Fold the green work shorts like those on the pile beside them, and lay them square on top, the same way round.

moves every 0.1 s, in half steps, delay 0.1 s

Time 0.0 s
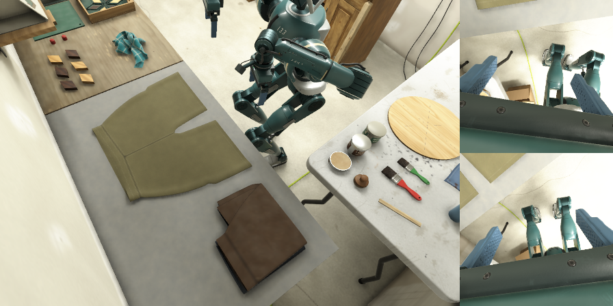C560 R494676501501600500477500597110e516635571 L538692432500600501477500597110e608651407

hold
B502501503
B506502511
B511504521
B517507531
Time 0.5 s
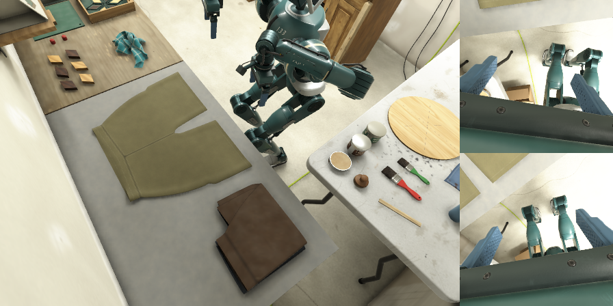C560 R493676498501600500475500597110e515635569 L539692430500600500475500597110e609651406

B522510541
B527512550
B531513558
B534515564
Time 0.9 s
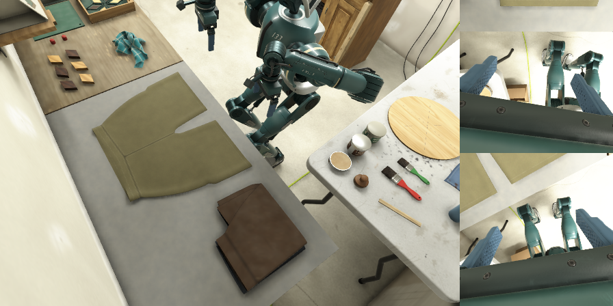C560 R490676477501600500462500592110e502635553 L544692416500600500462500592110e616651403

B536517570
B538518574
B540519576
B541519577
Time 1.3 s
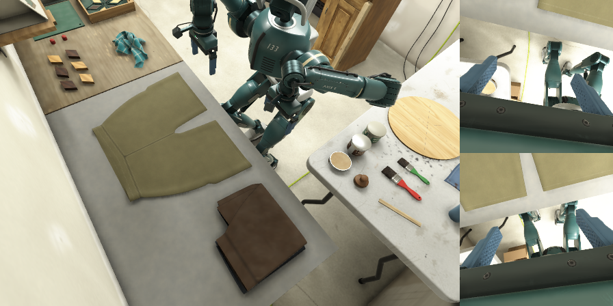C560 R490676444500600501443500582110e486635522 L557692396500600501443499582110e629651399

B541519578
B540518576
B538518573
B536517568
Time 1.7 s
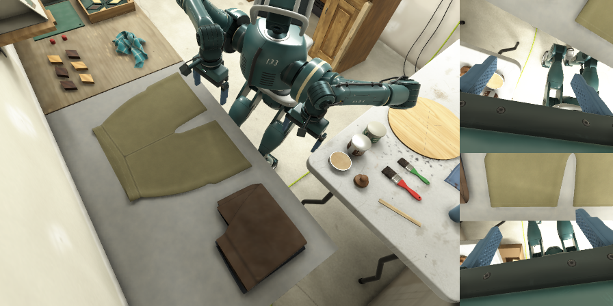C560 R498676409500600501425500566110e476635483 L574692378500600501425499566110e644651398

B533515562
B529513555
B525511548
B520508539
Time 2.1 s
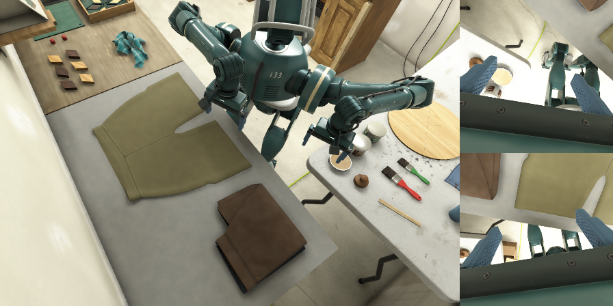C560 R510676383500600501414500551110e475635451 L591692367500600501414499551110e656651400

B515506529
B510504518
B505502508
hold
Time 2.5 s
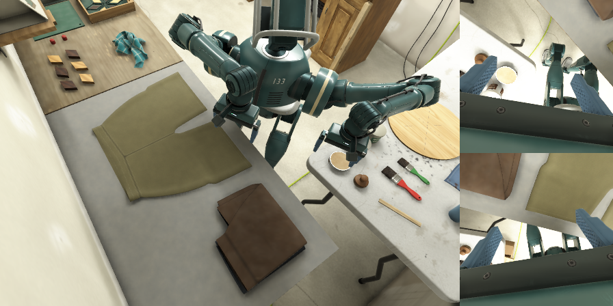C560 R517676374500600501410500544110e477635436 L598692364500600501410499544110e662651402

hold
hold
hold
R485510496500502500460
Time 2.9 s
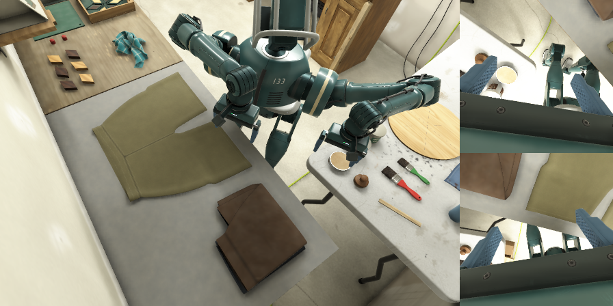C560 R517676374500600501410500544110e477635435 L598692364500600501410500544110e662651402

R471522493500506500460
R461528492500506500460
R457530491500506500460
R452534489500508500462
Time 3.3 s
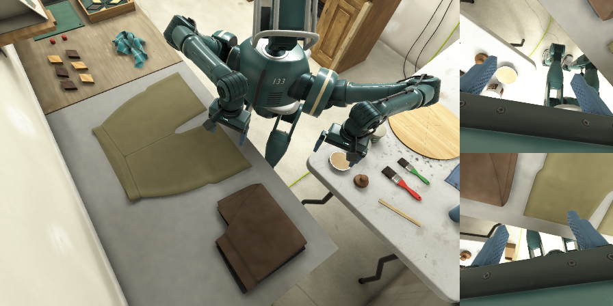C560 R510680372500600501412500547083e473637435 L598692364500600501410500544110e662651402

R448536488500510500500
R446540488500510500500
R442542487500510500500e472514503
R440544487500510500500
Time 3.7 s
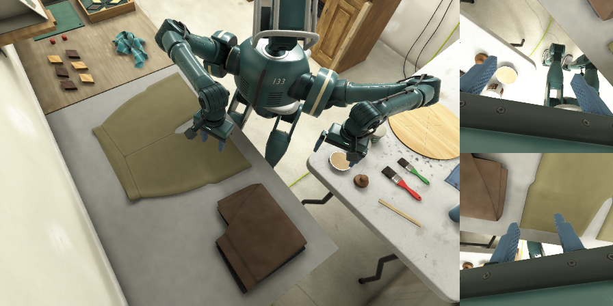C560 R499689369500600501416500554050e466640436 L598692364500600501410500544110e662651402

R438544485500510500500
R434546486500512502500
R434548486500512502500
R432548486498512500500
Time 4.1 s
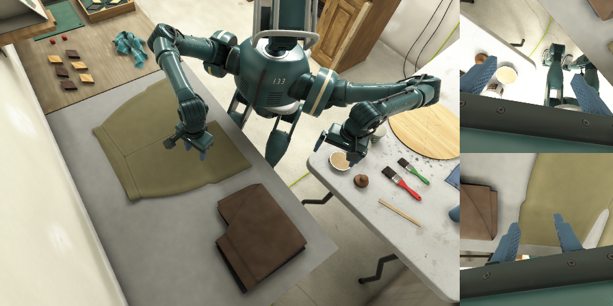C560 R485699366500600501421499561050e459645436 L598692364500600501410500544110e662651402

R432548484498512500500
R432550484500512500500
R432550484500512500500e483526494
R432548486500512502500
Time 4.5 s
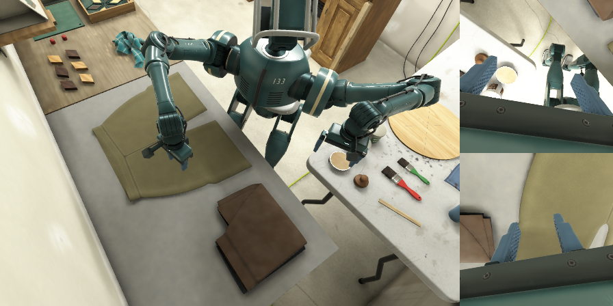C560 R470710363501600500427500568050e453652436 L598692364500600501410500544110e662651402

R434546486500510502500
R436548485500510500500
R436546485498512500500
R438544487498512502500
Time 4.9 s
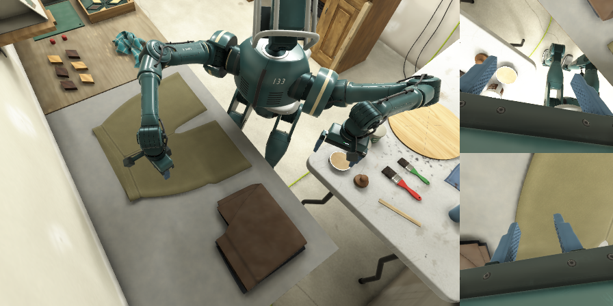C560 R455721359501600501433500574050e450658434 L598692364500600501410500544110e662651402

R442542487500510502500
R446540488500508500500
R448536488500508500500e494542487
R452534489500508500500
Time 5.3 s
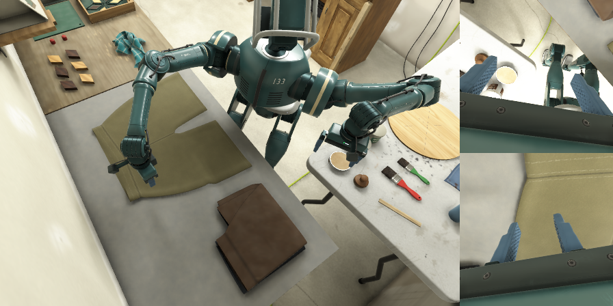C560 R442730356500600500438500579050e448666431 L598692364500600501410500544110e662651402

R457532491500508500500
R461528492498508502500
R467522494498506502500
R481514496
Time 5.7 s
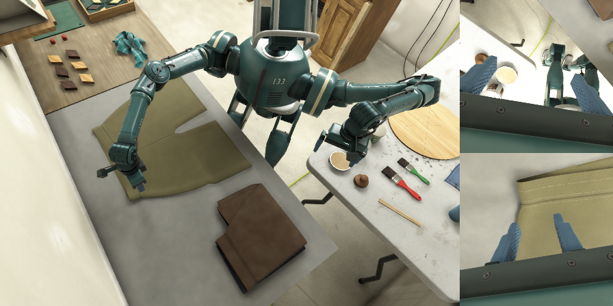C560 R433736354500600500443500582050e448674428 L598692364500600501410500544110e662651402

hold
hold
hold
hold
hold
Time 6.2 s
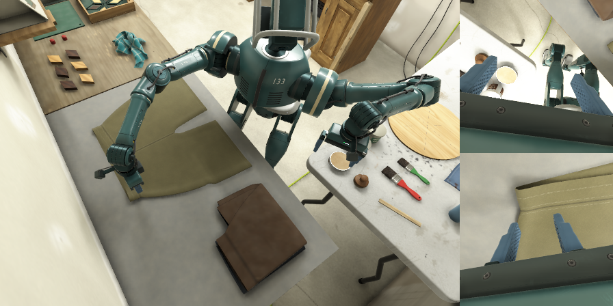C560 R432738354500600500444500583050e448676427 L598692364500600501410500544110e662651402

L504502498500498502500
L508506497501494506500
L511510495501492510500e517522506
L513514492503492512500e521528506
L513518492504490514500e523538503
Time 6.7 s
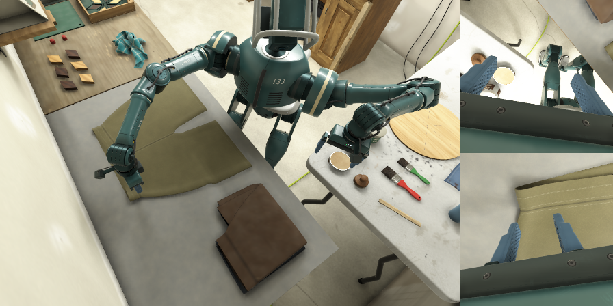C560 R432738354500600500444500583050e448676427 L600693363496600501409495541110e664654402

L511524491504488516500e525546503
L507530491506488517500e524554499
L503534492509490521500e524562495
L495538491509492523500e521570491
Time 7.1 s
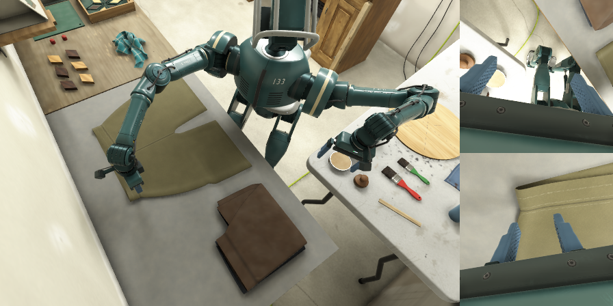C560 R432738354500600500444500583050e448676427 L602699361483598504407483532110e669664403

L483540492509492523500e512570484
L471544493510496521500e505576475
L457544495510500521500e496578464
L443542499512504521500e485580459
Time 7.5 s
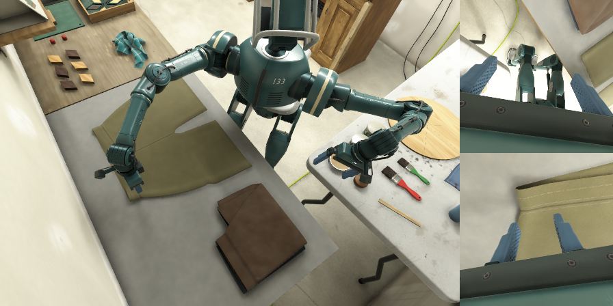C560 R432738354500600500444500583050e448676427 L598707360466593510410464526110e672680399

L430538502512508521500e476574448
L416536508510512517500e465562444
L405528515508518513500e450552435
L398522522505522511500e438546431
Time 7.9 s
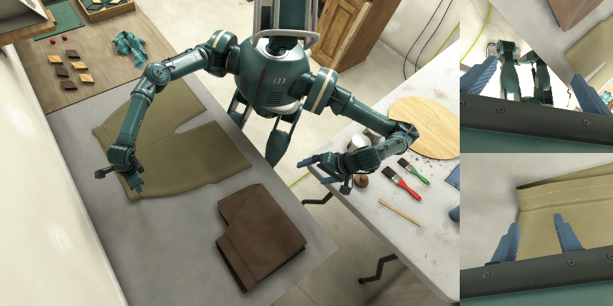C560 R432738354500600500444500583050e448676427 L583716360453586520418449527110e667697388

L397516530503524508500e434528433
L398512538500524502500e426510432
L400510544496526496500e418496433
L409510549493528493500e416482439
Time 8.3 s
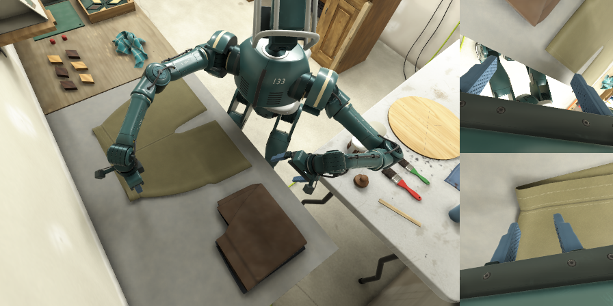C560 R432738354500600500444500583050e448676427 L561720367454583531427444540110e651703373

L419510552489528491500e417470447
L431512550486526487500e418462455
Re500500500 L443516547482524486500e417450465
Re500500498 L453518544480520484500e422444473
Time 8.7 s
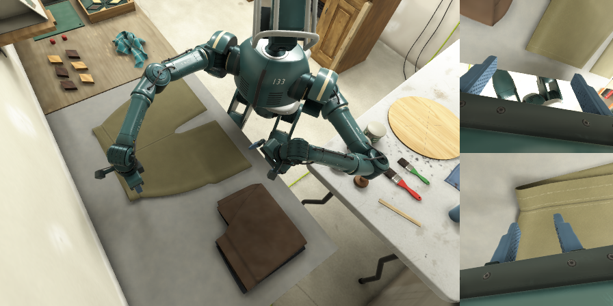C560 R432738354500600500444500583050e448676427 L543723378468589533433454559110e632697360

L464518536480518484500e427442482
L473520527478516484500e436442489
L482520520478514484500e439442497
L489518513478512484500e446444502
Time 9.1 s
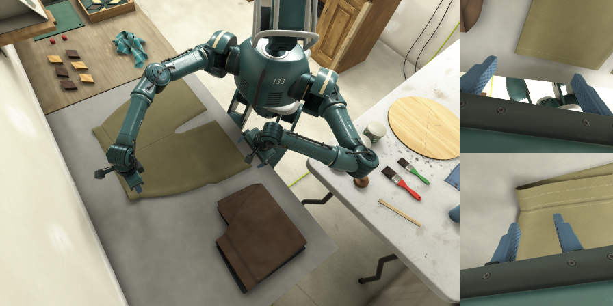C560 R432737354500600500444500583050e448676427 L534727386483596521438473574110e616684356

L493516507480510486500e454450505
L496514502482506488500e464458506
L498512498485504490500e471464507
L500510498489504493500e475472509
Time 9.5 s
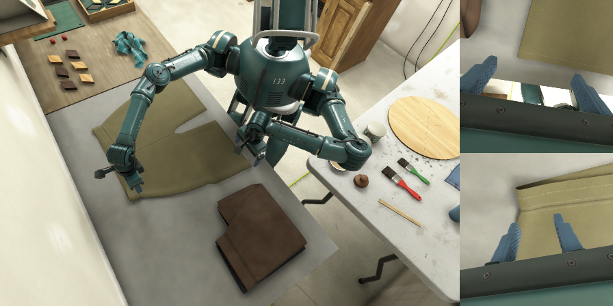C560 R432737354500600500444500583050e448676427 L532731388496600507442492581110e605673357

L500506498491504495500e485480506
hold
hold
R500504498 L500508500500500500460
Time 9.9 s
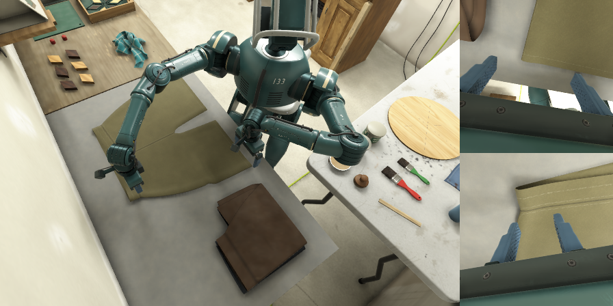C560 R432738354500600500444500583050e448676427 L532732388500600500444500583110e601669358

R500510500 L500516502500500500460
R500516500 L500522502500500500460
R498518500 L498526502500500500460
R500518500 L498530502500500500463
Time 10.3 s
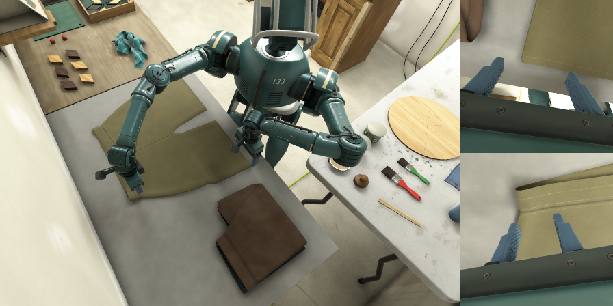C560 R432740354500600500444500583050e448677427 L532735388500600500444500583087e601670358

R500520500 L498532502
R500520500502500500500 L498530502
R500520500 L498530502
R500520500 L498530502
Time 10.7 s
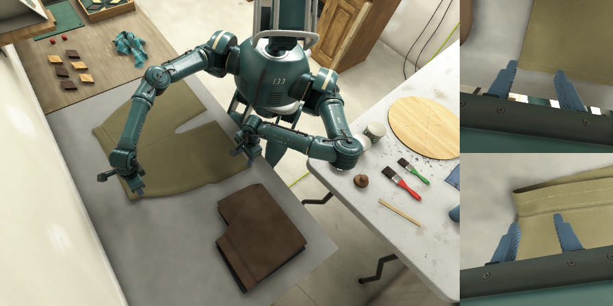C560 R431744354500600500444500583050e448679426 L532742388500600500444500583051e599674357

R498518500 L500528504
R500516500 L500522502
R500512500 L498518500e492502501
R500506500 L498510502500498500500
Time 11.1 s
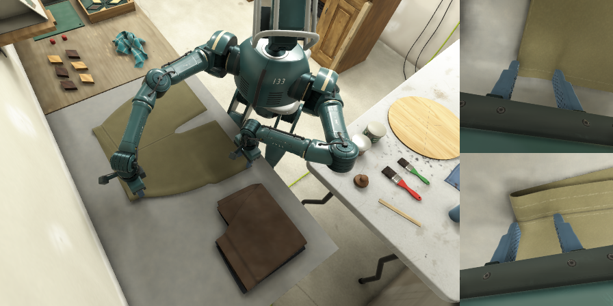C560 R432748354500600501444500583050e448681426 L532748389500600500444500583050e598677356

hold
L502500500
hold
hold
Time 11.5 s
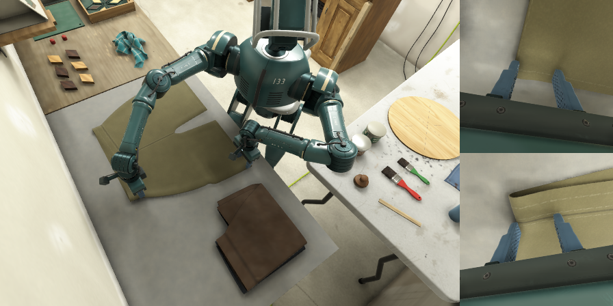C560 R432749354500600500444500583050e448682426 L532749389500600500443500582050e597677356

R500502500 L500502500
R500506500 L500504500
R500508500 L500506500
R500506500 L498506500
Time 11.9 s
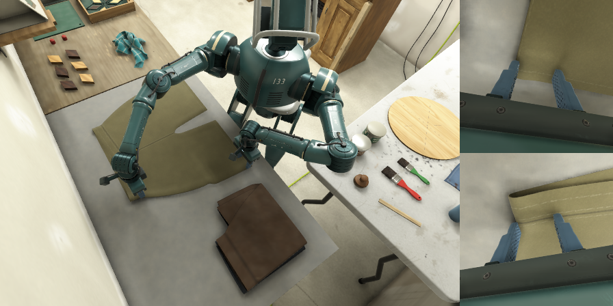C560 R432749354500600501444500583050e448682426 L532750389500600500443500582050e597677356

R500506500 L498506500
R500508500 L500506500
R500508500 L500506500
R500506500 L500506500
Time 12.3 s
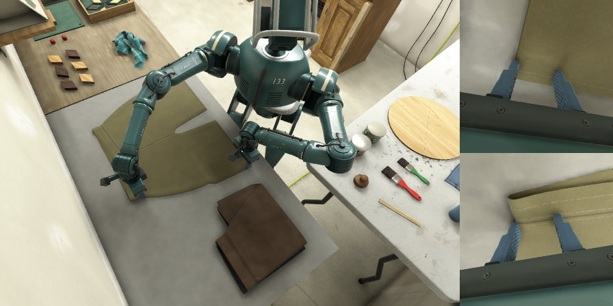C560 R432751354500600501444500583050e448683426 L532751389500600500443500582050e597678356

R500506500 L500506500
R500508500
L500506498
hold
R500508500
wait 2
R498508502500500498490 L500506500498500498490
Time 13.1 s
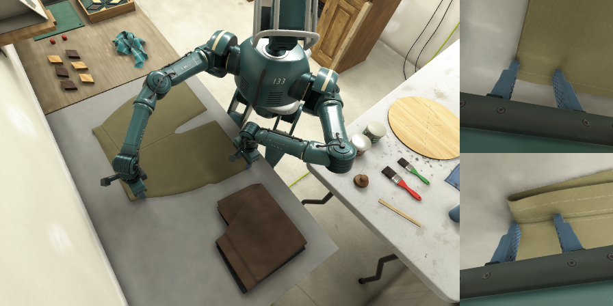C560 R432751354500600500444500583050e448683425 L532752389500600500443500582050e597678356

R496508504500500498490 L498504502498500498490
R496508504500500500490 L496506504500500500490
R496508504 L496506504500500500497
hold
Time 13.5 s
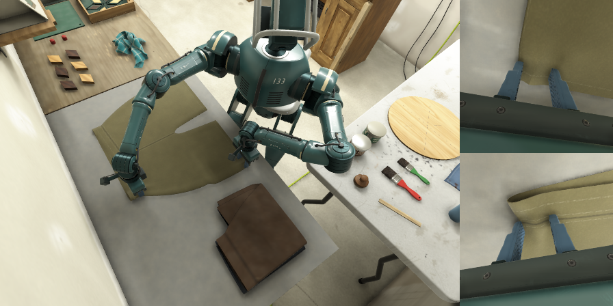C560 R431751354500600500444500583038e447683426 L531752390499600500443500582038e596678356

hold
R498508502
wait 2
R496508504502500500490 L498506502500500498490
R495508507502500500490 L497506506500500498490
R495508507502502498490 L497504506500500500490
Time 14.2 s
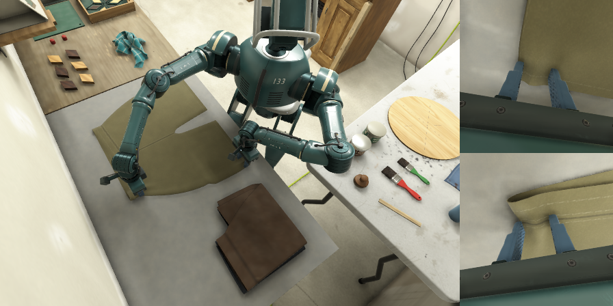C560 R431751355500600500444500583036e447683427 L531752390500600500443500582036e595678356

R495508507 L496506504
R495508507500500500500 L498506504500500500497
hold
hold
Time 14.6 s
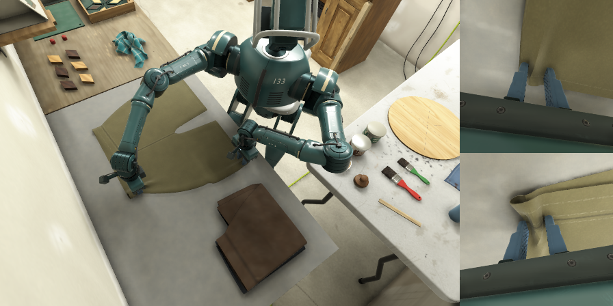C560 R430751356500600500444500583026e446682428 L530752391499600500443500582024e594678356

hold
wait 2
R496510504502500500490 L500506502500500498490
R495508507502500500490 L498506504
R495508507500500500490 L497506506
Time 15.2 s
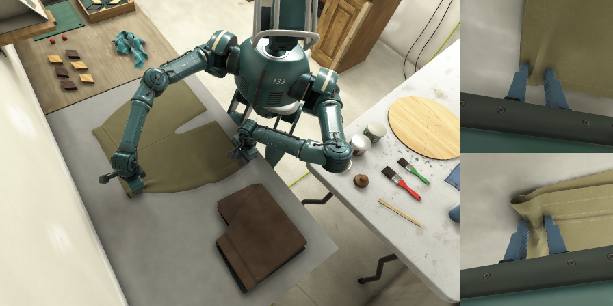C560 R430751356500600500444500583022e446682428 L530752391499600499443500582021e594678356

R495510507 L497506506
hold
hold
hold
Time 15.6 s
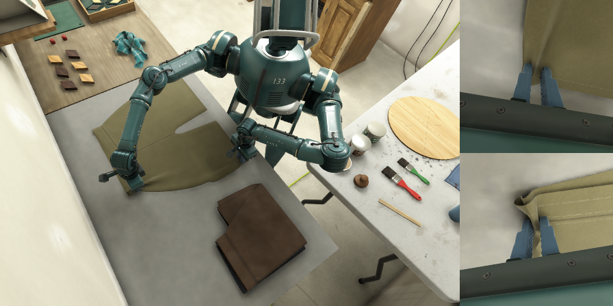C560 R429751357500600500444500583012e445682429 L529752392500600499443501582014e592678357

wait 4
R496508502502502500494 L498506502502502500493
R496508504502502500494 L498506504502502500493
R495510507502500500494 L498506504502500500493
L497506506
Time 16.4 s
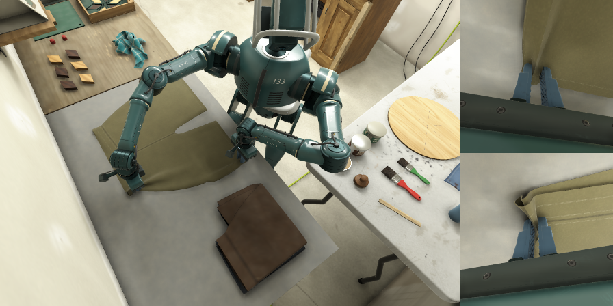C560 R429751357500600500444500583008e445682429 L529752393500600499444500583014e592678357

R495508505
L500506502500500498495
R496508504 L500506502500500498495
hold
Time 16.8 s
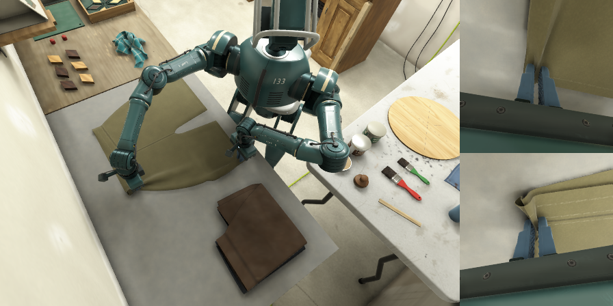C560 R429751358500600500444500583008e444682429 L529752393500600499444500583008e592678357

hold
hold
R496504502498500500500 L500500502
R496498502494500499500 L500494502
R495492505492500499500 L500486504
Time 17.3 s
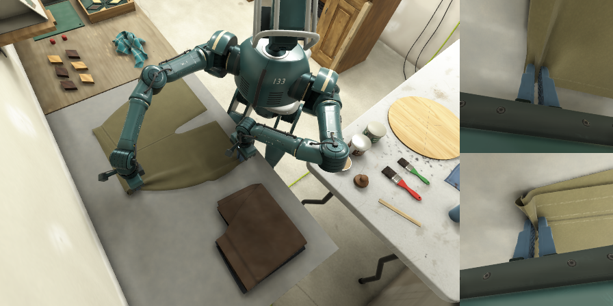C560 R429751358500600500444500583007e444681430 L528751393500600499443500582006e591678357

R495486505492502499500 L500480504
R495480505490502499500 L498476504
R495478505488500499500 L496472504502500498490
R493476509486500500500 L495470507
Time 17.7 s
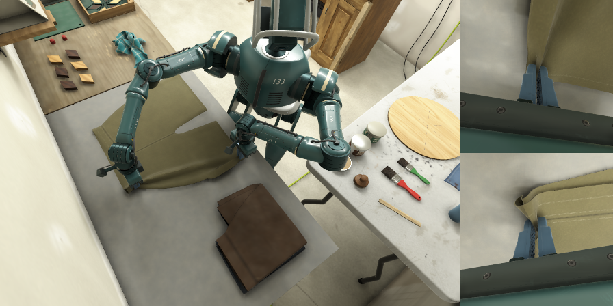C560 R428748359501600493444507583007e440678435 L528747394500600499444500583004e592676357

R493474511486500500500 L495468509
R491474511488500499500 L495464509
R491474511486500500500 L493462509
R490474515482500498500 L491464511502500500500
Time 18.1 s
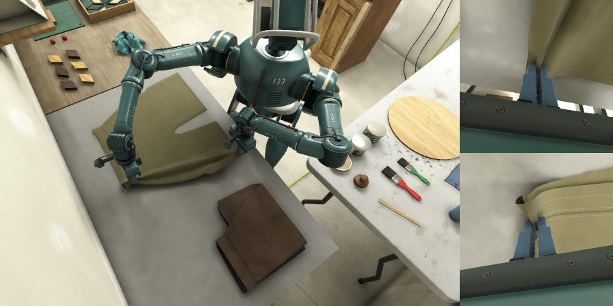C560 R427743361501599483444515582007e435675444 L527740396501600500444500583004e591672358

R488472518476500499500 L491462513
R486472518474500499500 L490460515
R486472520476500499500 L488460518e485472512
R484472522478500499500 L486462520
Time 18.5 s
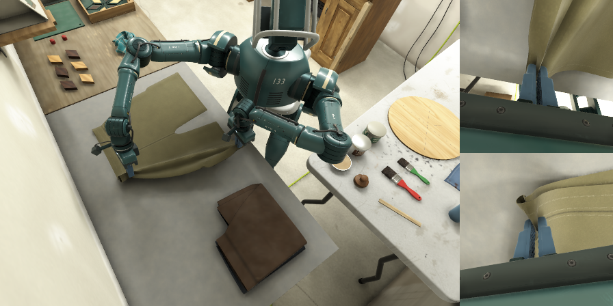C560 R424737365502594467444529578007e429673457 L525731398500600501444500583004e589668360

R485472524478500499500 L486464518
R485474524480500498500 L486466518
R485478524482500498500 L488468518
R486480522484500498500 L488472518
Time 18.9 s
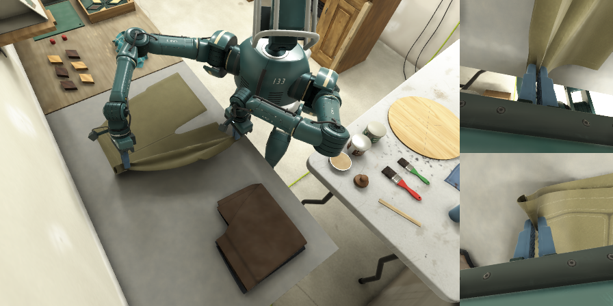C560 R421731370504587451445542572007e425674471 L522723402501600501444500583004e585663362

R488484518486500500500 L489476513
R493492511 L495486507
R496498502498500500500
hold
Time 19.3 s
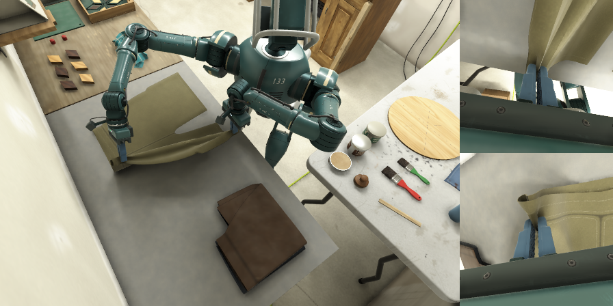C560 R419727374504582443445550568007e424677480 L519718405501600501444500583004e582661364

R500500500
hold
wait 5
B498498500
B495492500
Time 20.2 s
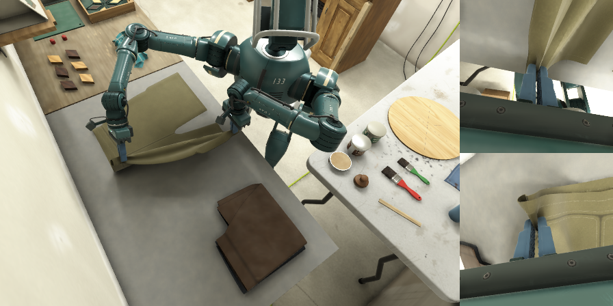C560 R419727374504582443445550567007e424677480 L520718405501600501444500583004e583661364

B491485500
B488478500
B485473500
L500500502 B482470500
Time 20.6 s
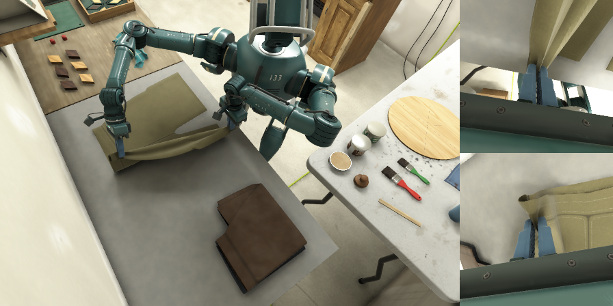C560 R415727380504582443445549568007e420677485 L516718411500600501444500583004e579661370

B481468500
B482468500
B483471500
B486476500
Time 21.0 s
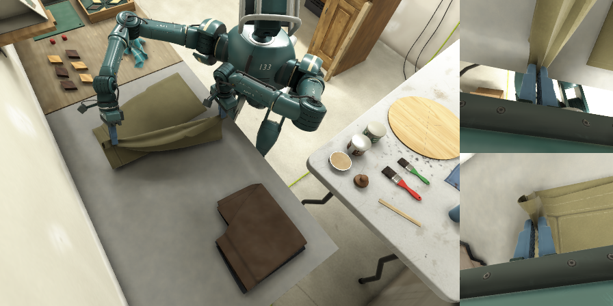C560 R406727393504582443445550567007e411677499 L507718424501600501444500583004e570661383

B489482500
B493488500
hold
hold
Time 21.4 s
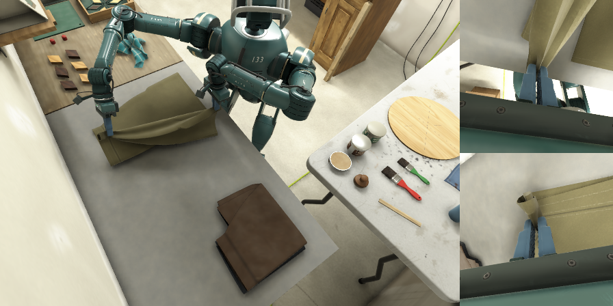C560 R400727402504582443445550567007e406677507 L501718433501600500444500583004e564661392

hold
hold
hold
hold
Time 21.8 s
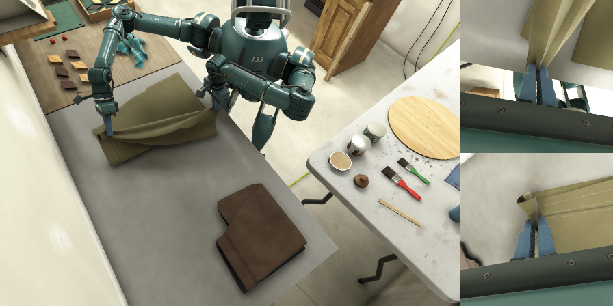C560 R401727401504582443445550567007e406677507 L501718433501600501444500583004e564661392

hold
R500500500 L500500500
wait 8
R500500498
R502500496 B499499500
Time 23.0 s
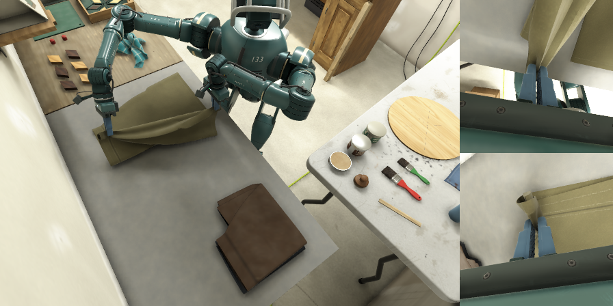C560 R401727401504582443445550567007e406677507 L501718433501600501444500583004e564661392

R504500496 B499498500
R504500496 B498496500
R505500491 B498495500
R507500489 B497495500
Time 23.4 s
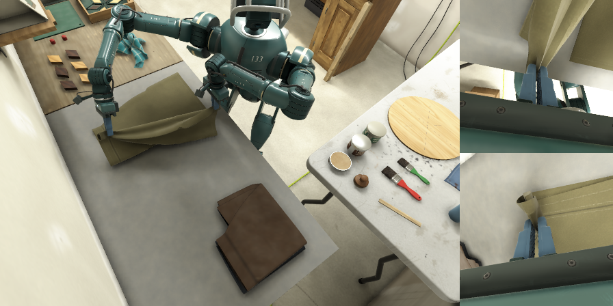C560 R401727401504582443445550567007e405677507 L501718433501600501444500583004e564661392

R507500489 B497495500
R509498487 B496494500
R508498485 B496492500
R510500485 B495491500
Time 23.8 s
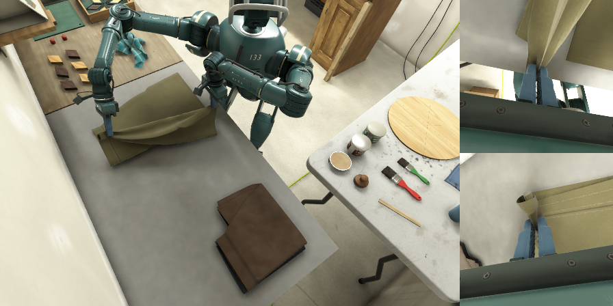C560 R401727401504582443445549567007e404676507 L499718436501600501444500583004e562661395

R510500483 B495491500
R512500481 B494491500
R514498478 B494490500
R514498480 B494489500
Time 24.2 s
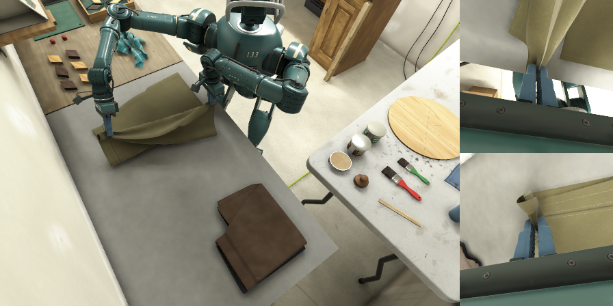C560 R401727401504582443445549568007e402675507 L496718440501600501444500583004e559661399

R514500478 B494488500
R515500476 B493488500
R517500476 B493487500
R517500476 B493487500
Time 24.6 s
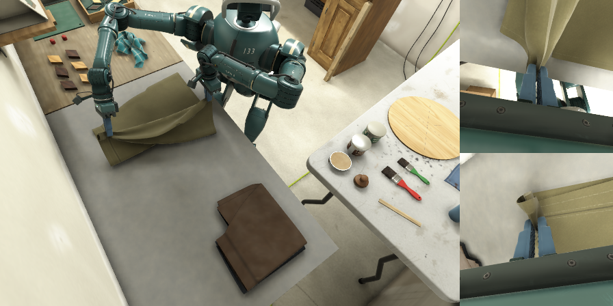C560 R401727401504582443445549568007e399674507 L493718444501600501444500583004e556661403

R515500474 B492487500
R517500474 B492486500
R519498474 B492486500
R517500472e511492473 B492486500
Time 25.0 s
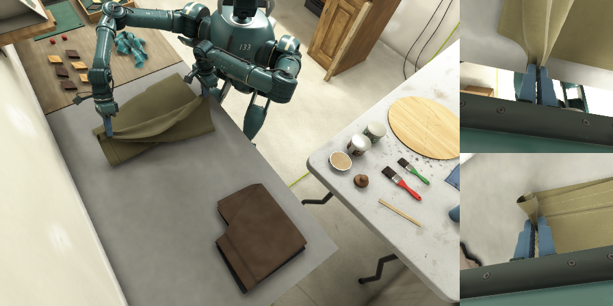C560 R401727401504582443445549568007e397674507 L489718450501600501444500583004e552661409

R519500472e513488472 B492486500
R519498472 B492485500
R519500472 B492485500
R519500472 B492485500
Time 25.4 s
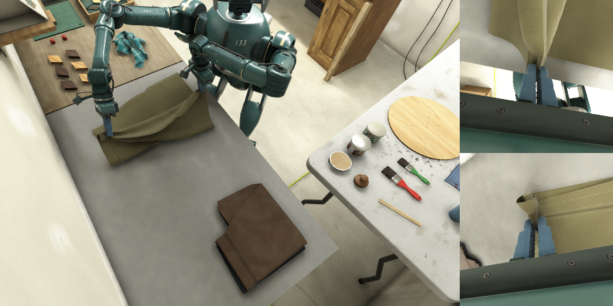C560 R400727401504582443445549568007e396672506 L485718456501600501444500583004e548661415

R519498472 B491486500
R519500474 B491486500
R519500474 B492486500
R517500472 B492485500
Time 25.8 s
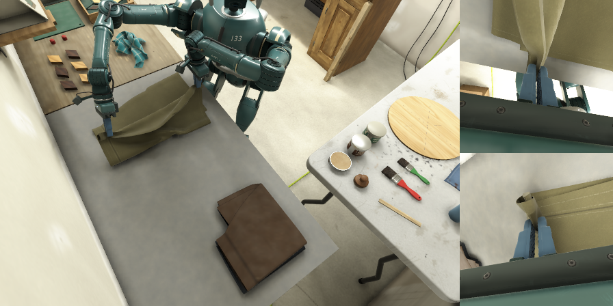C560 R401727401504582443445549568007e394672506 L481718462501600501444500583004e544661421

R517500474 B492486500
R517498476 B493486501
R517498474 B493487500
R515500474 B493487500
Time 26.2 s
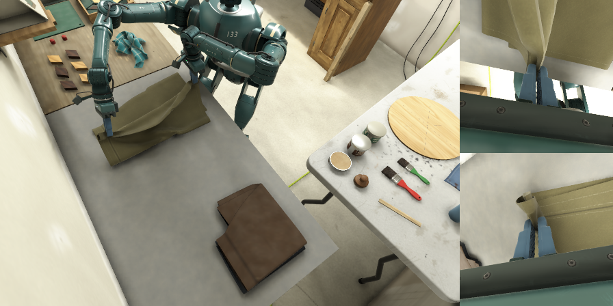C560 R401727401504582443445549568007e393672506 L477718468501600501444500583004e540661427

R516500478 B493488500
R516500478 B493488500
R514500478 B493489500
R514498478 B494489500
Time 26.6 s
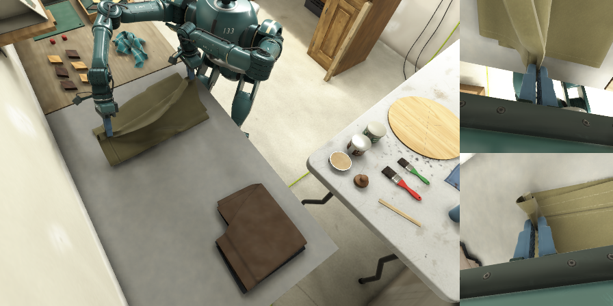C560 R400727401504582444445549568007e393673506 L473718473501600501444500583004e536661433

R512498481 B495490500
R512500481 B495491500
R512500482 B495492500
R510500485 B495492500
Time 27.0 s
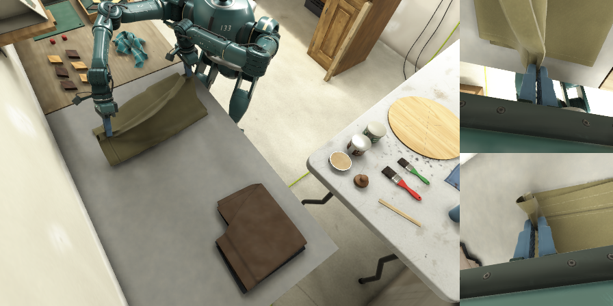C560 R400727401504582444445549568007e393674506 L470718478501600501444500583004e533661437

R507500487 B496493500
R507500489 B497494500
R507500489 B497494500
R505500489 B497495500
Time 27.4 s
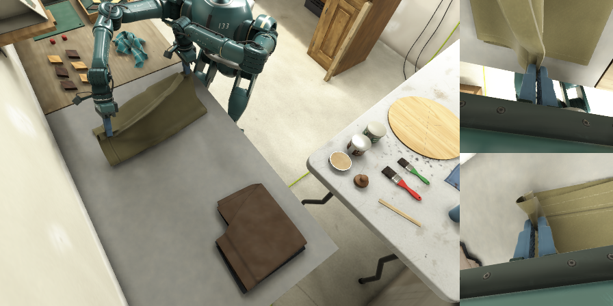C560 R401727401505582443445549568007e393674506 L468718481501600500444500583004e531661440

R503498492 B498496500
R503500494 B498497500
R502500496
hold
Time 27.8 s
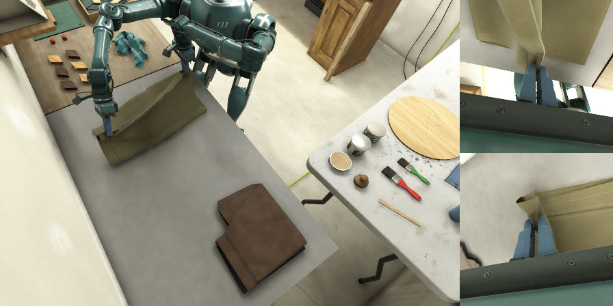C560 R400727401505582444445549568007e394675507 L467718482500600500444500583004e530661442

hold
R500500498
hold
hold
R500500500 L500500500
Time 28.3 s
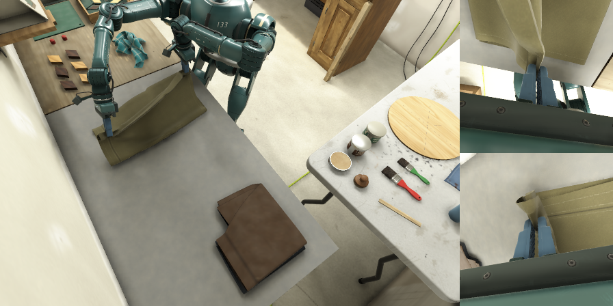C560 R401727401505582443445549568007e394675506 L467718483500600500444500583004e530661442

hold
R496502504498500498500 L497504506498500498500
R493506511 L494510515495500495500
R488508518496498496500 L488514519495500493500
R488508518496498496500 L488518519495500493500
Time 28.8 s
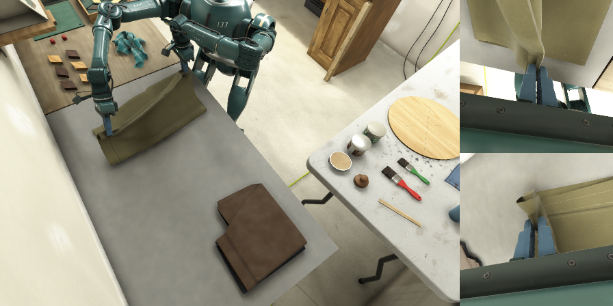C560 R400728402506582443446551567007e392675508 L466719484503600498444503583004e527660443

R488512519495500495500 L488520521495500491500
R488514519493498495500 L487522524493500491500
R486516520493498495500 L487524524493500491500
R488516519493498495500 L486526522493500489500
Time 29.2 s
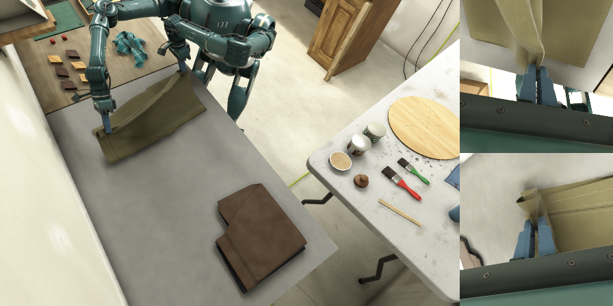C560 R397731407510579439447556564007e387677514 L463724489510599493444511582004e518660447

R488516518493498495500 L488528521491500489500
R488518518495498495500 L488530521491500489500
R490520515495498493500 L490530517491500489500
R489522513495498493500 L490532517493500489500
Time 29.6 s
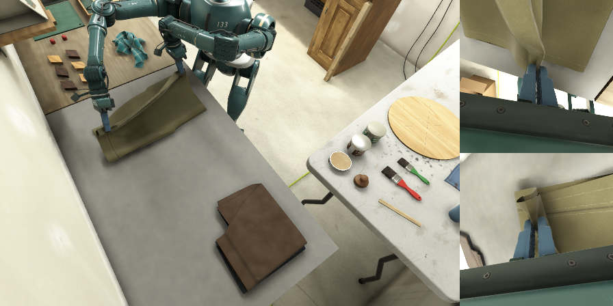C560 R395734411514576436448561560007e382680519 L460731493518597486445522581004e508661453

R491522513493498493500 L490532515493500489500
R491522513493498495500 L492532515493500489500
R493522511495500495500 L493532513493500489500
R493522509497500494500 L495532511493500489500
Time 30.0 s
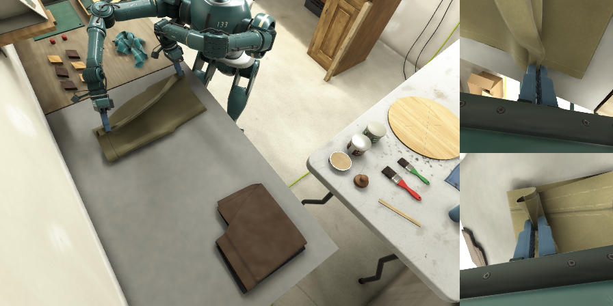C560 R392739414519572433451566557007e379685524 L458738497526594480448531579004e499664459

R495522507495498495500 L495530509493500491500
R495520505495498495500 L497528508493500493500
R496516504497498494500 L499524506495500493500
R498514502498500496500 L498520504495500493500
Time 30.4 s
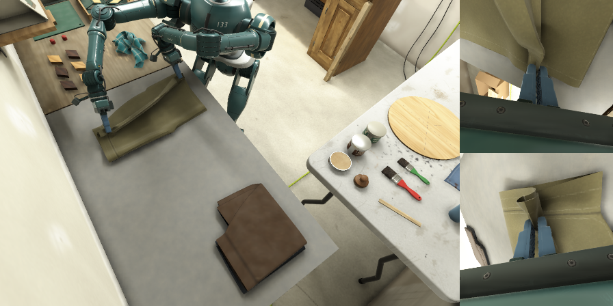C560 R391744415523569431453570554007e378690526 L457744498532591475450539577004e492668464

R498510500498500498500 L498512504
hold
hold
hold
hold
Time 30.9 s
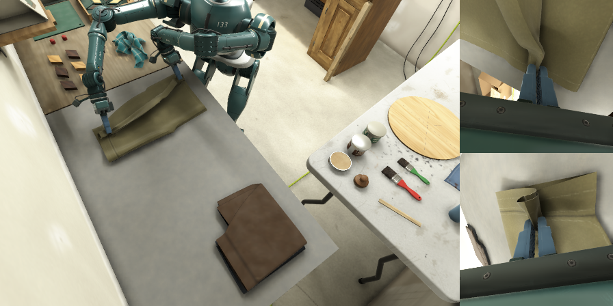C560 R391745416524568431454571554007e377692527 L457746499534590473451542577004e490670466

hold
R500496500500500500540 L502500500500500500540
R500492500500500500540 L500500500500500500540
R500490500500500500540 L500498500500500500540
R500490500500500500540 L500496500500500500540
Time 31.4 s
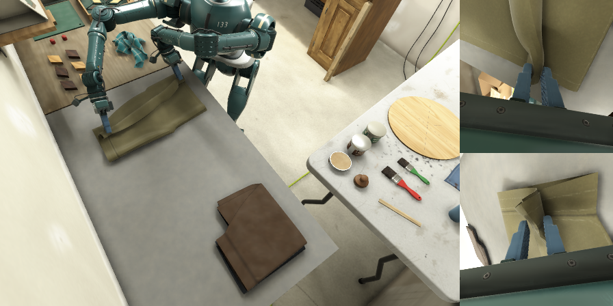C560 R391744416524568431454571554027e377692527 L457746499534590473451542577020e490670466

R500490500500500500539 L500496500500500500540
R502492500 L500498500500500500537
hold
R500500500
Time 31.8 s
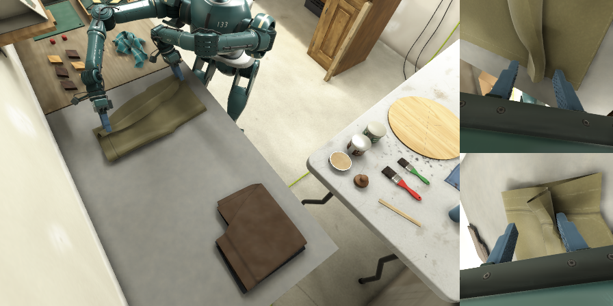C560 R391742415524568431454571553063e377691527 L457746499534590473451542577056e490670466

hold
hold
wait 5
R495490511504500502500 L498484498502500502500
R490478521508500503500 L497470494507500505500
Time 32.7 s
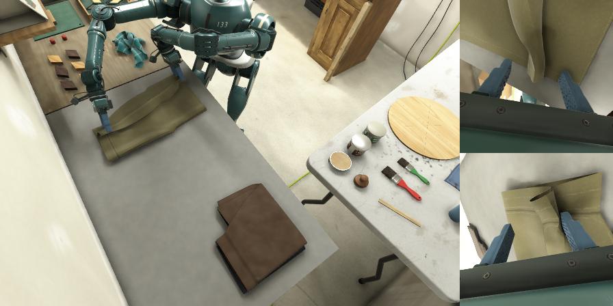C560 R391742415524568431454571554070e377691527 L457746499534590473451542577070e490670466

R493466523510502503500 L496464486507500507500
R496464519513502505500 L495464478509500509500
R505464511521500508500e512454484 L498468464512500515500
R519466504527500509500 L501474454512500519500
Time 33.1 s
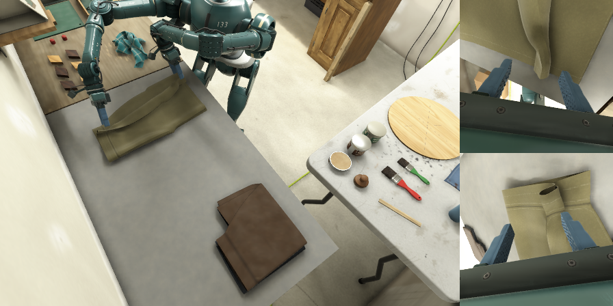C560 R390736420522574436452565559070e376685530 L456738496529593478449535579070e495666462

R528466497525500509500 L504482447512500517500
R530474497521500508500 L502488449512500513500
R518486498513500505500 L502494468
hold
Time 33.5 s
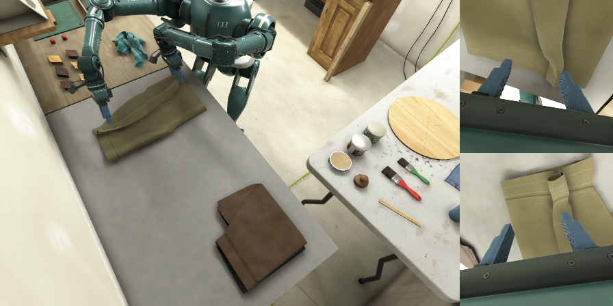C560 R395729420516586451448550570070e382676522 L456734485517598487446520582070e508665451

R500500500
hold
hold
hold
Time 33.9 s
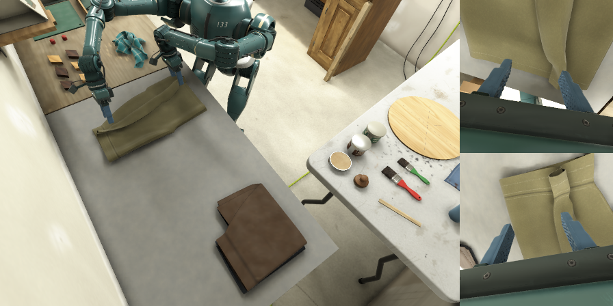C560 R396729420516587453448548571070e382675521 L457734484517598488446520582070e509666450

hold
R512504497506500501460 L500502486502500504460
R525508493515500504460 L501504474503500506460
R533512490519500506460 L502506466505500505460
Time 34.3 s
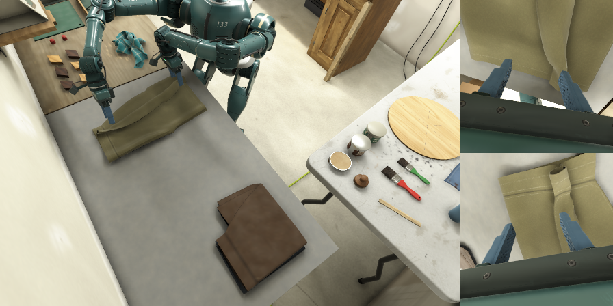C560 R397729420515588456448545572062e383675520 L456734482515598488445518582065e510666449

R535516492521500506460 L502508464505500507460
R536520494523500507460 L500512464505498509460
R533522492525500509461 L500514466507498509460
R528522495527500509500 L501516470507500509467
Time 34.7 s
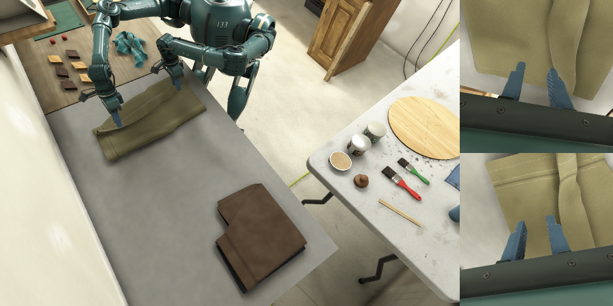C560 R405733418510595471446530578026e391674510 L457736474510599493444511582029e516668444

R522524497525500509500 L499518478507500509500
R516526500519500508500 L498520486505500507500
R510528501515500504500 L499522490503500506500
R506530499512500503500 L499524494502500504500
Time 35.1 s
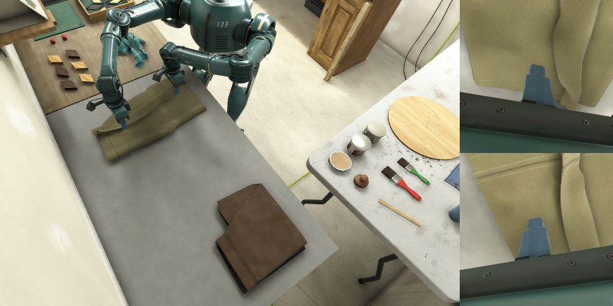C560 R410739417505599488444513582000e401676499 L456740470503600497444504582000e522673440

R506532499511500505500 L499526494502500502500
R506530499511500505500 L500528496502500504500e505510495
R504528502508500503500 L500528498
R502524502506500503500 L500524498500500502500
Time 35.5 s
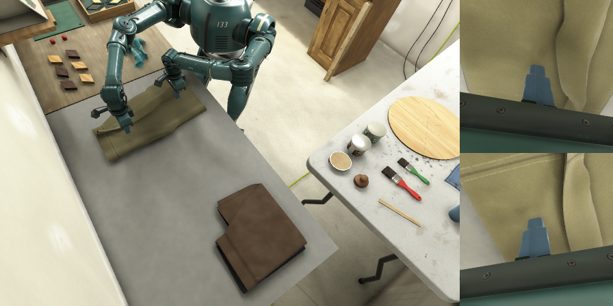C560 R411745417502600496444504583000e408681494 L456746469501600499443501583000e523676439

R498522502506500503500 L498520500502500502500
R500512500
R500504500
L500500500
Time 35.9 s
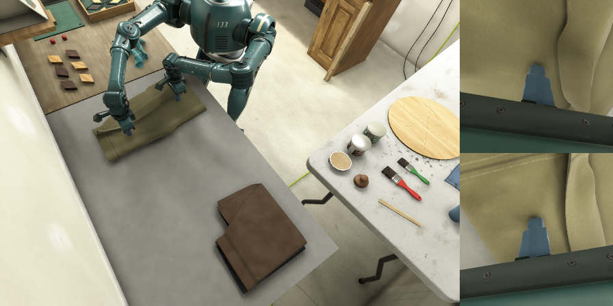C560 R411749418500600500444500583000e411684492 L456750469500600500443500582000e523678438

hold
hold
R498500502 L498500502
R495502507 L496502504
R493502509 L495502509
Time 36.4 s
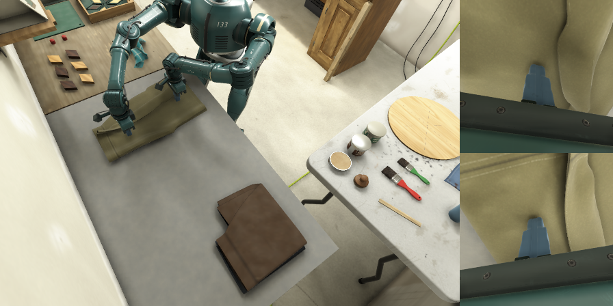C560 R411749418500600500444500583000e410684492 L456750469500600500443500582000e523678438

R491502511 L491502513
R490500515 L490502517
R484500518502500500500 L486502520
R480500522 L483500526
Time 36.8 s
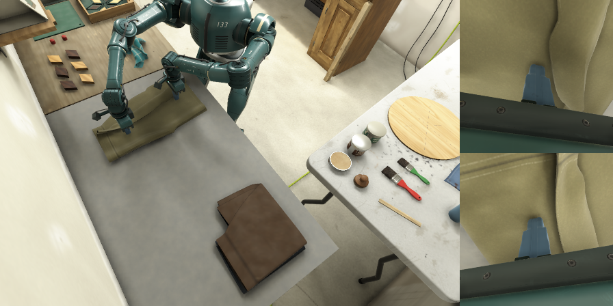C560 R409750420500600500444500583000e406683495 L454750472500600500443500583000e520679439

R477500525 L482500532
R473500529 L478500537
R471502530e469486530 L476500537
R473500527e475484525 L478500537
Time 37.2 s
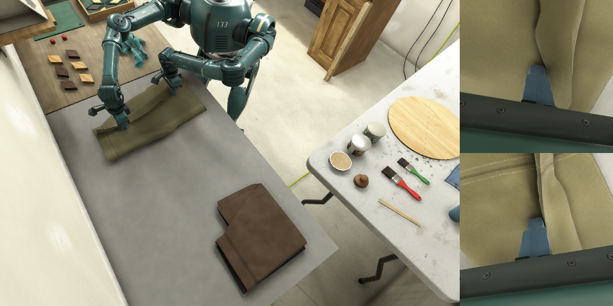C560 R404750426500600500444500583000e400681499 L450750478500600500443500582000e514679442

R477498525 L480500535
R478500523 L481500530
R478502521 L483500528
R484500518 L487500526500502500500
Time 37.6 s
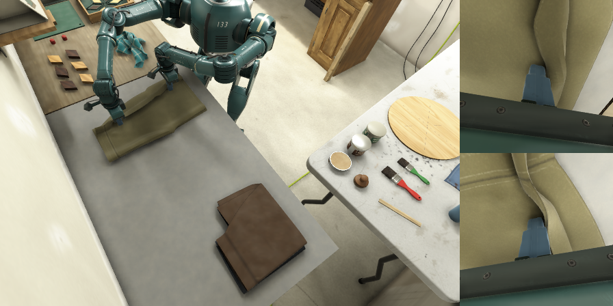C560 R398750432500600500444500583000e395678505 L446750486500600500443500582000e508680446

R488500516 L490500519
R493500509 L493500511
R496500502
hold
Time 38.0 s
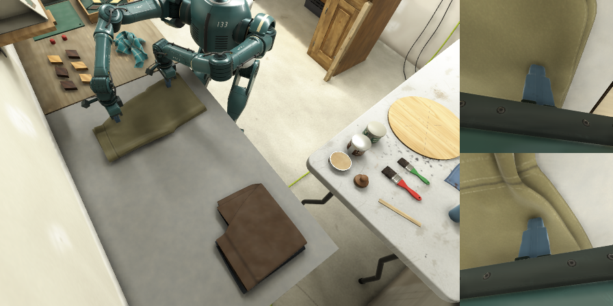C560 R395750435500600500444500583000e392678508 L443750490500600500444500583000e504680449

hold
hold
R500494500500502500540 L500492500500502500540e500490502
R500486500500506500540 L500486498500504500540e502486502
R500482502500508500540 L502482498500506500540
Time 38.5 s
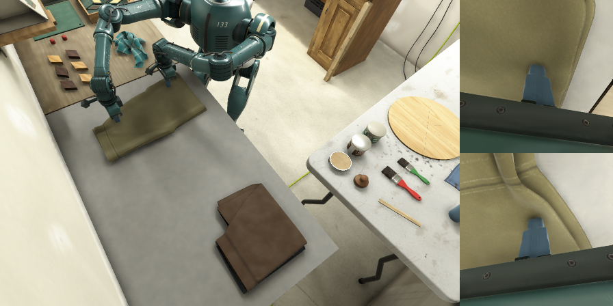C560 R395749435500600501444500583000e392677508 L443750490500600500445500583001e504679449

R500482502500508500540 L502480496500508500540
R500480502500508500540 L501478494500508500540
R498478504500508500540 L501478492500508500540
R499478506500508500539 L501478490500510500538
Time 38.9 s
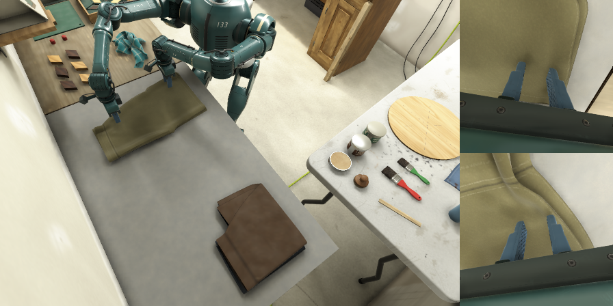C560 R395745435500600500450500586036e392675509 L444745489500600500449500586037e505677448

R499478506498510500500 L501476490500510500500
R499478508500512500500 L502476486500510500500
R499478510500512500500 L504476483500512500500
R497476510500510500500 L504476481500512500500
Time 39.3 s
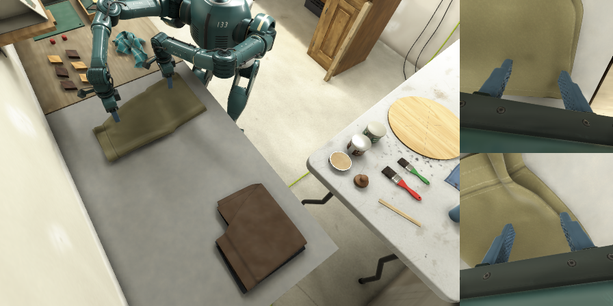C560 R395740437500600500456500590072e391672511 L444740487500600500456500590073e507675447

R497478510500512500500 L504478479500512500500
R497478512500514500500 L503478477500512500500
R498478514500514500500 L505478475500514500500
R500478518500522500500 L508478467500522500500
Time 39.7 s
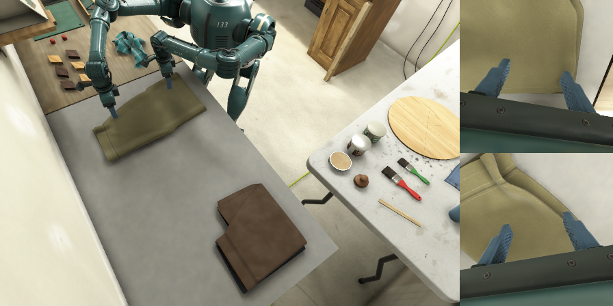C560 R394735439500600500465500594075e389669514 L445735482500600500465500594075e510673446

R502478520500530500500e494476521 L509478457500530500500
R507478525500534500500e495472525 L511476442498534500500
R510476533500536500500 L514478432498536500500
R512478537500536500500 L517478423500536498500
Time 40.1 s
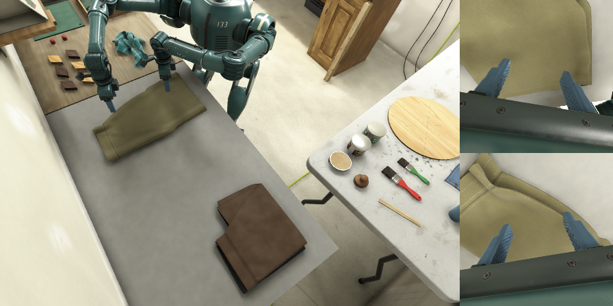C560 R395730444500600500485500599075e388664518 L447730473499600500485500599075e516673443

R517480538500536498500 L517480420500536498500e535496486
R519482538500536498500 L517482420500536500500
R521484538500534500500 L515484424500536500500
R522488536500534500500 L512490434500534500500
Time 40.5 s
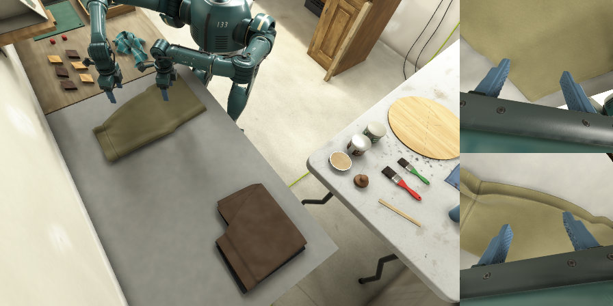C560 R398726452500600500513500599075e386660526 L450725455500600500513500599075e524673439

R520492534500534500500 L510494445498534500500
R522496532502532500500 L507498455498534500500
R523500527502530498500e490504517 L506500461500530500500
R523502524500530498500 L504502465500528500500
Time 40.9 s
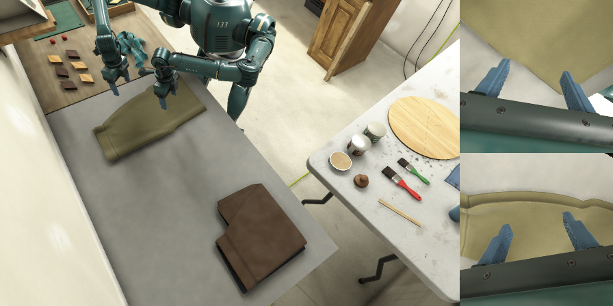C560 R403724460499600500538500593075e384656532 L452724443499600500538500592075e528675438

R523502524500528500500 L501502470498528500500
R527500523500526500500 L501502472498528500500
R527502523500526500500 L501502474500526498500
R527504521500526500500 L499504478500524498500
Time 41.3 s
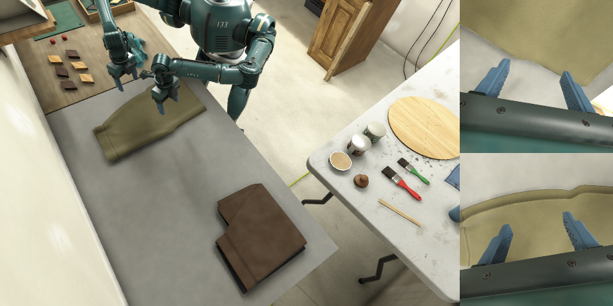C560 R409724466500600500557500582075e383656535 L453724435499600500557500582075e528676437

R526506519500524500500 L498506482500524500500
R526506517500522500500 L498506482500522500500
R526506515500520498500 L498506484500520500500
R524508515500520498500 L497508488500520500500
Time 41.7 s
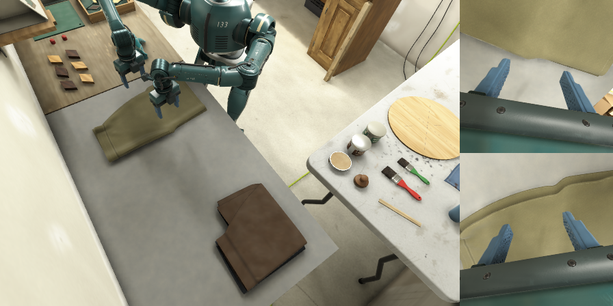C560 R414725470499600500571501570075e384654537 L453725431500600501571499570075e527678437

R522508516500518500500 L497508492500518500500e498496502
R521508512500516500500 L495508495498516500500e498496502
R519506510500514500500 L495506495498514500500
R511504505
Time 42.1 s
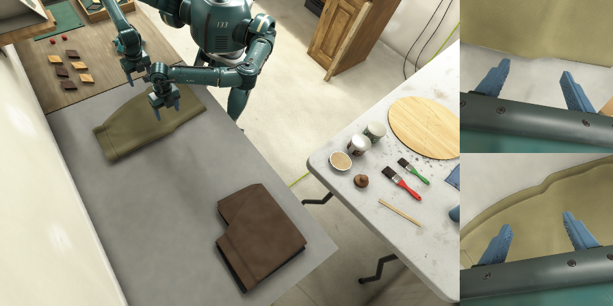C560 R419727473500600500581500559075e384653537 L452727429500600500581500559075e526678437

R502502502 L500502500
hold
hold
R500512498 L498512500
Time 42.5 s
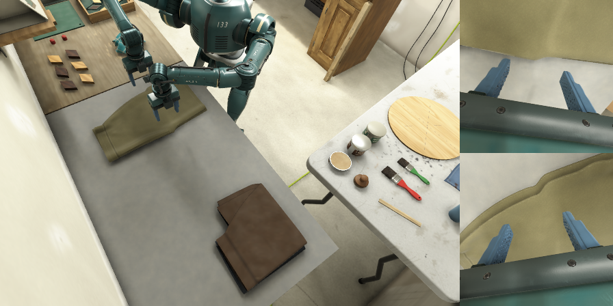C560 R421727474500600500582500557075e384653537 L452727428500600500582500557075e526678437

R500526496 L498526502
R500536496 L496536502
R500540496e488530485 L496540502500502500500
R498544496500502500500e482540488 L496544502
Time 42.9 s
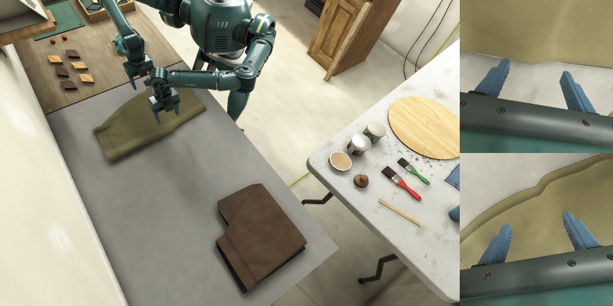C560 R421733473500600500582500557075e384655535 L451733429500600500582500557075e526681437

R498546496 L496548502
R500544496 L496546502
R498542496 L496542504
R498536496 L498536502
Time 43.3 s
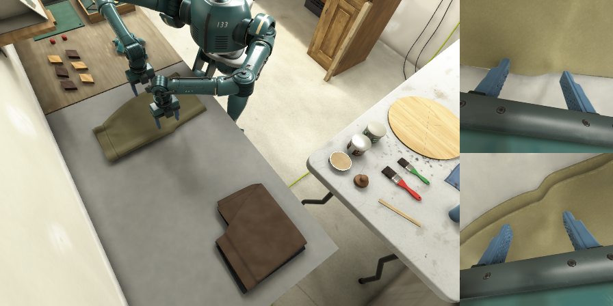C560 R420743472500600500583500556075e382662532 L450743429500600500583500556075e525686437

R500528496 L498528502
R500516498 L498516500
hold
hold
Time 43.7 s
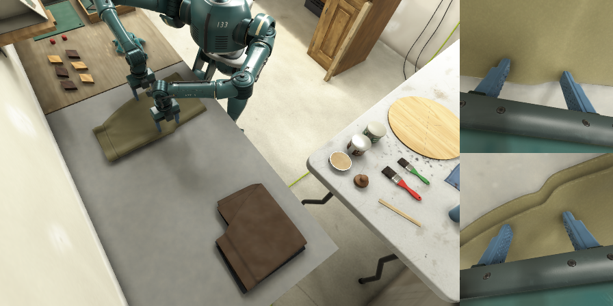C560 R420748472500600500583500556075e382664529 L450749430500600500583500556075e525690437

hold
R500500500
R500502500 L500502500
R500506500 L500506500
R500508500 L500508500
R500508500 L500508500
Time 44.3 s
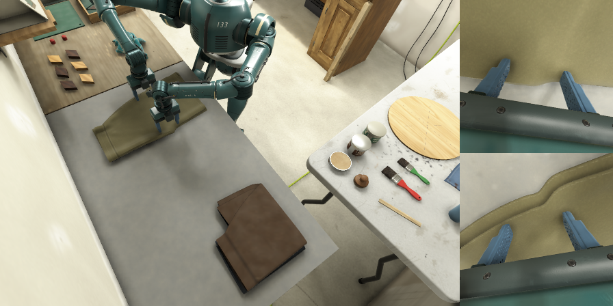C560 R420749472500600500583500556075e381665529 L450749430500600500583500556075e524690437

R500506500 L500508500
R500506500 L500508500
R500508500 L500506500
R500508500 L500506500
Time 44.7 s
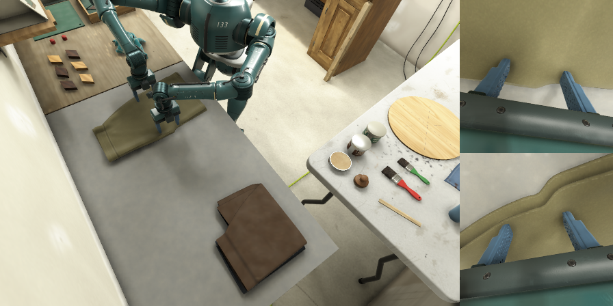C560 R420751472500600500583500556075e381665529 L450751430500600500583500556075e524691437

R500508500 L500508500
L500508500
hold
L500508500502500500500
hold
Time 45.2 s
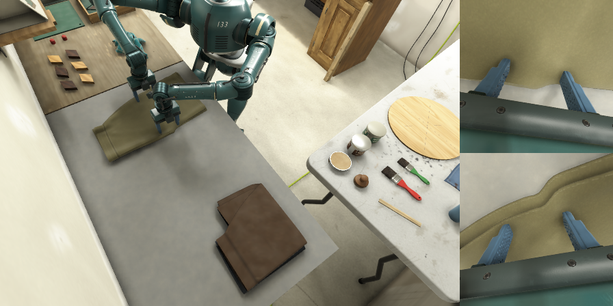C560 R420751472500600500583500556075e381666529 L450751430500600500583500556075e524691437

hold
hold
R500506500500500500490 L500508500500500500490
R500506500500500500490 L500508500500500500490
R500508500500500500490 L502508500500500500490
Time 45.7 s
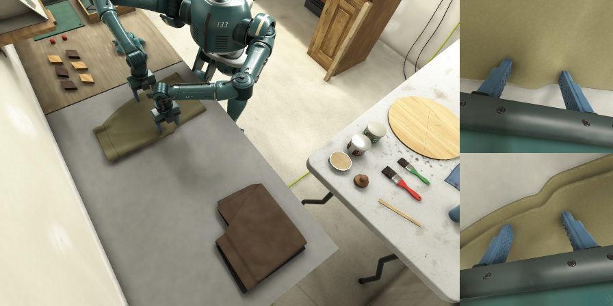C560 R420751472500600500583500556068e381666529 L450751430499600500583500556066e525691437

R498508500500500500493
R498506500
L500508500500500498497
R498508500
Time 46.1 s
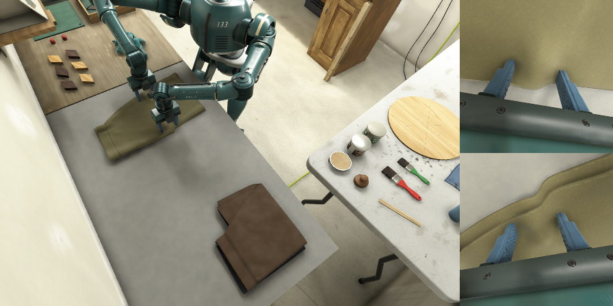C560 R420751472501600500583500556059e381666529 L450751430499600500583501556059e525691437

hold
hold
hold
L500510500
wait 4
R498506500502500500490 L500508500502500500490
R498508500502500500490 L500508500502500500490
R498508500500500502490 L502510500500500500490
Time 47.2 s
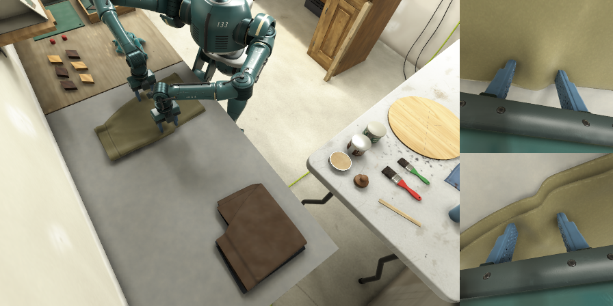C560 R420751472501600500583499556056e381666529 L450751430500600500583500556058e524691437

L502510500500500500494
R500508502500500500497
hold
R498508500502500500500
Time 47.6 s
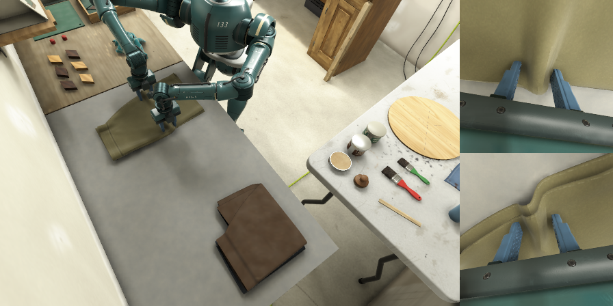C560 R420751472500600499583500556045e381666529 L450751430499600500583501556045e525691437

L502508500
hold
hold
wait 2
R498508500500500500490 L500510498500500498490
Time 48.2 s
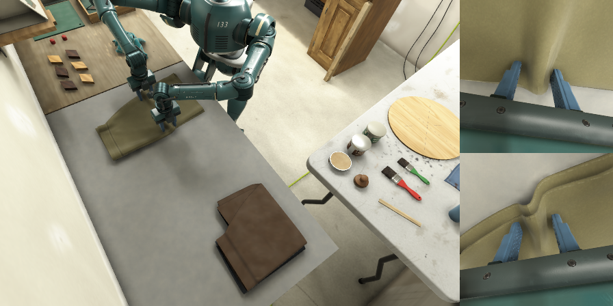C560 R420751472501600500583500556045e381666529 L450751430499600500583501556045e525691436

R498508500500500500490 L500510498500500498490
R498508500500500500490 L502508500500500500490
R498508502502500502493 L502508500500500500493
hold
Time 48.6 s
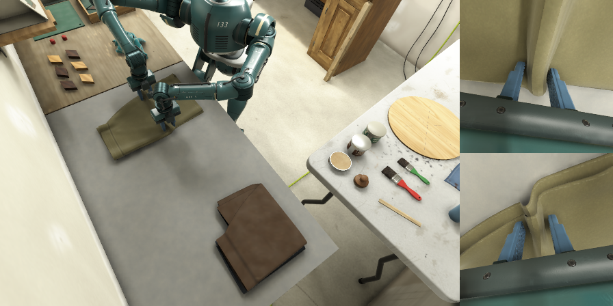C560 R420751472501600500583500556032e381666529 L450751430499600500583501556031e525691437

L500510500
hold
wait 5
R500508502500500500490 L500508500502500498490
R500508502500500500490 L500508500502500498490
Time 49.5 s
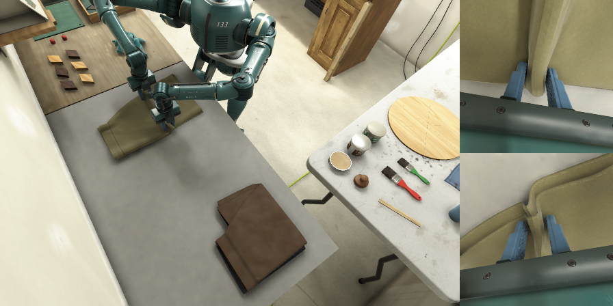C560 R420751472500600500583500556030e381666528 L450751430499600500583501556030e525691437

R498508500502500500490 L502510500500500500490
R498508500502500500490 L502510500500500500490
R498508502502500500491 L502510500500500498491
R500508504502500500493 L500510500500500498493
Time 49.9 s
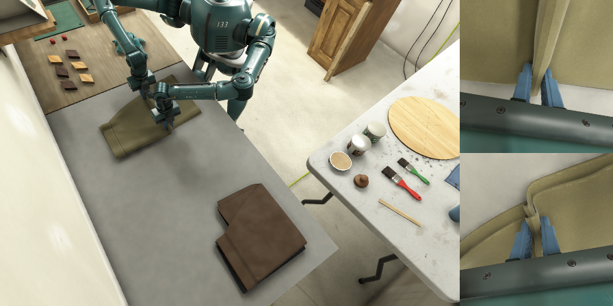C560 R420751471500600500583500556013e381666529 L450751430499600500583501556013e525691437

R500508502502500500493 L502508498500500500493
R500510502502500498494 L502508498502500500494
R500508502502500498495 L502510500502500498494
R500508502502500500495 L502510500500500498500
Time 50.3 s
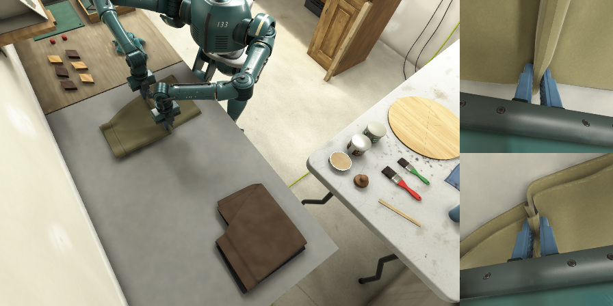C560 R420751472500600499583500556011e381666529 L450751430499600501583500556012e525692437

hold
hold
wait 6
R500498502 L502496498
R500484502 L502484498
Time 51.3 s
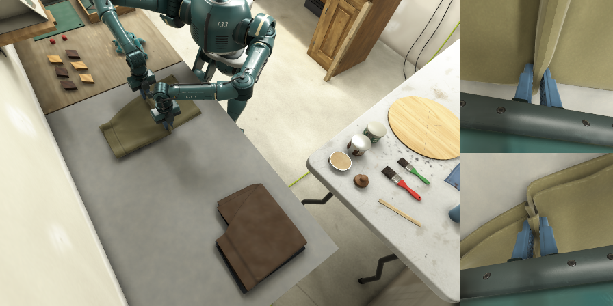C560 R420751472500600500583500556010e381666529 L450751430499600500583500556012e525692437

R500470502 L500470500
R500462502 L500460500
R500458500 L500456500
R500454500 L500454500
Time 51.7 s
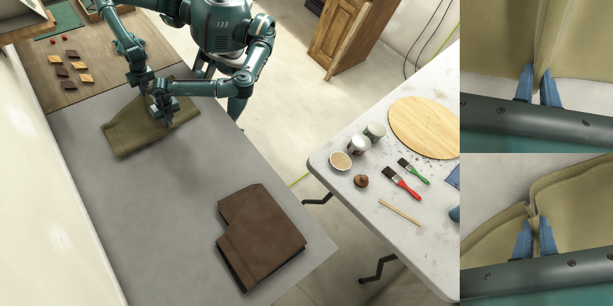C560 R420744472500600500583500556010e381664531 L450744430500600500583500556011e525689437

R500452500 L502450500
R500452502 L502450500
R498452500 L500452498
R498454500e507478511 L500452500e495470505
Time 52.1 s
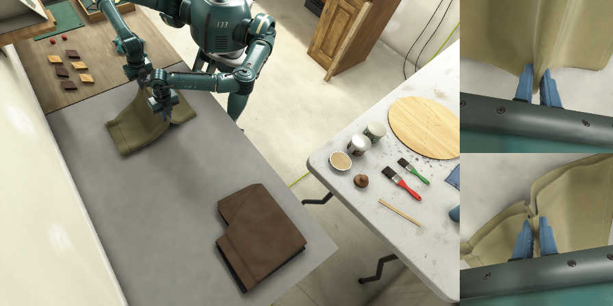C560 R420733472500600500583500556010e382660534 L450733430500600500583500556011e525684437

R500456500 L500454500500500498500e497470506
R500460502 L502460500e495480505
R500466500 L500466500e496484504
R500474500 L500474500e498484504
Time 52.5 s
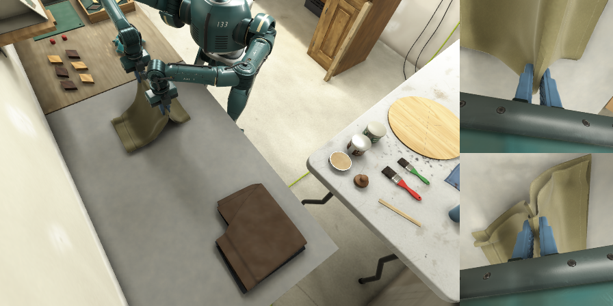C560 R420724472500600500583500556010e383656536 L450724430501600500583499556011e524678438

R500484500 L500484500
hold
hold
hold
hold
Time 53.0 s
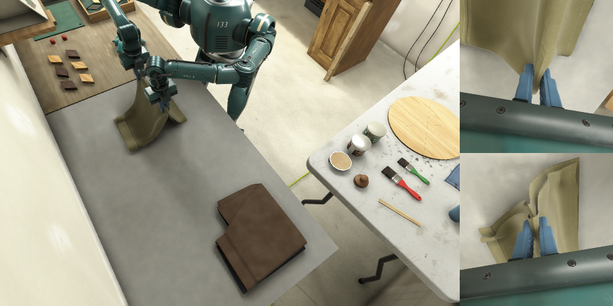C560 R420721472500600500583500556010e383655537 L450721430501600500583499556011e524676439

hold
R500488500498502502500 L500488498498500502500
R500476500496502504500 L500474498497500506500
R500466500497500506500 L500466500495500509500
R500462500495500509500 L498462498495500509500
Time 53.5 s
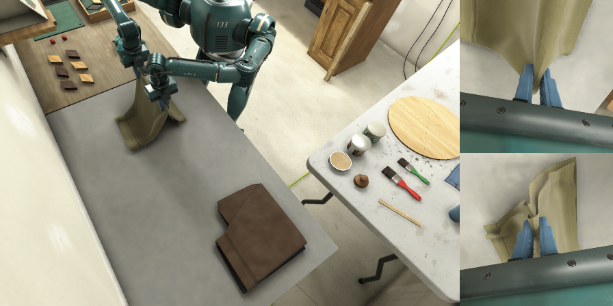C560 R420717472498600499583502556010e384653537 L450717430498600498583503556011e525675438

R498458498495500509500 L498458498495500509500
R498456498493500511500 L498456498495500509500
R498452498493500511500 L498452498493500509500
R498450498493500511500 L498450498493500511500
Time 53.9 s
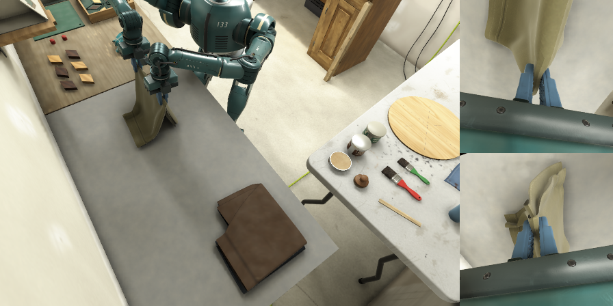C560 R420708472491599494583511555010e386649539 L449708429491599494582511556011e527671439

R498450498493500511500 L498450498491500511500
R498450496491500513500e518472512 L498450498491500513500e517474504
R496448496488500518500 L496448498490500517500e525474503
R496448496486500522500 L496448496486500522500
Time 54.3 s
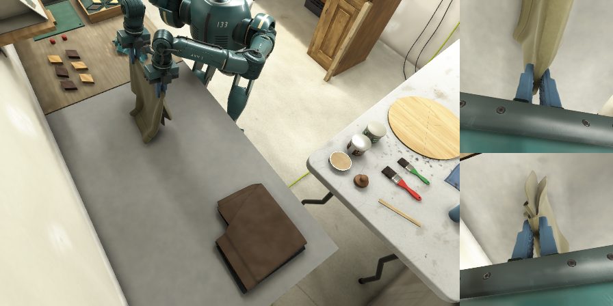C560 R419697471481597488581522554010e389644541 L449697429481597488581522555010e530666439

R496450496485500524500 L493450495483500524500
R493452495485500524500 L493452495482502522500
R493454495484500522500 L494452497484500522500
R494456497486500520500 L494454497486500522500
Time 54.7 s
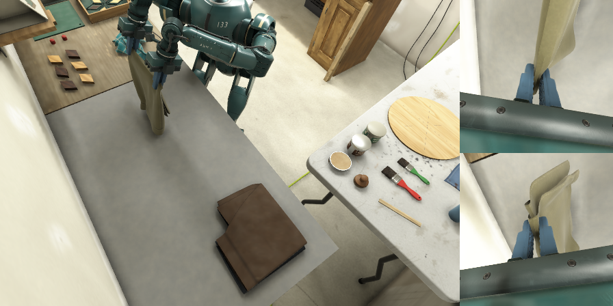C560 R418686470465591477575542551010e393639544 L447686428465591476575542550010e536663439

R496458496486500520500 L496460496488500519500
R496464496488500518500 L496464496488500518500
R496468498490500515500e517482510 L496468496490500515500
R496474498491500513500 L496474496491500513500
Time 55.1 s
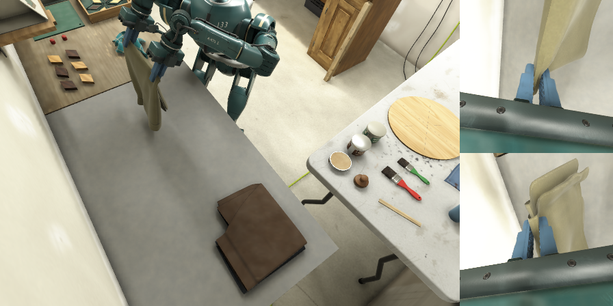C560 R416678469453582468568557546010e396635546 L446678427453582468568557546010e541662439

R498484498495500509500 L498484498
hold
L500500500
hold
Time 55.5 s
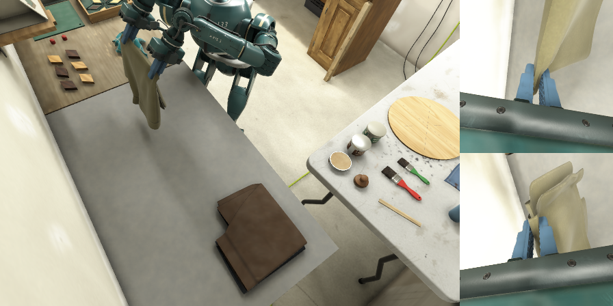C560 R416675469449579465565562544010e398633548 L446675427449579466565561544009e543661439

hold
hold
hold
hold
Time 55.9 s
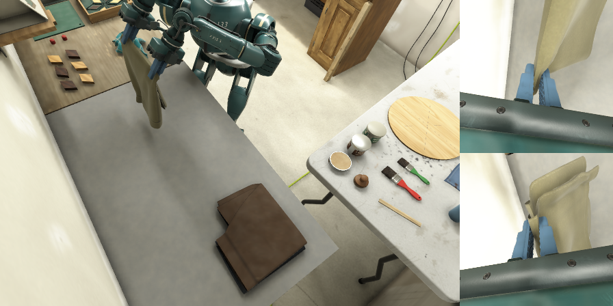C560 R416675469449579465565562544010e398633548 L446675427449579466565561544009e543661439

hold
hold
hold
hold
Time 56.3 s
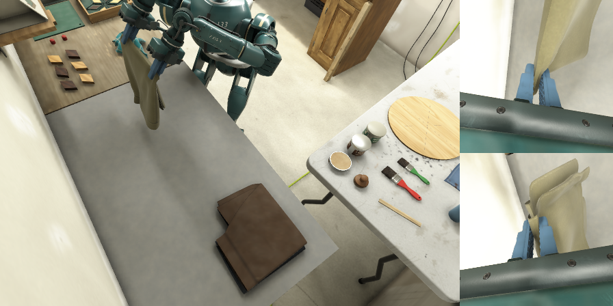C560 R416675469449579465565562544010e398633548 L446675427449579466565561544009e543661439

hold
hold
hold
hold
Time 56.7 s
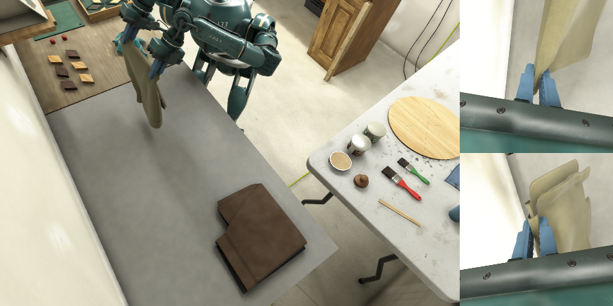C560 R416675469449579466565562544010e398633548 L446675427449579466565561544009e543661439

hold
hold
hold
hold
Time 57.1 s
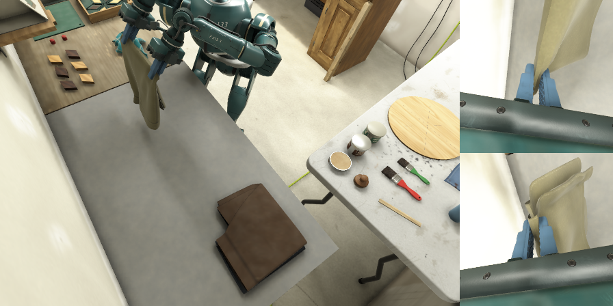C560 R416675469449579465565562544010e398633548 L446675427449579466565561544009e543661439

hold
hold
hold
hold
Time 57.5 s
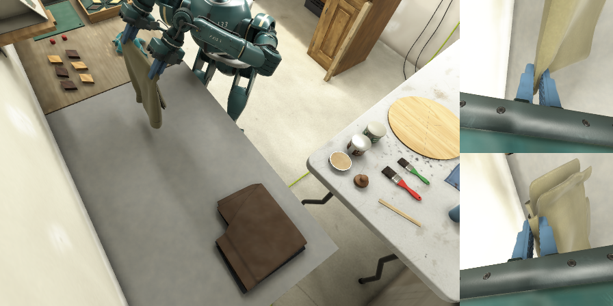C560 R416675469449579465565562544010e398633548 L446675427449579466565561544009e543661439

hold
hold
hold
hold
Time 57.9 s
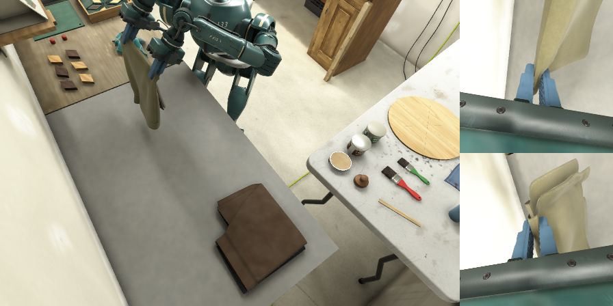C560 R416675469449579465565562544010e398633548 L446675427449579466565561544009e543661439

hold
hold
hold
hold
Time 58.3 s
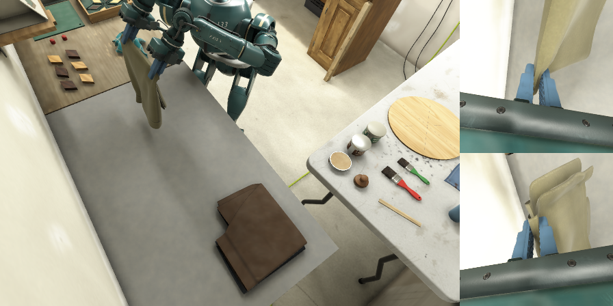C560 R416675469449579465565562544010e398633548 L446675427449579466565561544009e543661439

hold
hold
hold
hold
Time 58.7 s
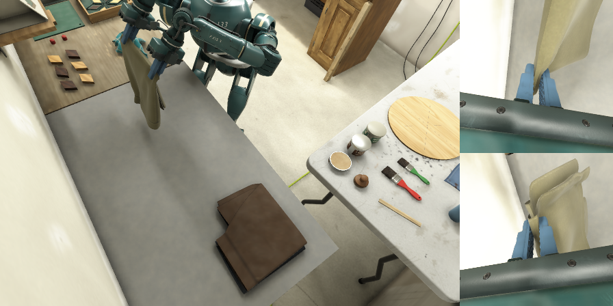C560 R416675469449579465565562544010e398633548 L446675427449579466565561544009e543661439

hold
hold
hold
B501502500
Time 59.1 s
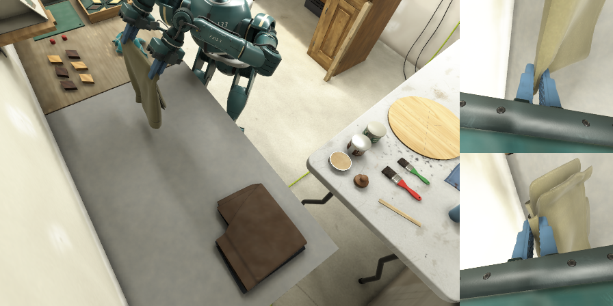C560 R416675469449579465565562544010e398633548 L446675427449579466565561544009e543661439

B503505501
B505509502
B507513503
B509516504
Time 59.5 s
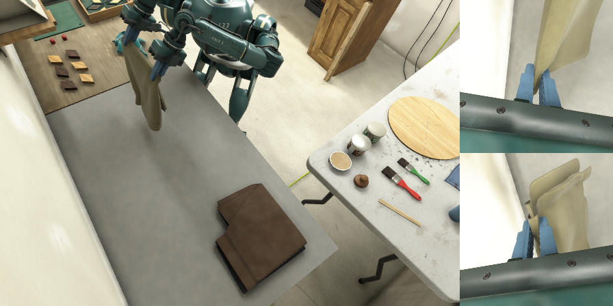C560 R418675466449579465565562544010e400633545 L448675424449579466565561545009e544661437

B510519504
R500500500 B512522505
B514525506
B515528506
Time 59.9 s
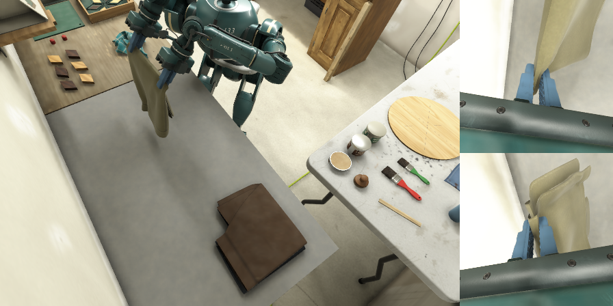C560 R425675457450579464564562545010e405633536 L456675415450579465565561546009e551661430

B516530506
B517532507
B518534508
B519535508
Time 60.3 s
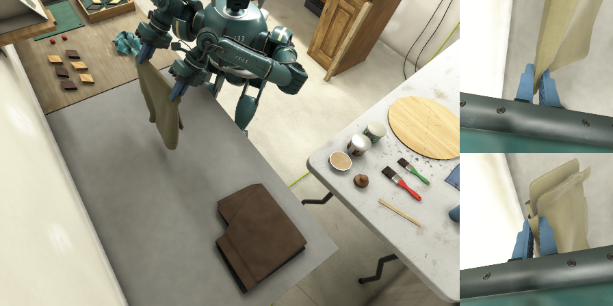C560 R436675442450579463564562547010e414633522 L468675401451579464564561547009e562661419

B520536508
B520537508
B520538508
B521538508
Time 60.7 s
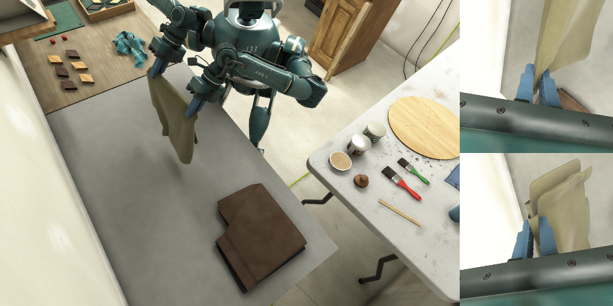C560 R450675426451579462562562548010e426633505 L482675385451579463562561549009e576661405

B521538508
B520538509
B520537509
B519536508
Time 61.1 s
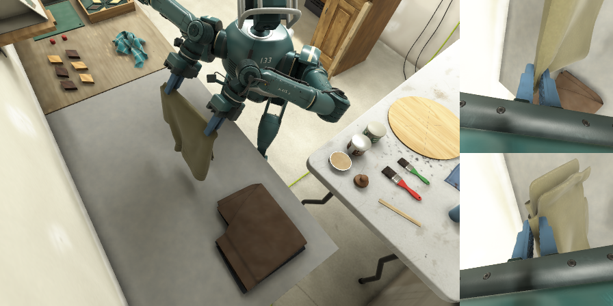C560 R464675408452579461561562550010e438633487 L498675369452579462561561550009e591661392

B518534507
L500498502498500500500 B518532507
L500498502 B517530507
B515528506
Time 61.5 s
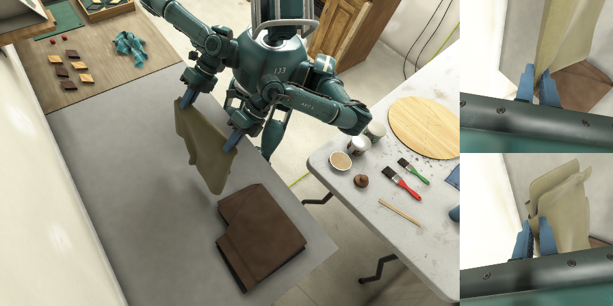C560 R477675394453579460560562551010e450633472 L512675355453579460560562551009e605661380

B514526505
B512523505
B511520505
B509517504
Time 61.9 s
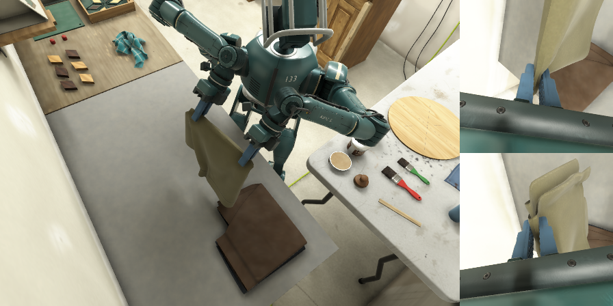C560 R487675383454579459559562552010e459633460 L522675345454579459559562552009e616661371

B507514503
B506510502
B504506501
B502503501
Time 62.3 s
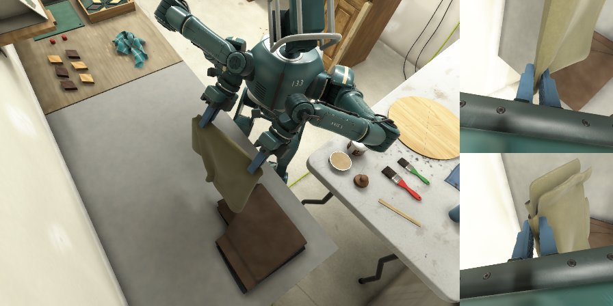C560 R493675378454579459559562553010e464633454 L528675340454579459559562553009e622661366

hold
hold
hold
hold
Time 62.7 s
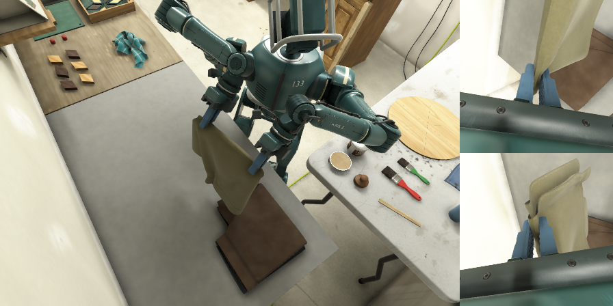C560 R493675377454579459558562553010e464633453 L528675340454579459559562553009e623661365

hold
hold
hold
hold
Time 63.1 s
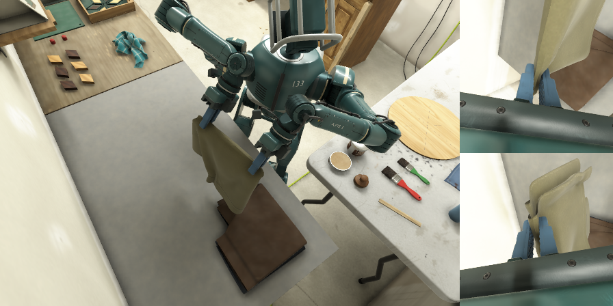C560 R493675377454579459558562553010e464633453 L528675340454579459559562553009e623661365

hold
hold
hold
hold
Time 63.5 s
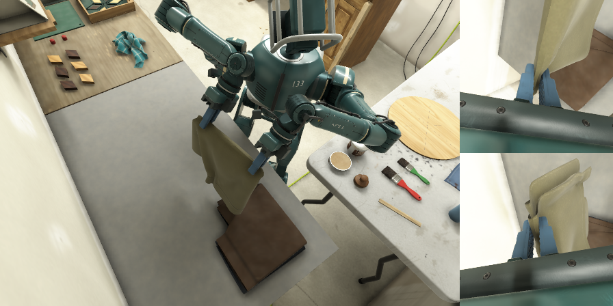C560 R493675377454579459558562553010e464633453 L528675340454579459559562553009e623661365

hold
hold
hold
hold
R501500490498500502500 L501500490498500502500
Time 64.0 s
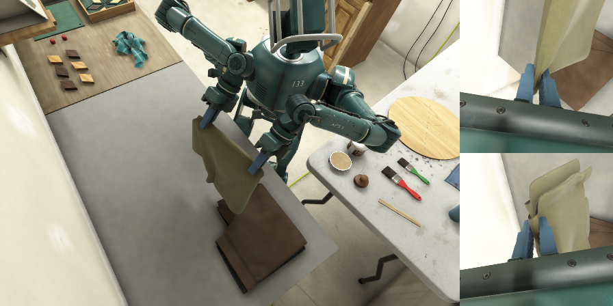C560 R493675377454579459558562553010e464633453 L528675340454579459559562553009e623661365

R502500480496502504500 L499500478496502504500
R503500473496502504500 L501500472496502504500
R503500473497502506500 L501500470497502506500
R501500470495502507500 L500500468495502507500
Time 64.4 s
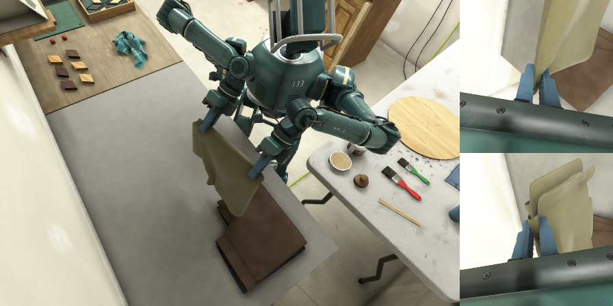C560 R493675374452577458558564551010e466632450 L528675336452577458558564551009e623663365

R502500466493502507500 L500500462493502507500
R502502464493502507500 L499500460493502507500
R504500463495502509500 L499500460493502507500
R504500461495502509500 L499500458495502509500
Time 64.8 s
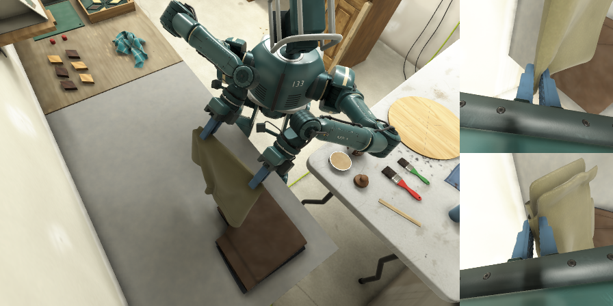C560 R494675366448573455555569547010e470632445 L528675328448573455555569547009e625666364

R503500457493502509500 L501500454493502509500
R503500457493504509500 L500502452493502509500
R503500457491504509500e531498472 L499500454493504509500
R503500455491502509500e531498472 L498500452493504509500
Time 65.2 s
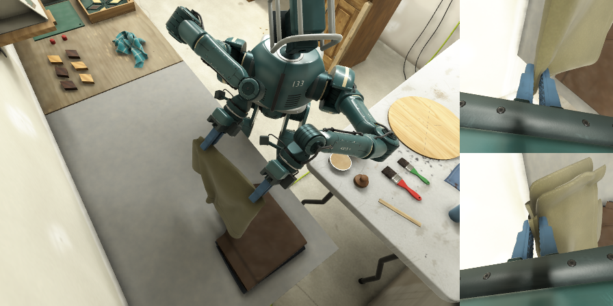C560 R494676357442567454552574543010e476632438 L528676318443567453552574543009e625670362

R503500455493502509500 L500500452491502509500
R505500455493502509500 L500500452491502509500
R505500455493502509500 L500500452493502511500
R503500455493504509500 L498500452493504511500
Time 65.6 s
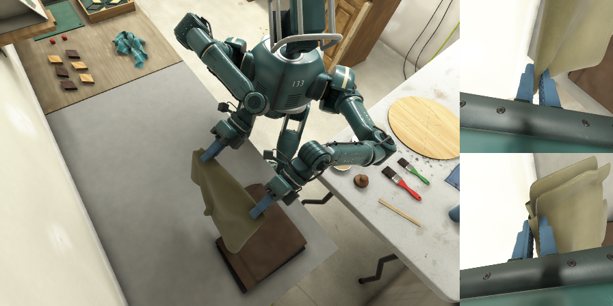C560 R495676347437561451547580538010e482632431 L527676307437560451548580537009e625673361

R503500457493504511500 L498500452493504509500e494508499
R503498457493502511500 L499500454493502509500e490506497
R503498459491502509500 L499498456493502509500
R504500461493502507500 L499500458493502507500
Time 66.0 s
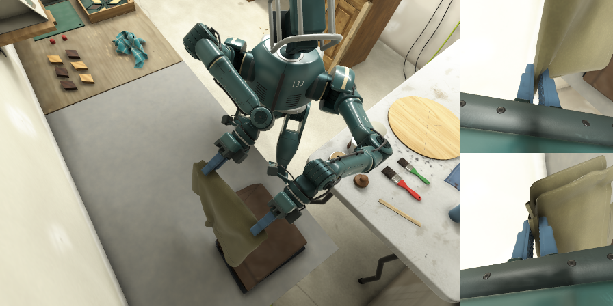C560 R496676337432554450542584533010e489635424 L527676296432553450542585532008e623676361

R504500461493502507500 L501500460493502507500
R504498463493502509500 L500500462493502509500
R504500467495502509500 L500500464495502509500
R502500470495502507500 L500500466495502507500
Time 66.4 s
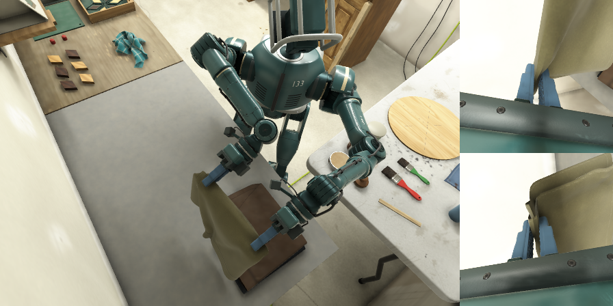C560 R497676328428547449538588527010e495638418 L527676287428547449538588527008e619679360

R503500471495502507500 L499500470495502507500
R501498476495502507500 L499500474495502505500
R502498480 L499498478496500504500
R501498490498500502500 L501498488498500504500
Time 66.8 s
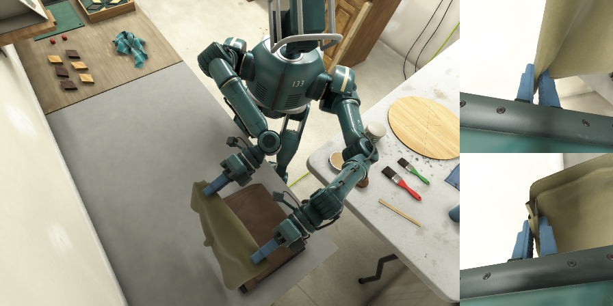C560 R497676322425541449534591524010e500642413 L527676280425542449535591524008e615681360

L502498496
hold
hold
hold
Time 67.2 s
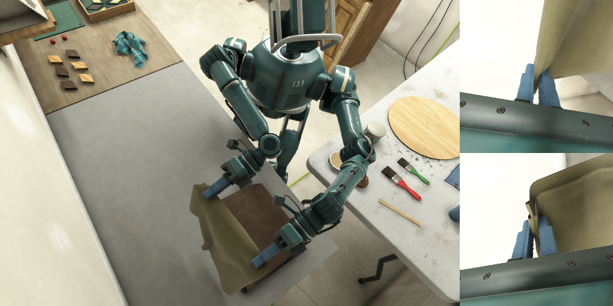C560 R497676320425541448533591523010e501643412 L527676278424541449533591523008e614681360

hold
hold
hold
hold
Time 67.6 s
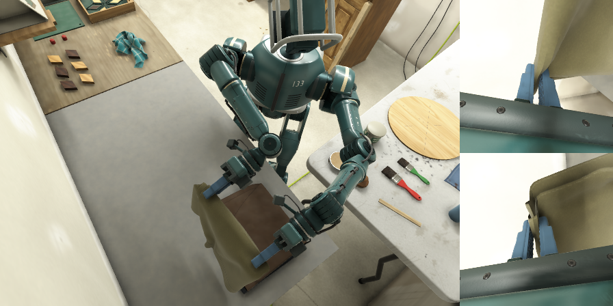C560 R497676320425541448533591523010e501643412 L527676278424541449533591523008e614681360

hold
hold
hold
hold
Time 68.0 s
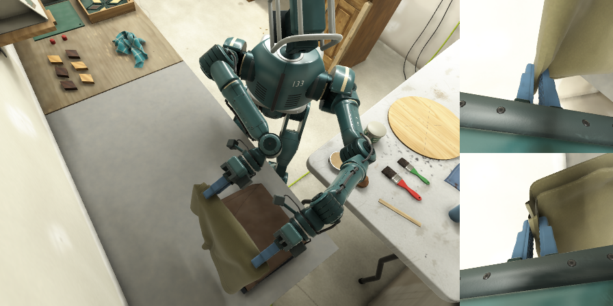C560 R497676320425541448533591523010e501643412 L527676278424541449533591523008e614681360

hold
hold
hold
hold
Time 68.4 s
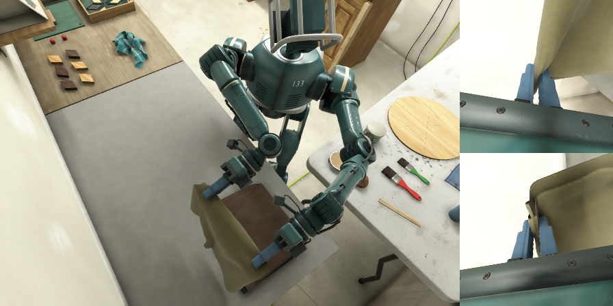C560 R497676320425541448533591523010e501643412 L527676278424541449533591523008e614681360

hold
hold
hold
hold
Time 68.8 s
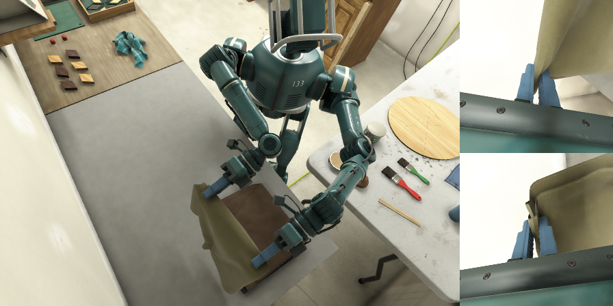C560 R497676320425541448533591523010e501643412 L527676278424541449533591523008e614681360

hold
hold
hold
hold
hold
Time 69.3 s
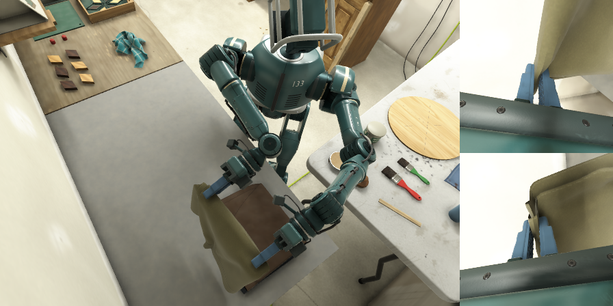C560 R497676320425541448533591523010e501643412 L527676278424541449533591523008e614681360

hold
hold
hold
hold
hold
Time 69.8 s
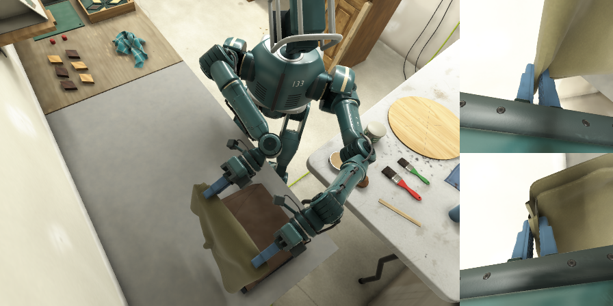C560 R497676320425541448533591523010e501643412 L527676278424541449533591523008e614681360

R506506503 L504504504
R511512505 L509512507
R515516506500502500500 L513516509500500498500
R515518510500502498500 L515518508
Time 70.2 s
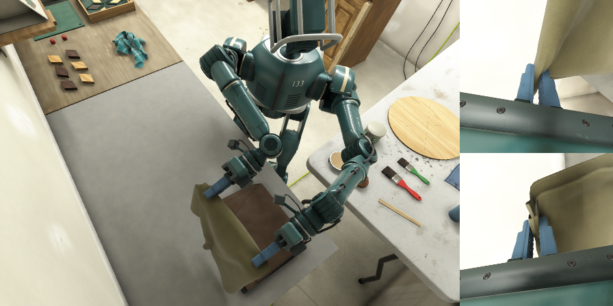C560 R498677321425541448533591523010e501643412 L528677279424541449533591523008e616682360

R518520512 L516520512
R518522512502500498500 L518522512500500500500
R519526512 L520524514
R522526514 L520526514500500498500
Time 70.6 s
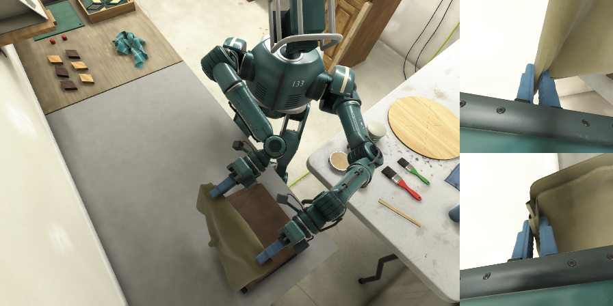C560 R502682323425542449535591523010e502643412 L531682281425542449534591523008e622686359

R522528516 L522528516e534510500
R522530516500500498500e512500499 L522528516502502500500e537508504
R524530515502500498500 L522528516502502500500e532512502
R524528515 L522530516500500498500
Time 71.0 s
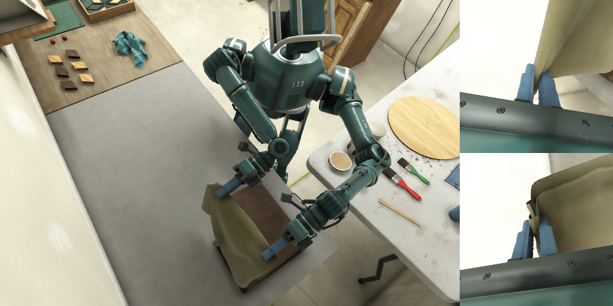C560 R507689326425543449536590524010e504644411 L536688285425543449535590524008e631689360

R522532516502500498500 L524532515
R522530514 L522530516502500500500
R522530514 L520528514
R520528514 L520528514502500498500
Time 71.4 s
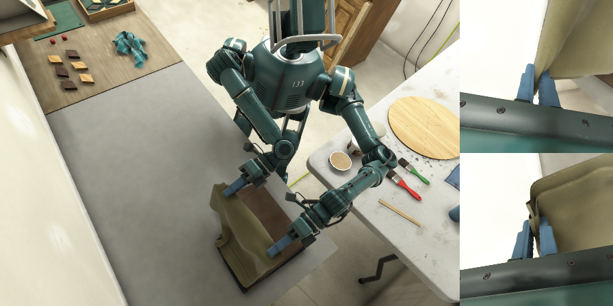C560 R512695329426544450537590525010e506645410 L541695288426544449536590524008e638692361

R518526512502500498500 L518526512
R516524512e499512490 L515524510
R513522511e495516489 L513522509
R511518507e495516489 L511516509
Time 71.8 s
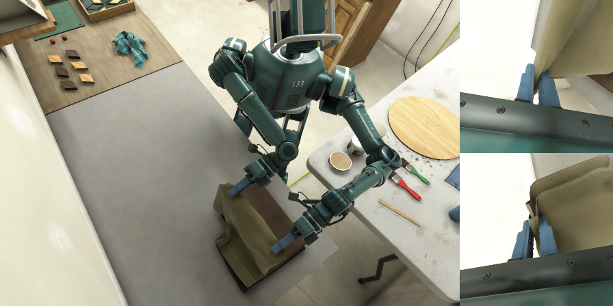C560 R516701332426545450538589525010e507647408 L545701291426545450537589525008e643695363

R504508504 L507510505
R500502502
L500500500500502498500
hold
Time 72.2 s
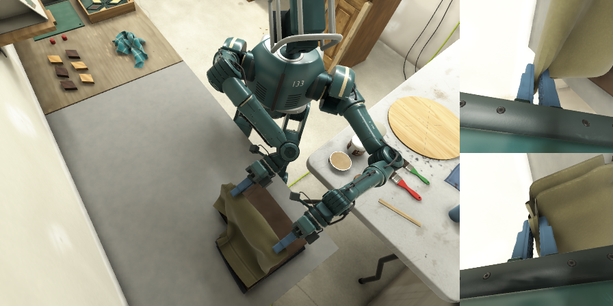C560 R517704333426545450538589525010e506649407 L546704292426545450537589525008e646696363

L500498500500500500500
hold
hold
hold
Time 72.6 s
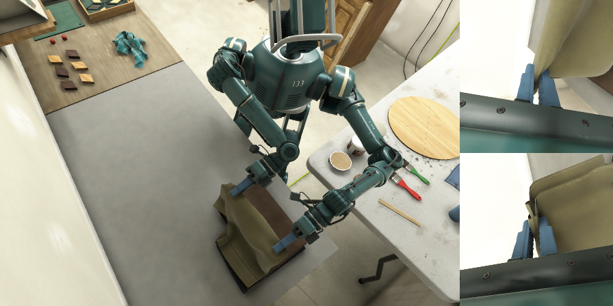C560 R517704333426545450538589525010e506649407 L546704292426546450538589525008e645696363

hold
hold
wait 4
R509506505 L507506505
R515514510500500498500 L515514510
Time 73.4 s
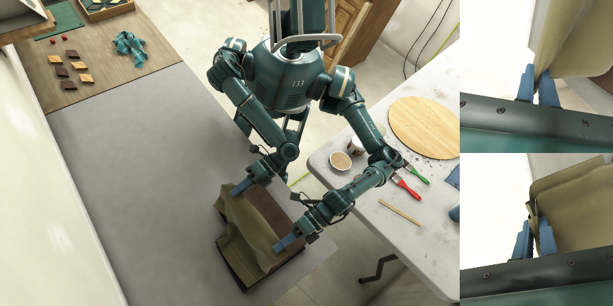C560 R517704333426545450538589525010e506649407 L546704292426546450538589525008e645696363

R519520512502500498500 L521520512502500500500
R522522514 L520522514502500498500
R526526517502500498500 L522526516502500498500
R526528519 L526528517502500498500
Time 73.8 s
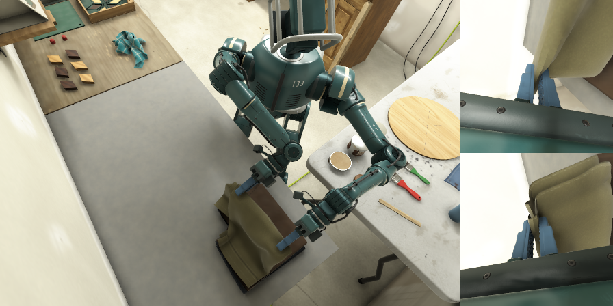C560 R522708336427547450539588526010e508651406 L551708295427547450539588526008e650698365

R526532519502500498500 L528530519502500498500
R530534519502500496500 L529532521502500498500
R533534520502500496500 L531534521504500496500
R533536522504500496500 L533536522504500496500
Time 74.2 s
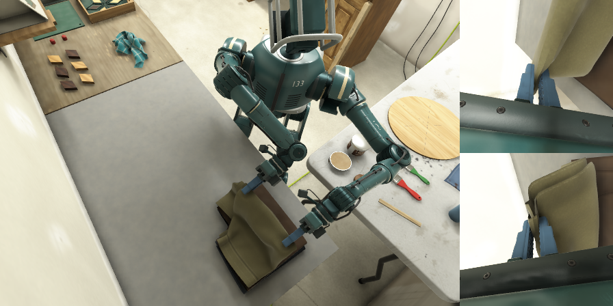C560 R528715341428549451541587527010e512653404 L557715299428549451540587527008e657700369

R531538523504500496500 L531538523504500496500
R531538521504500496500 L531538521504500496500
R528538519504500496500 L528536519
R526536517502500496500 L526536519502500496500
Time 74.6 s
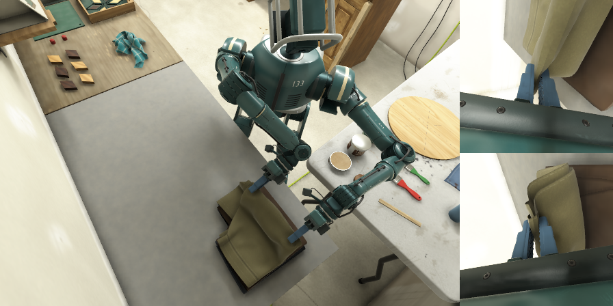C560 R535724345430553452544585530010e515657402 L564724304430552452543585530008e663702373

R526534517502500496500 L524534517504500496500
R524532515504500496500 L524532515504500496500
R522528514e507524491 L522530514
R518526512502500498500e499532488 L519526512502500498500
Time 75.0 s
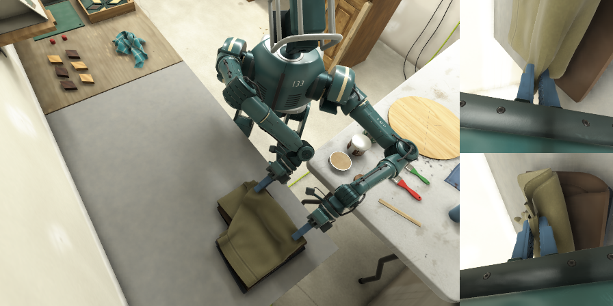C560 R541731349431556453546583531010e519661401 L569731308431555453546583531008e668703377

R515524510502500498500e499526490 L514524513504500496500e511496509
R511518509502500498500 L511518509e509496507
R509510505 L506508503e504498504
L502506502
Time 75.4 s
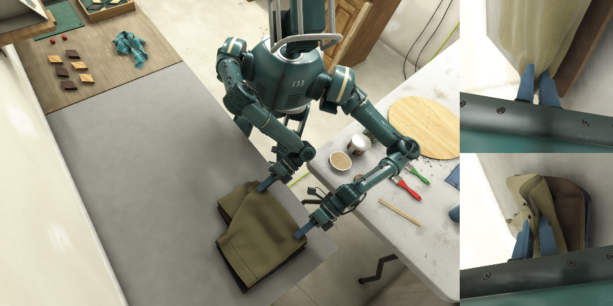C560 R544735351432557454547582532010e519667399 L573735310432557454547582533008e671703379

L500500500
hold
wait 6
R502504502 L502504502
R505510505 L507508505
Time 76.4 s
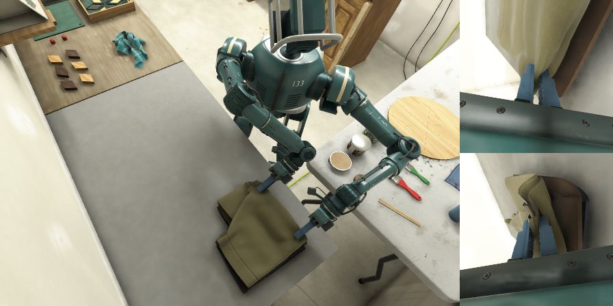C560 R544736351432557454547582532010e520667399 L573736310432557454547582533008e671703379

R507512507 L509512507
R509512507 L511512507500502500500
R509512505 L509512507
R507510505500500498500 L507510505
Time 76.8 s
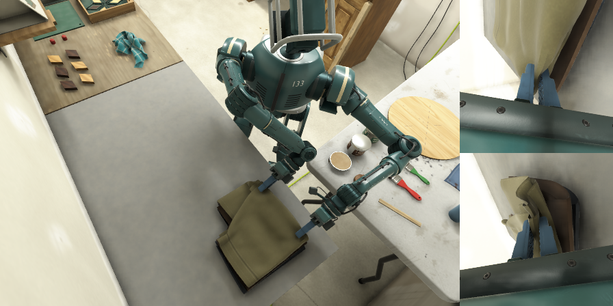C560 R546738353432557454547582532010e521668399 L575738311432557454547582532008e673703381

L504508502
L502504500
R500502500
hold
R500502500500500500522 L500500500500500498524
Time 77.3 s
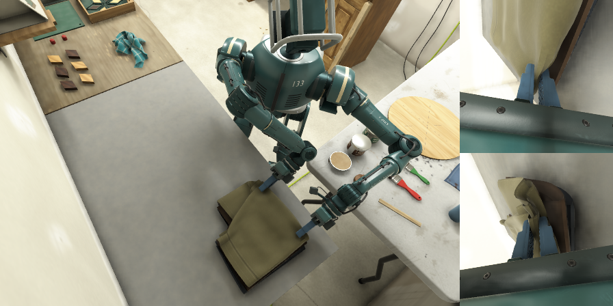C560 R546739353433558454548582532010e522669398 L576739312432557454547582532008e674704381

R500500500 L500498498
hold
R500496500 L498496500
R498494498502502502500 L498494500
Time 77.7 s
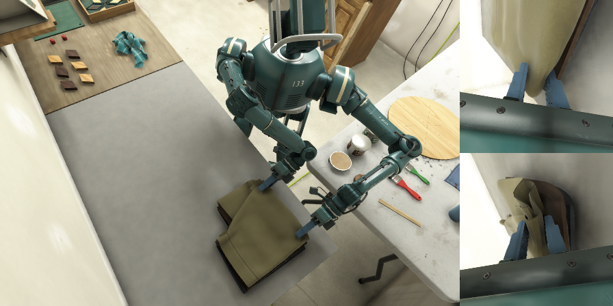C560 R546739353433558454548582532029e522669398 L576739312432558454548582532030e673703381

hold
R500498500 L500496500
L500498500
hold
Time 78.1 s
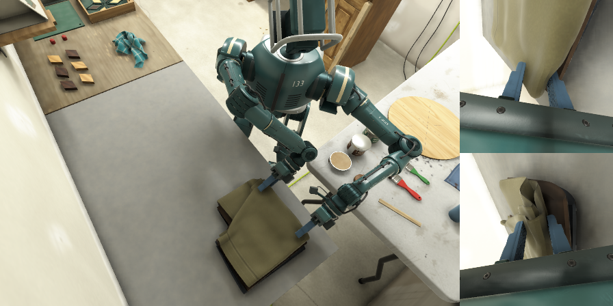C560 R546738353432558455547582532032e522669398 L575738312432558454548582532032e673703381

hold
R509498505 L509500505
R518498512500498498500 L518498512
R524496515 L522496516502498498500
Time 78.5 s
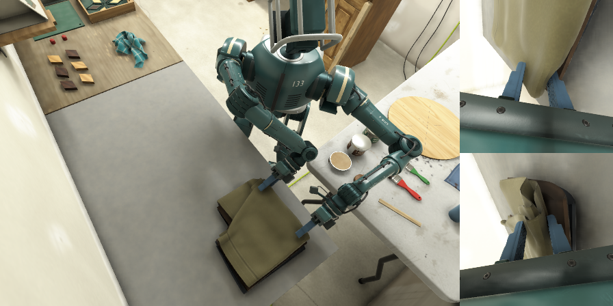C560 R547738354432557455547582532032e522669399 L576738312432558454548582532032e674703382

R526494517502500496500 L524496517
R526490517e506506499 L526492517502500498500
R526488517502500498500e502510498 L526488517502500496500
R522486516504500496500e500506498 L522484516502500496500
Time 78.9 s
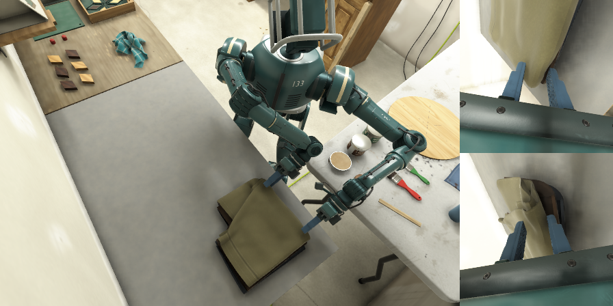C560 R552737357433559455549581533032e524669399 L581737316434559454549580534032e678701386

R520480514504500496500e498500500 L520482514504500496500
R518476512505500491500e490492501 L518478512507500491500
R515470510509500487500e482486502 L515470510509500487500
R513462509510500485500 L511462509511500487500
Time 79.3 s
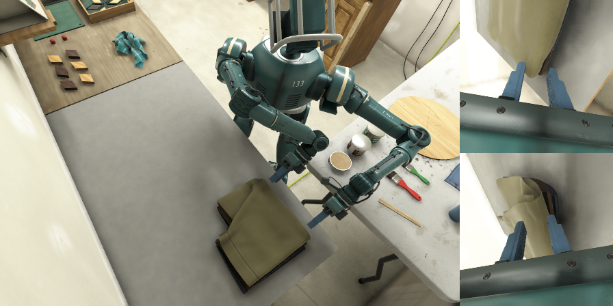C560 R557732361436564456553577536032e524669399 L586733319437564456553577536032e681699389

R511456509510500485500 L511456509513500486500
R509452507509500487500e483466510 L509450507511500487500
R506450503509500487500e488456516 L507450505509500487500
R506454501509500489500e487464514 L504454504507500489500
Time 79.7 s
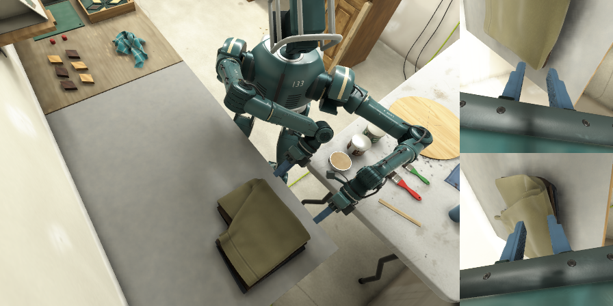C560 R559723363444573461561568541032e519663400 L589723321444573462560568542032e679695386

R502462502507500491500e491470513 L502462502505500491500
R502478502 L502478500503500494500
L500494500502500498500
hold
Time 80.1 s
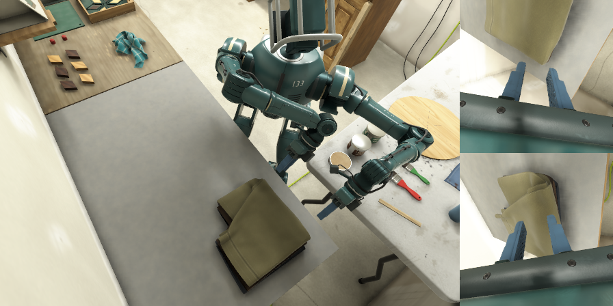C560 R560715363449579465565562544032e518657403 L589715322449579465565562544032e676692383

hold
R500492500502500498540 L502492502502500498540
R502484502502500496540 L504482502502500498540
R502478502502500496540 L504476502502500496540
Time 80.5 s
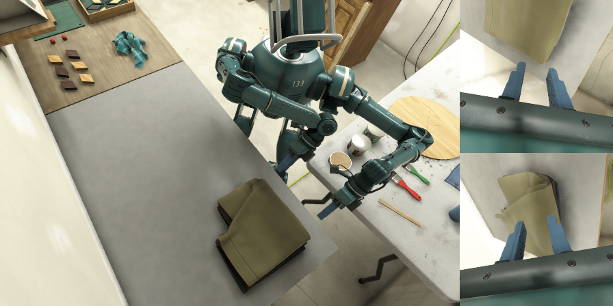C560 R561714363450579465565561545033e517657403 L590714322450579465565561545035e676692383

R504474504504500496540e501478512 L504474504504500496540
R506470503505500495540e504468518 L504470504505500495540
R506468503505500493540e502476514 L505468505505500493540
R506470503503500494540 L505468505505500493539
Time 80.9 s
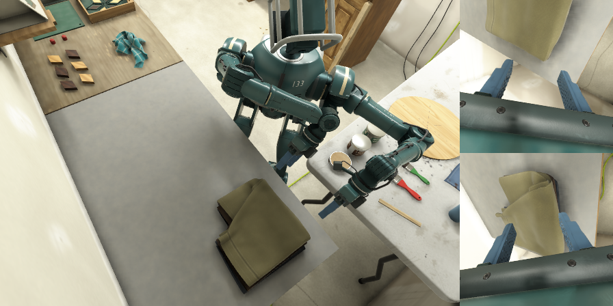C560 R561708364452582467567558546069e517652405 L591708322452582467567558546071e674690381

R504470504503500494532 L504470504505500493500
R504470504503500494500e499480512 L506470503503500494500
R504472502504502496500e504474518 L504472504504500496500
R504476502504500496500e504480514 L504476504504500496500
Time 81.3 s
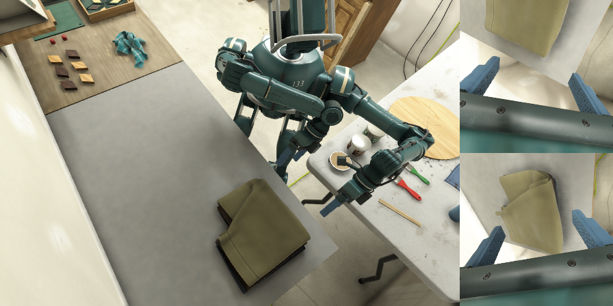C560 R563702365457585470570553548105e516648408 L592702323457585470570553548107e672687379

R504480502504500496500 L504480502
hold
hold
R500500500 L500500500
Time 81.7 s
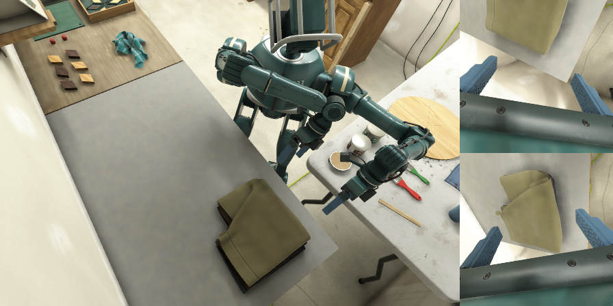C560 R563697365459587472572550549110e517646410 L593697324458586472571550549110e670685377

hold
hold
hold
hold
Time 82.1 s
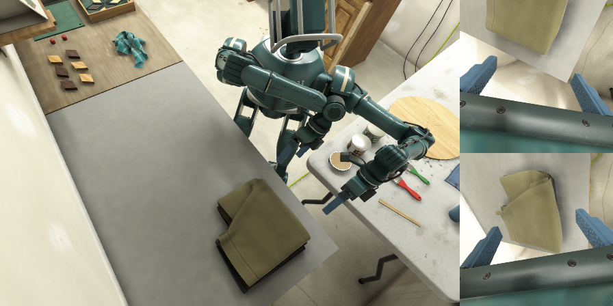C560 R563697365459587472572550549110e517646410 L593697324458586472571550549110e670685377

hold
hold
hold
hold
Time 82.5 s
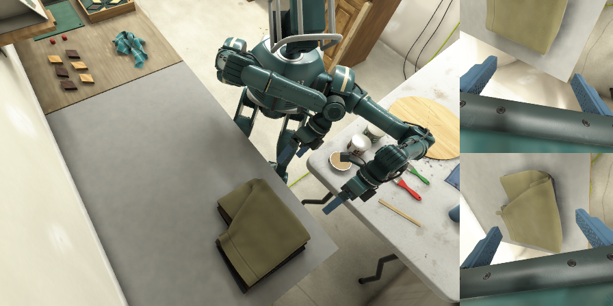C560 R563697365459587472572550549110e517646410 L593697324458586471571550549110e670685377

done
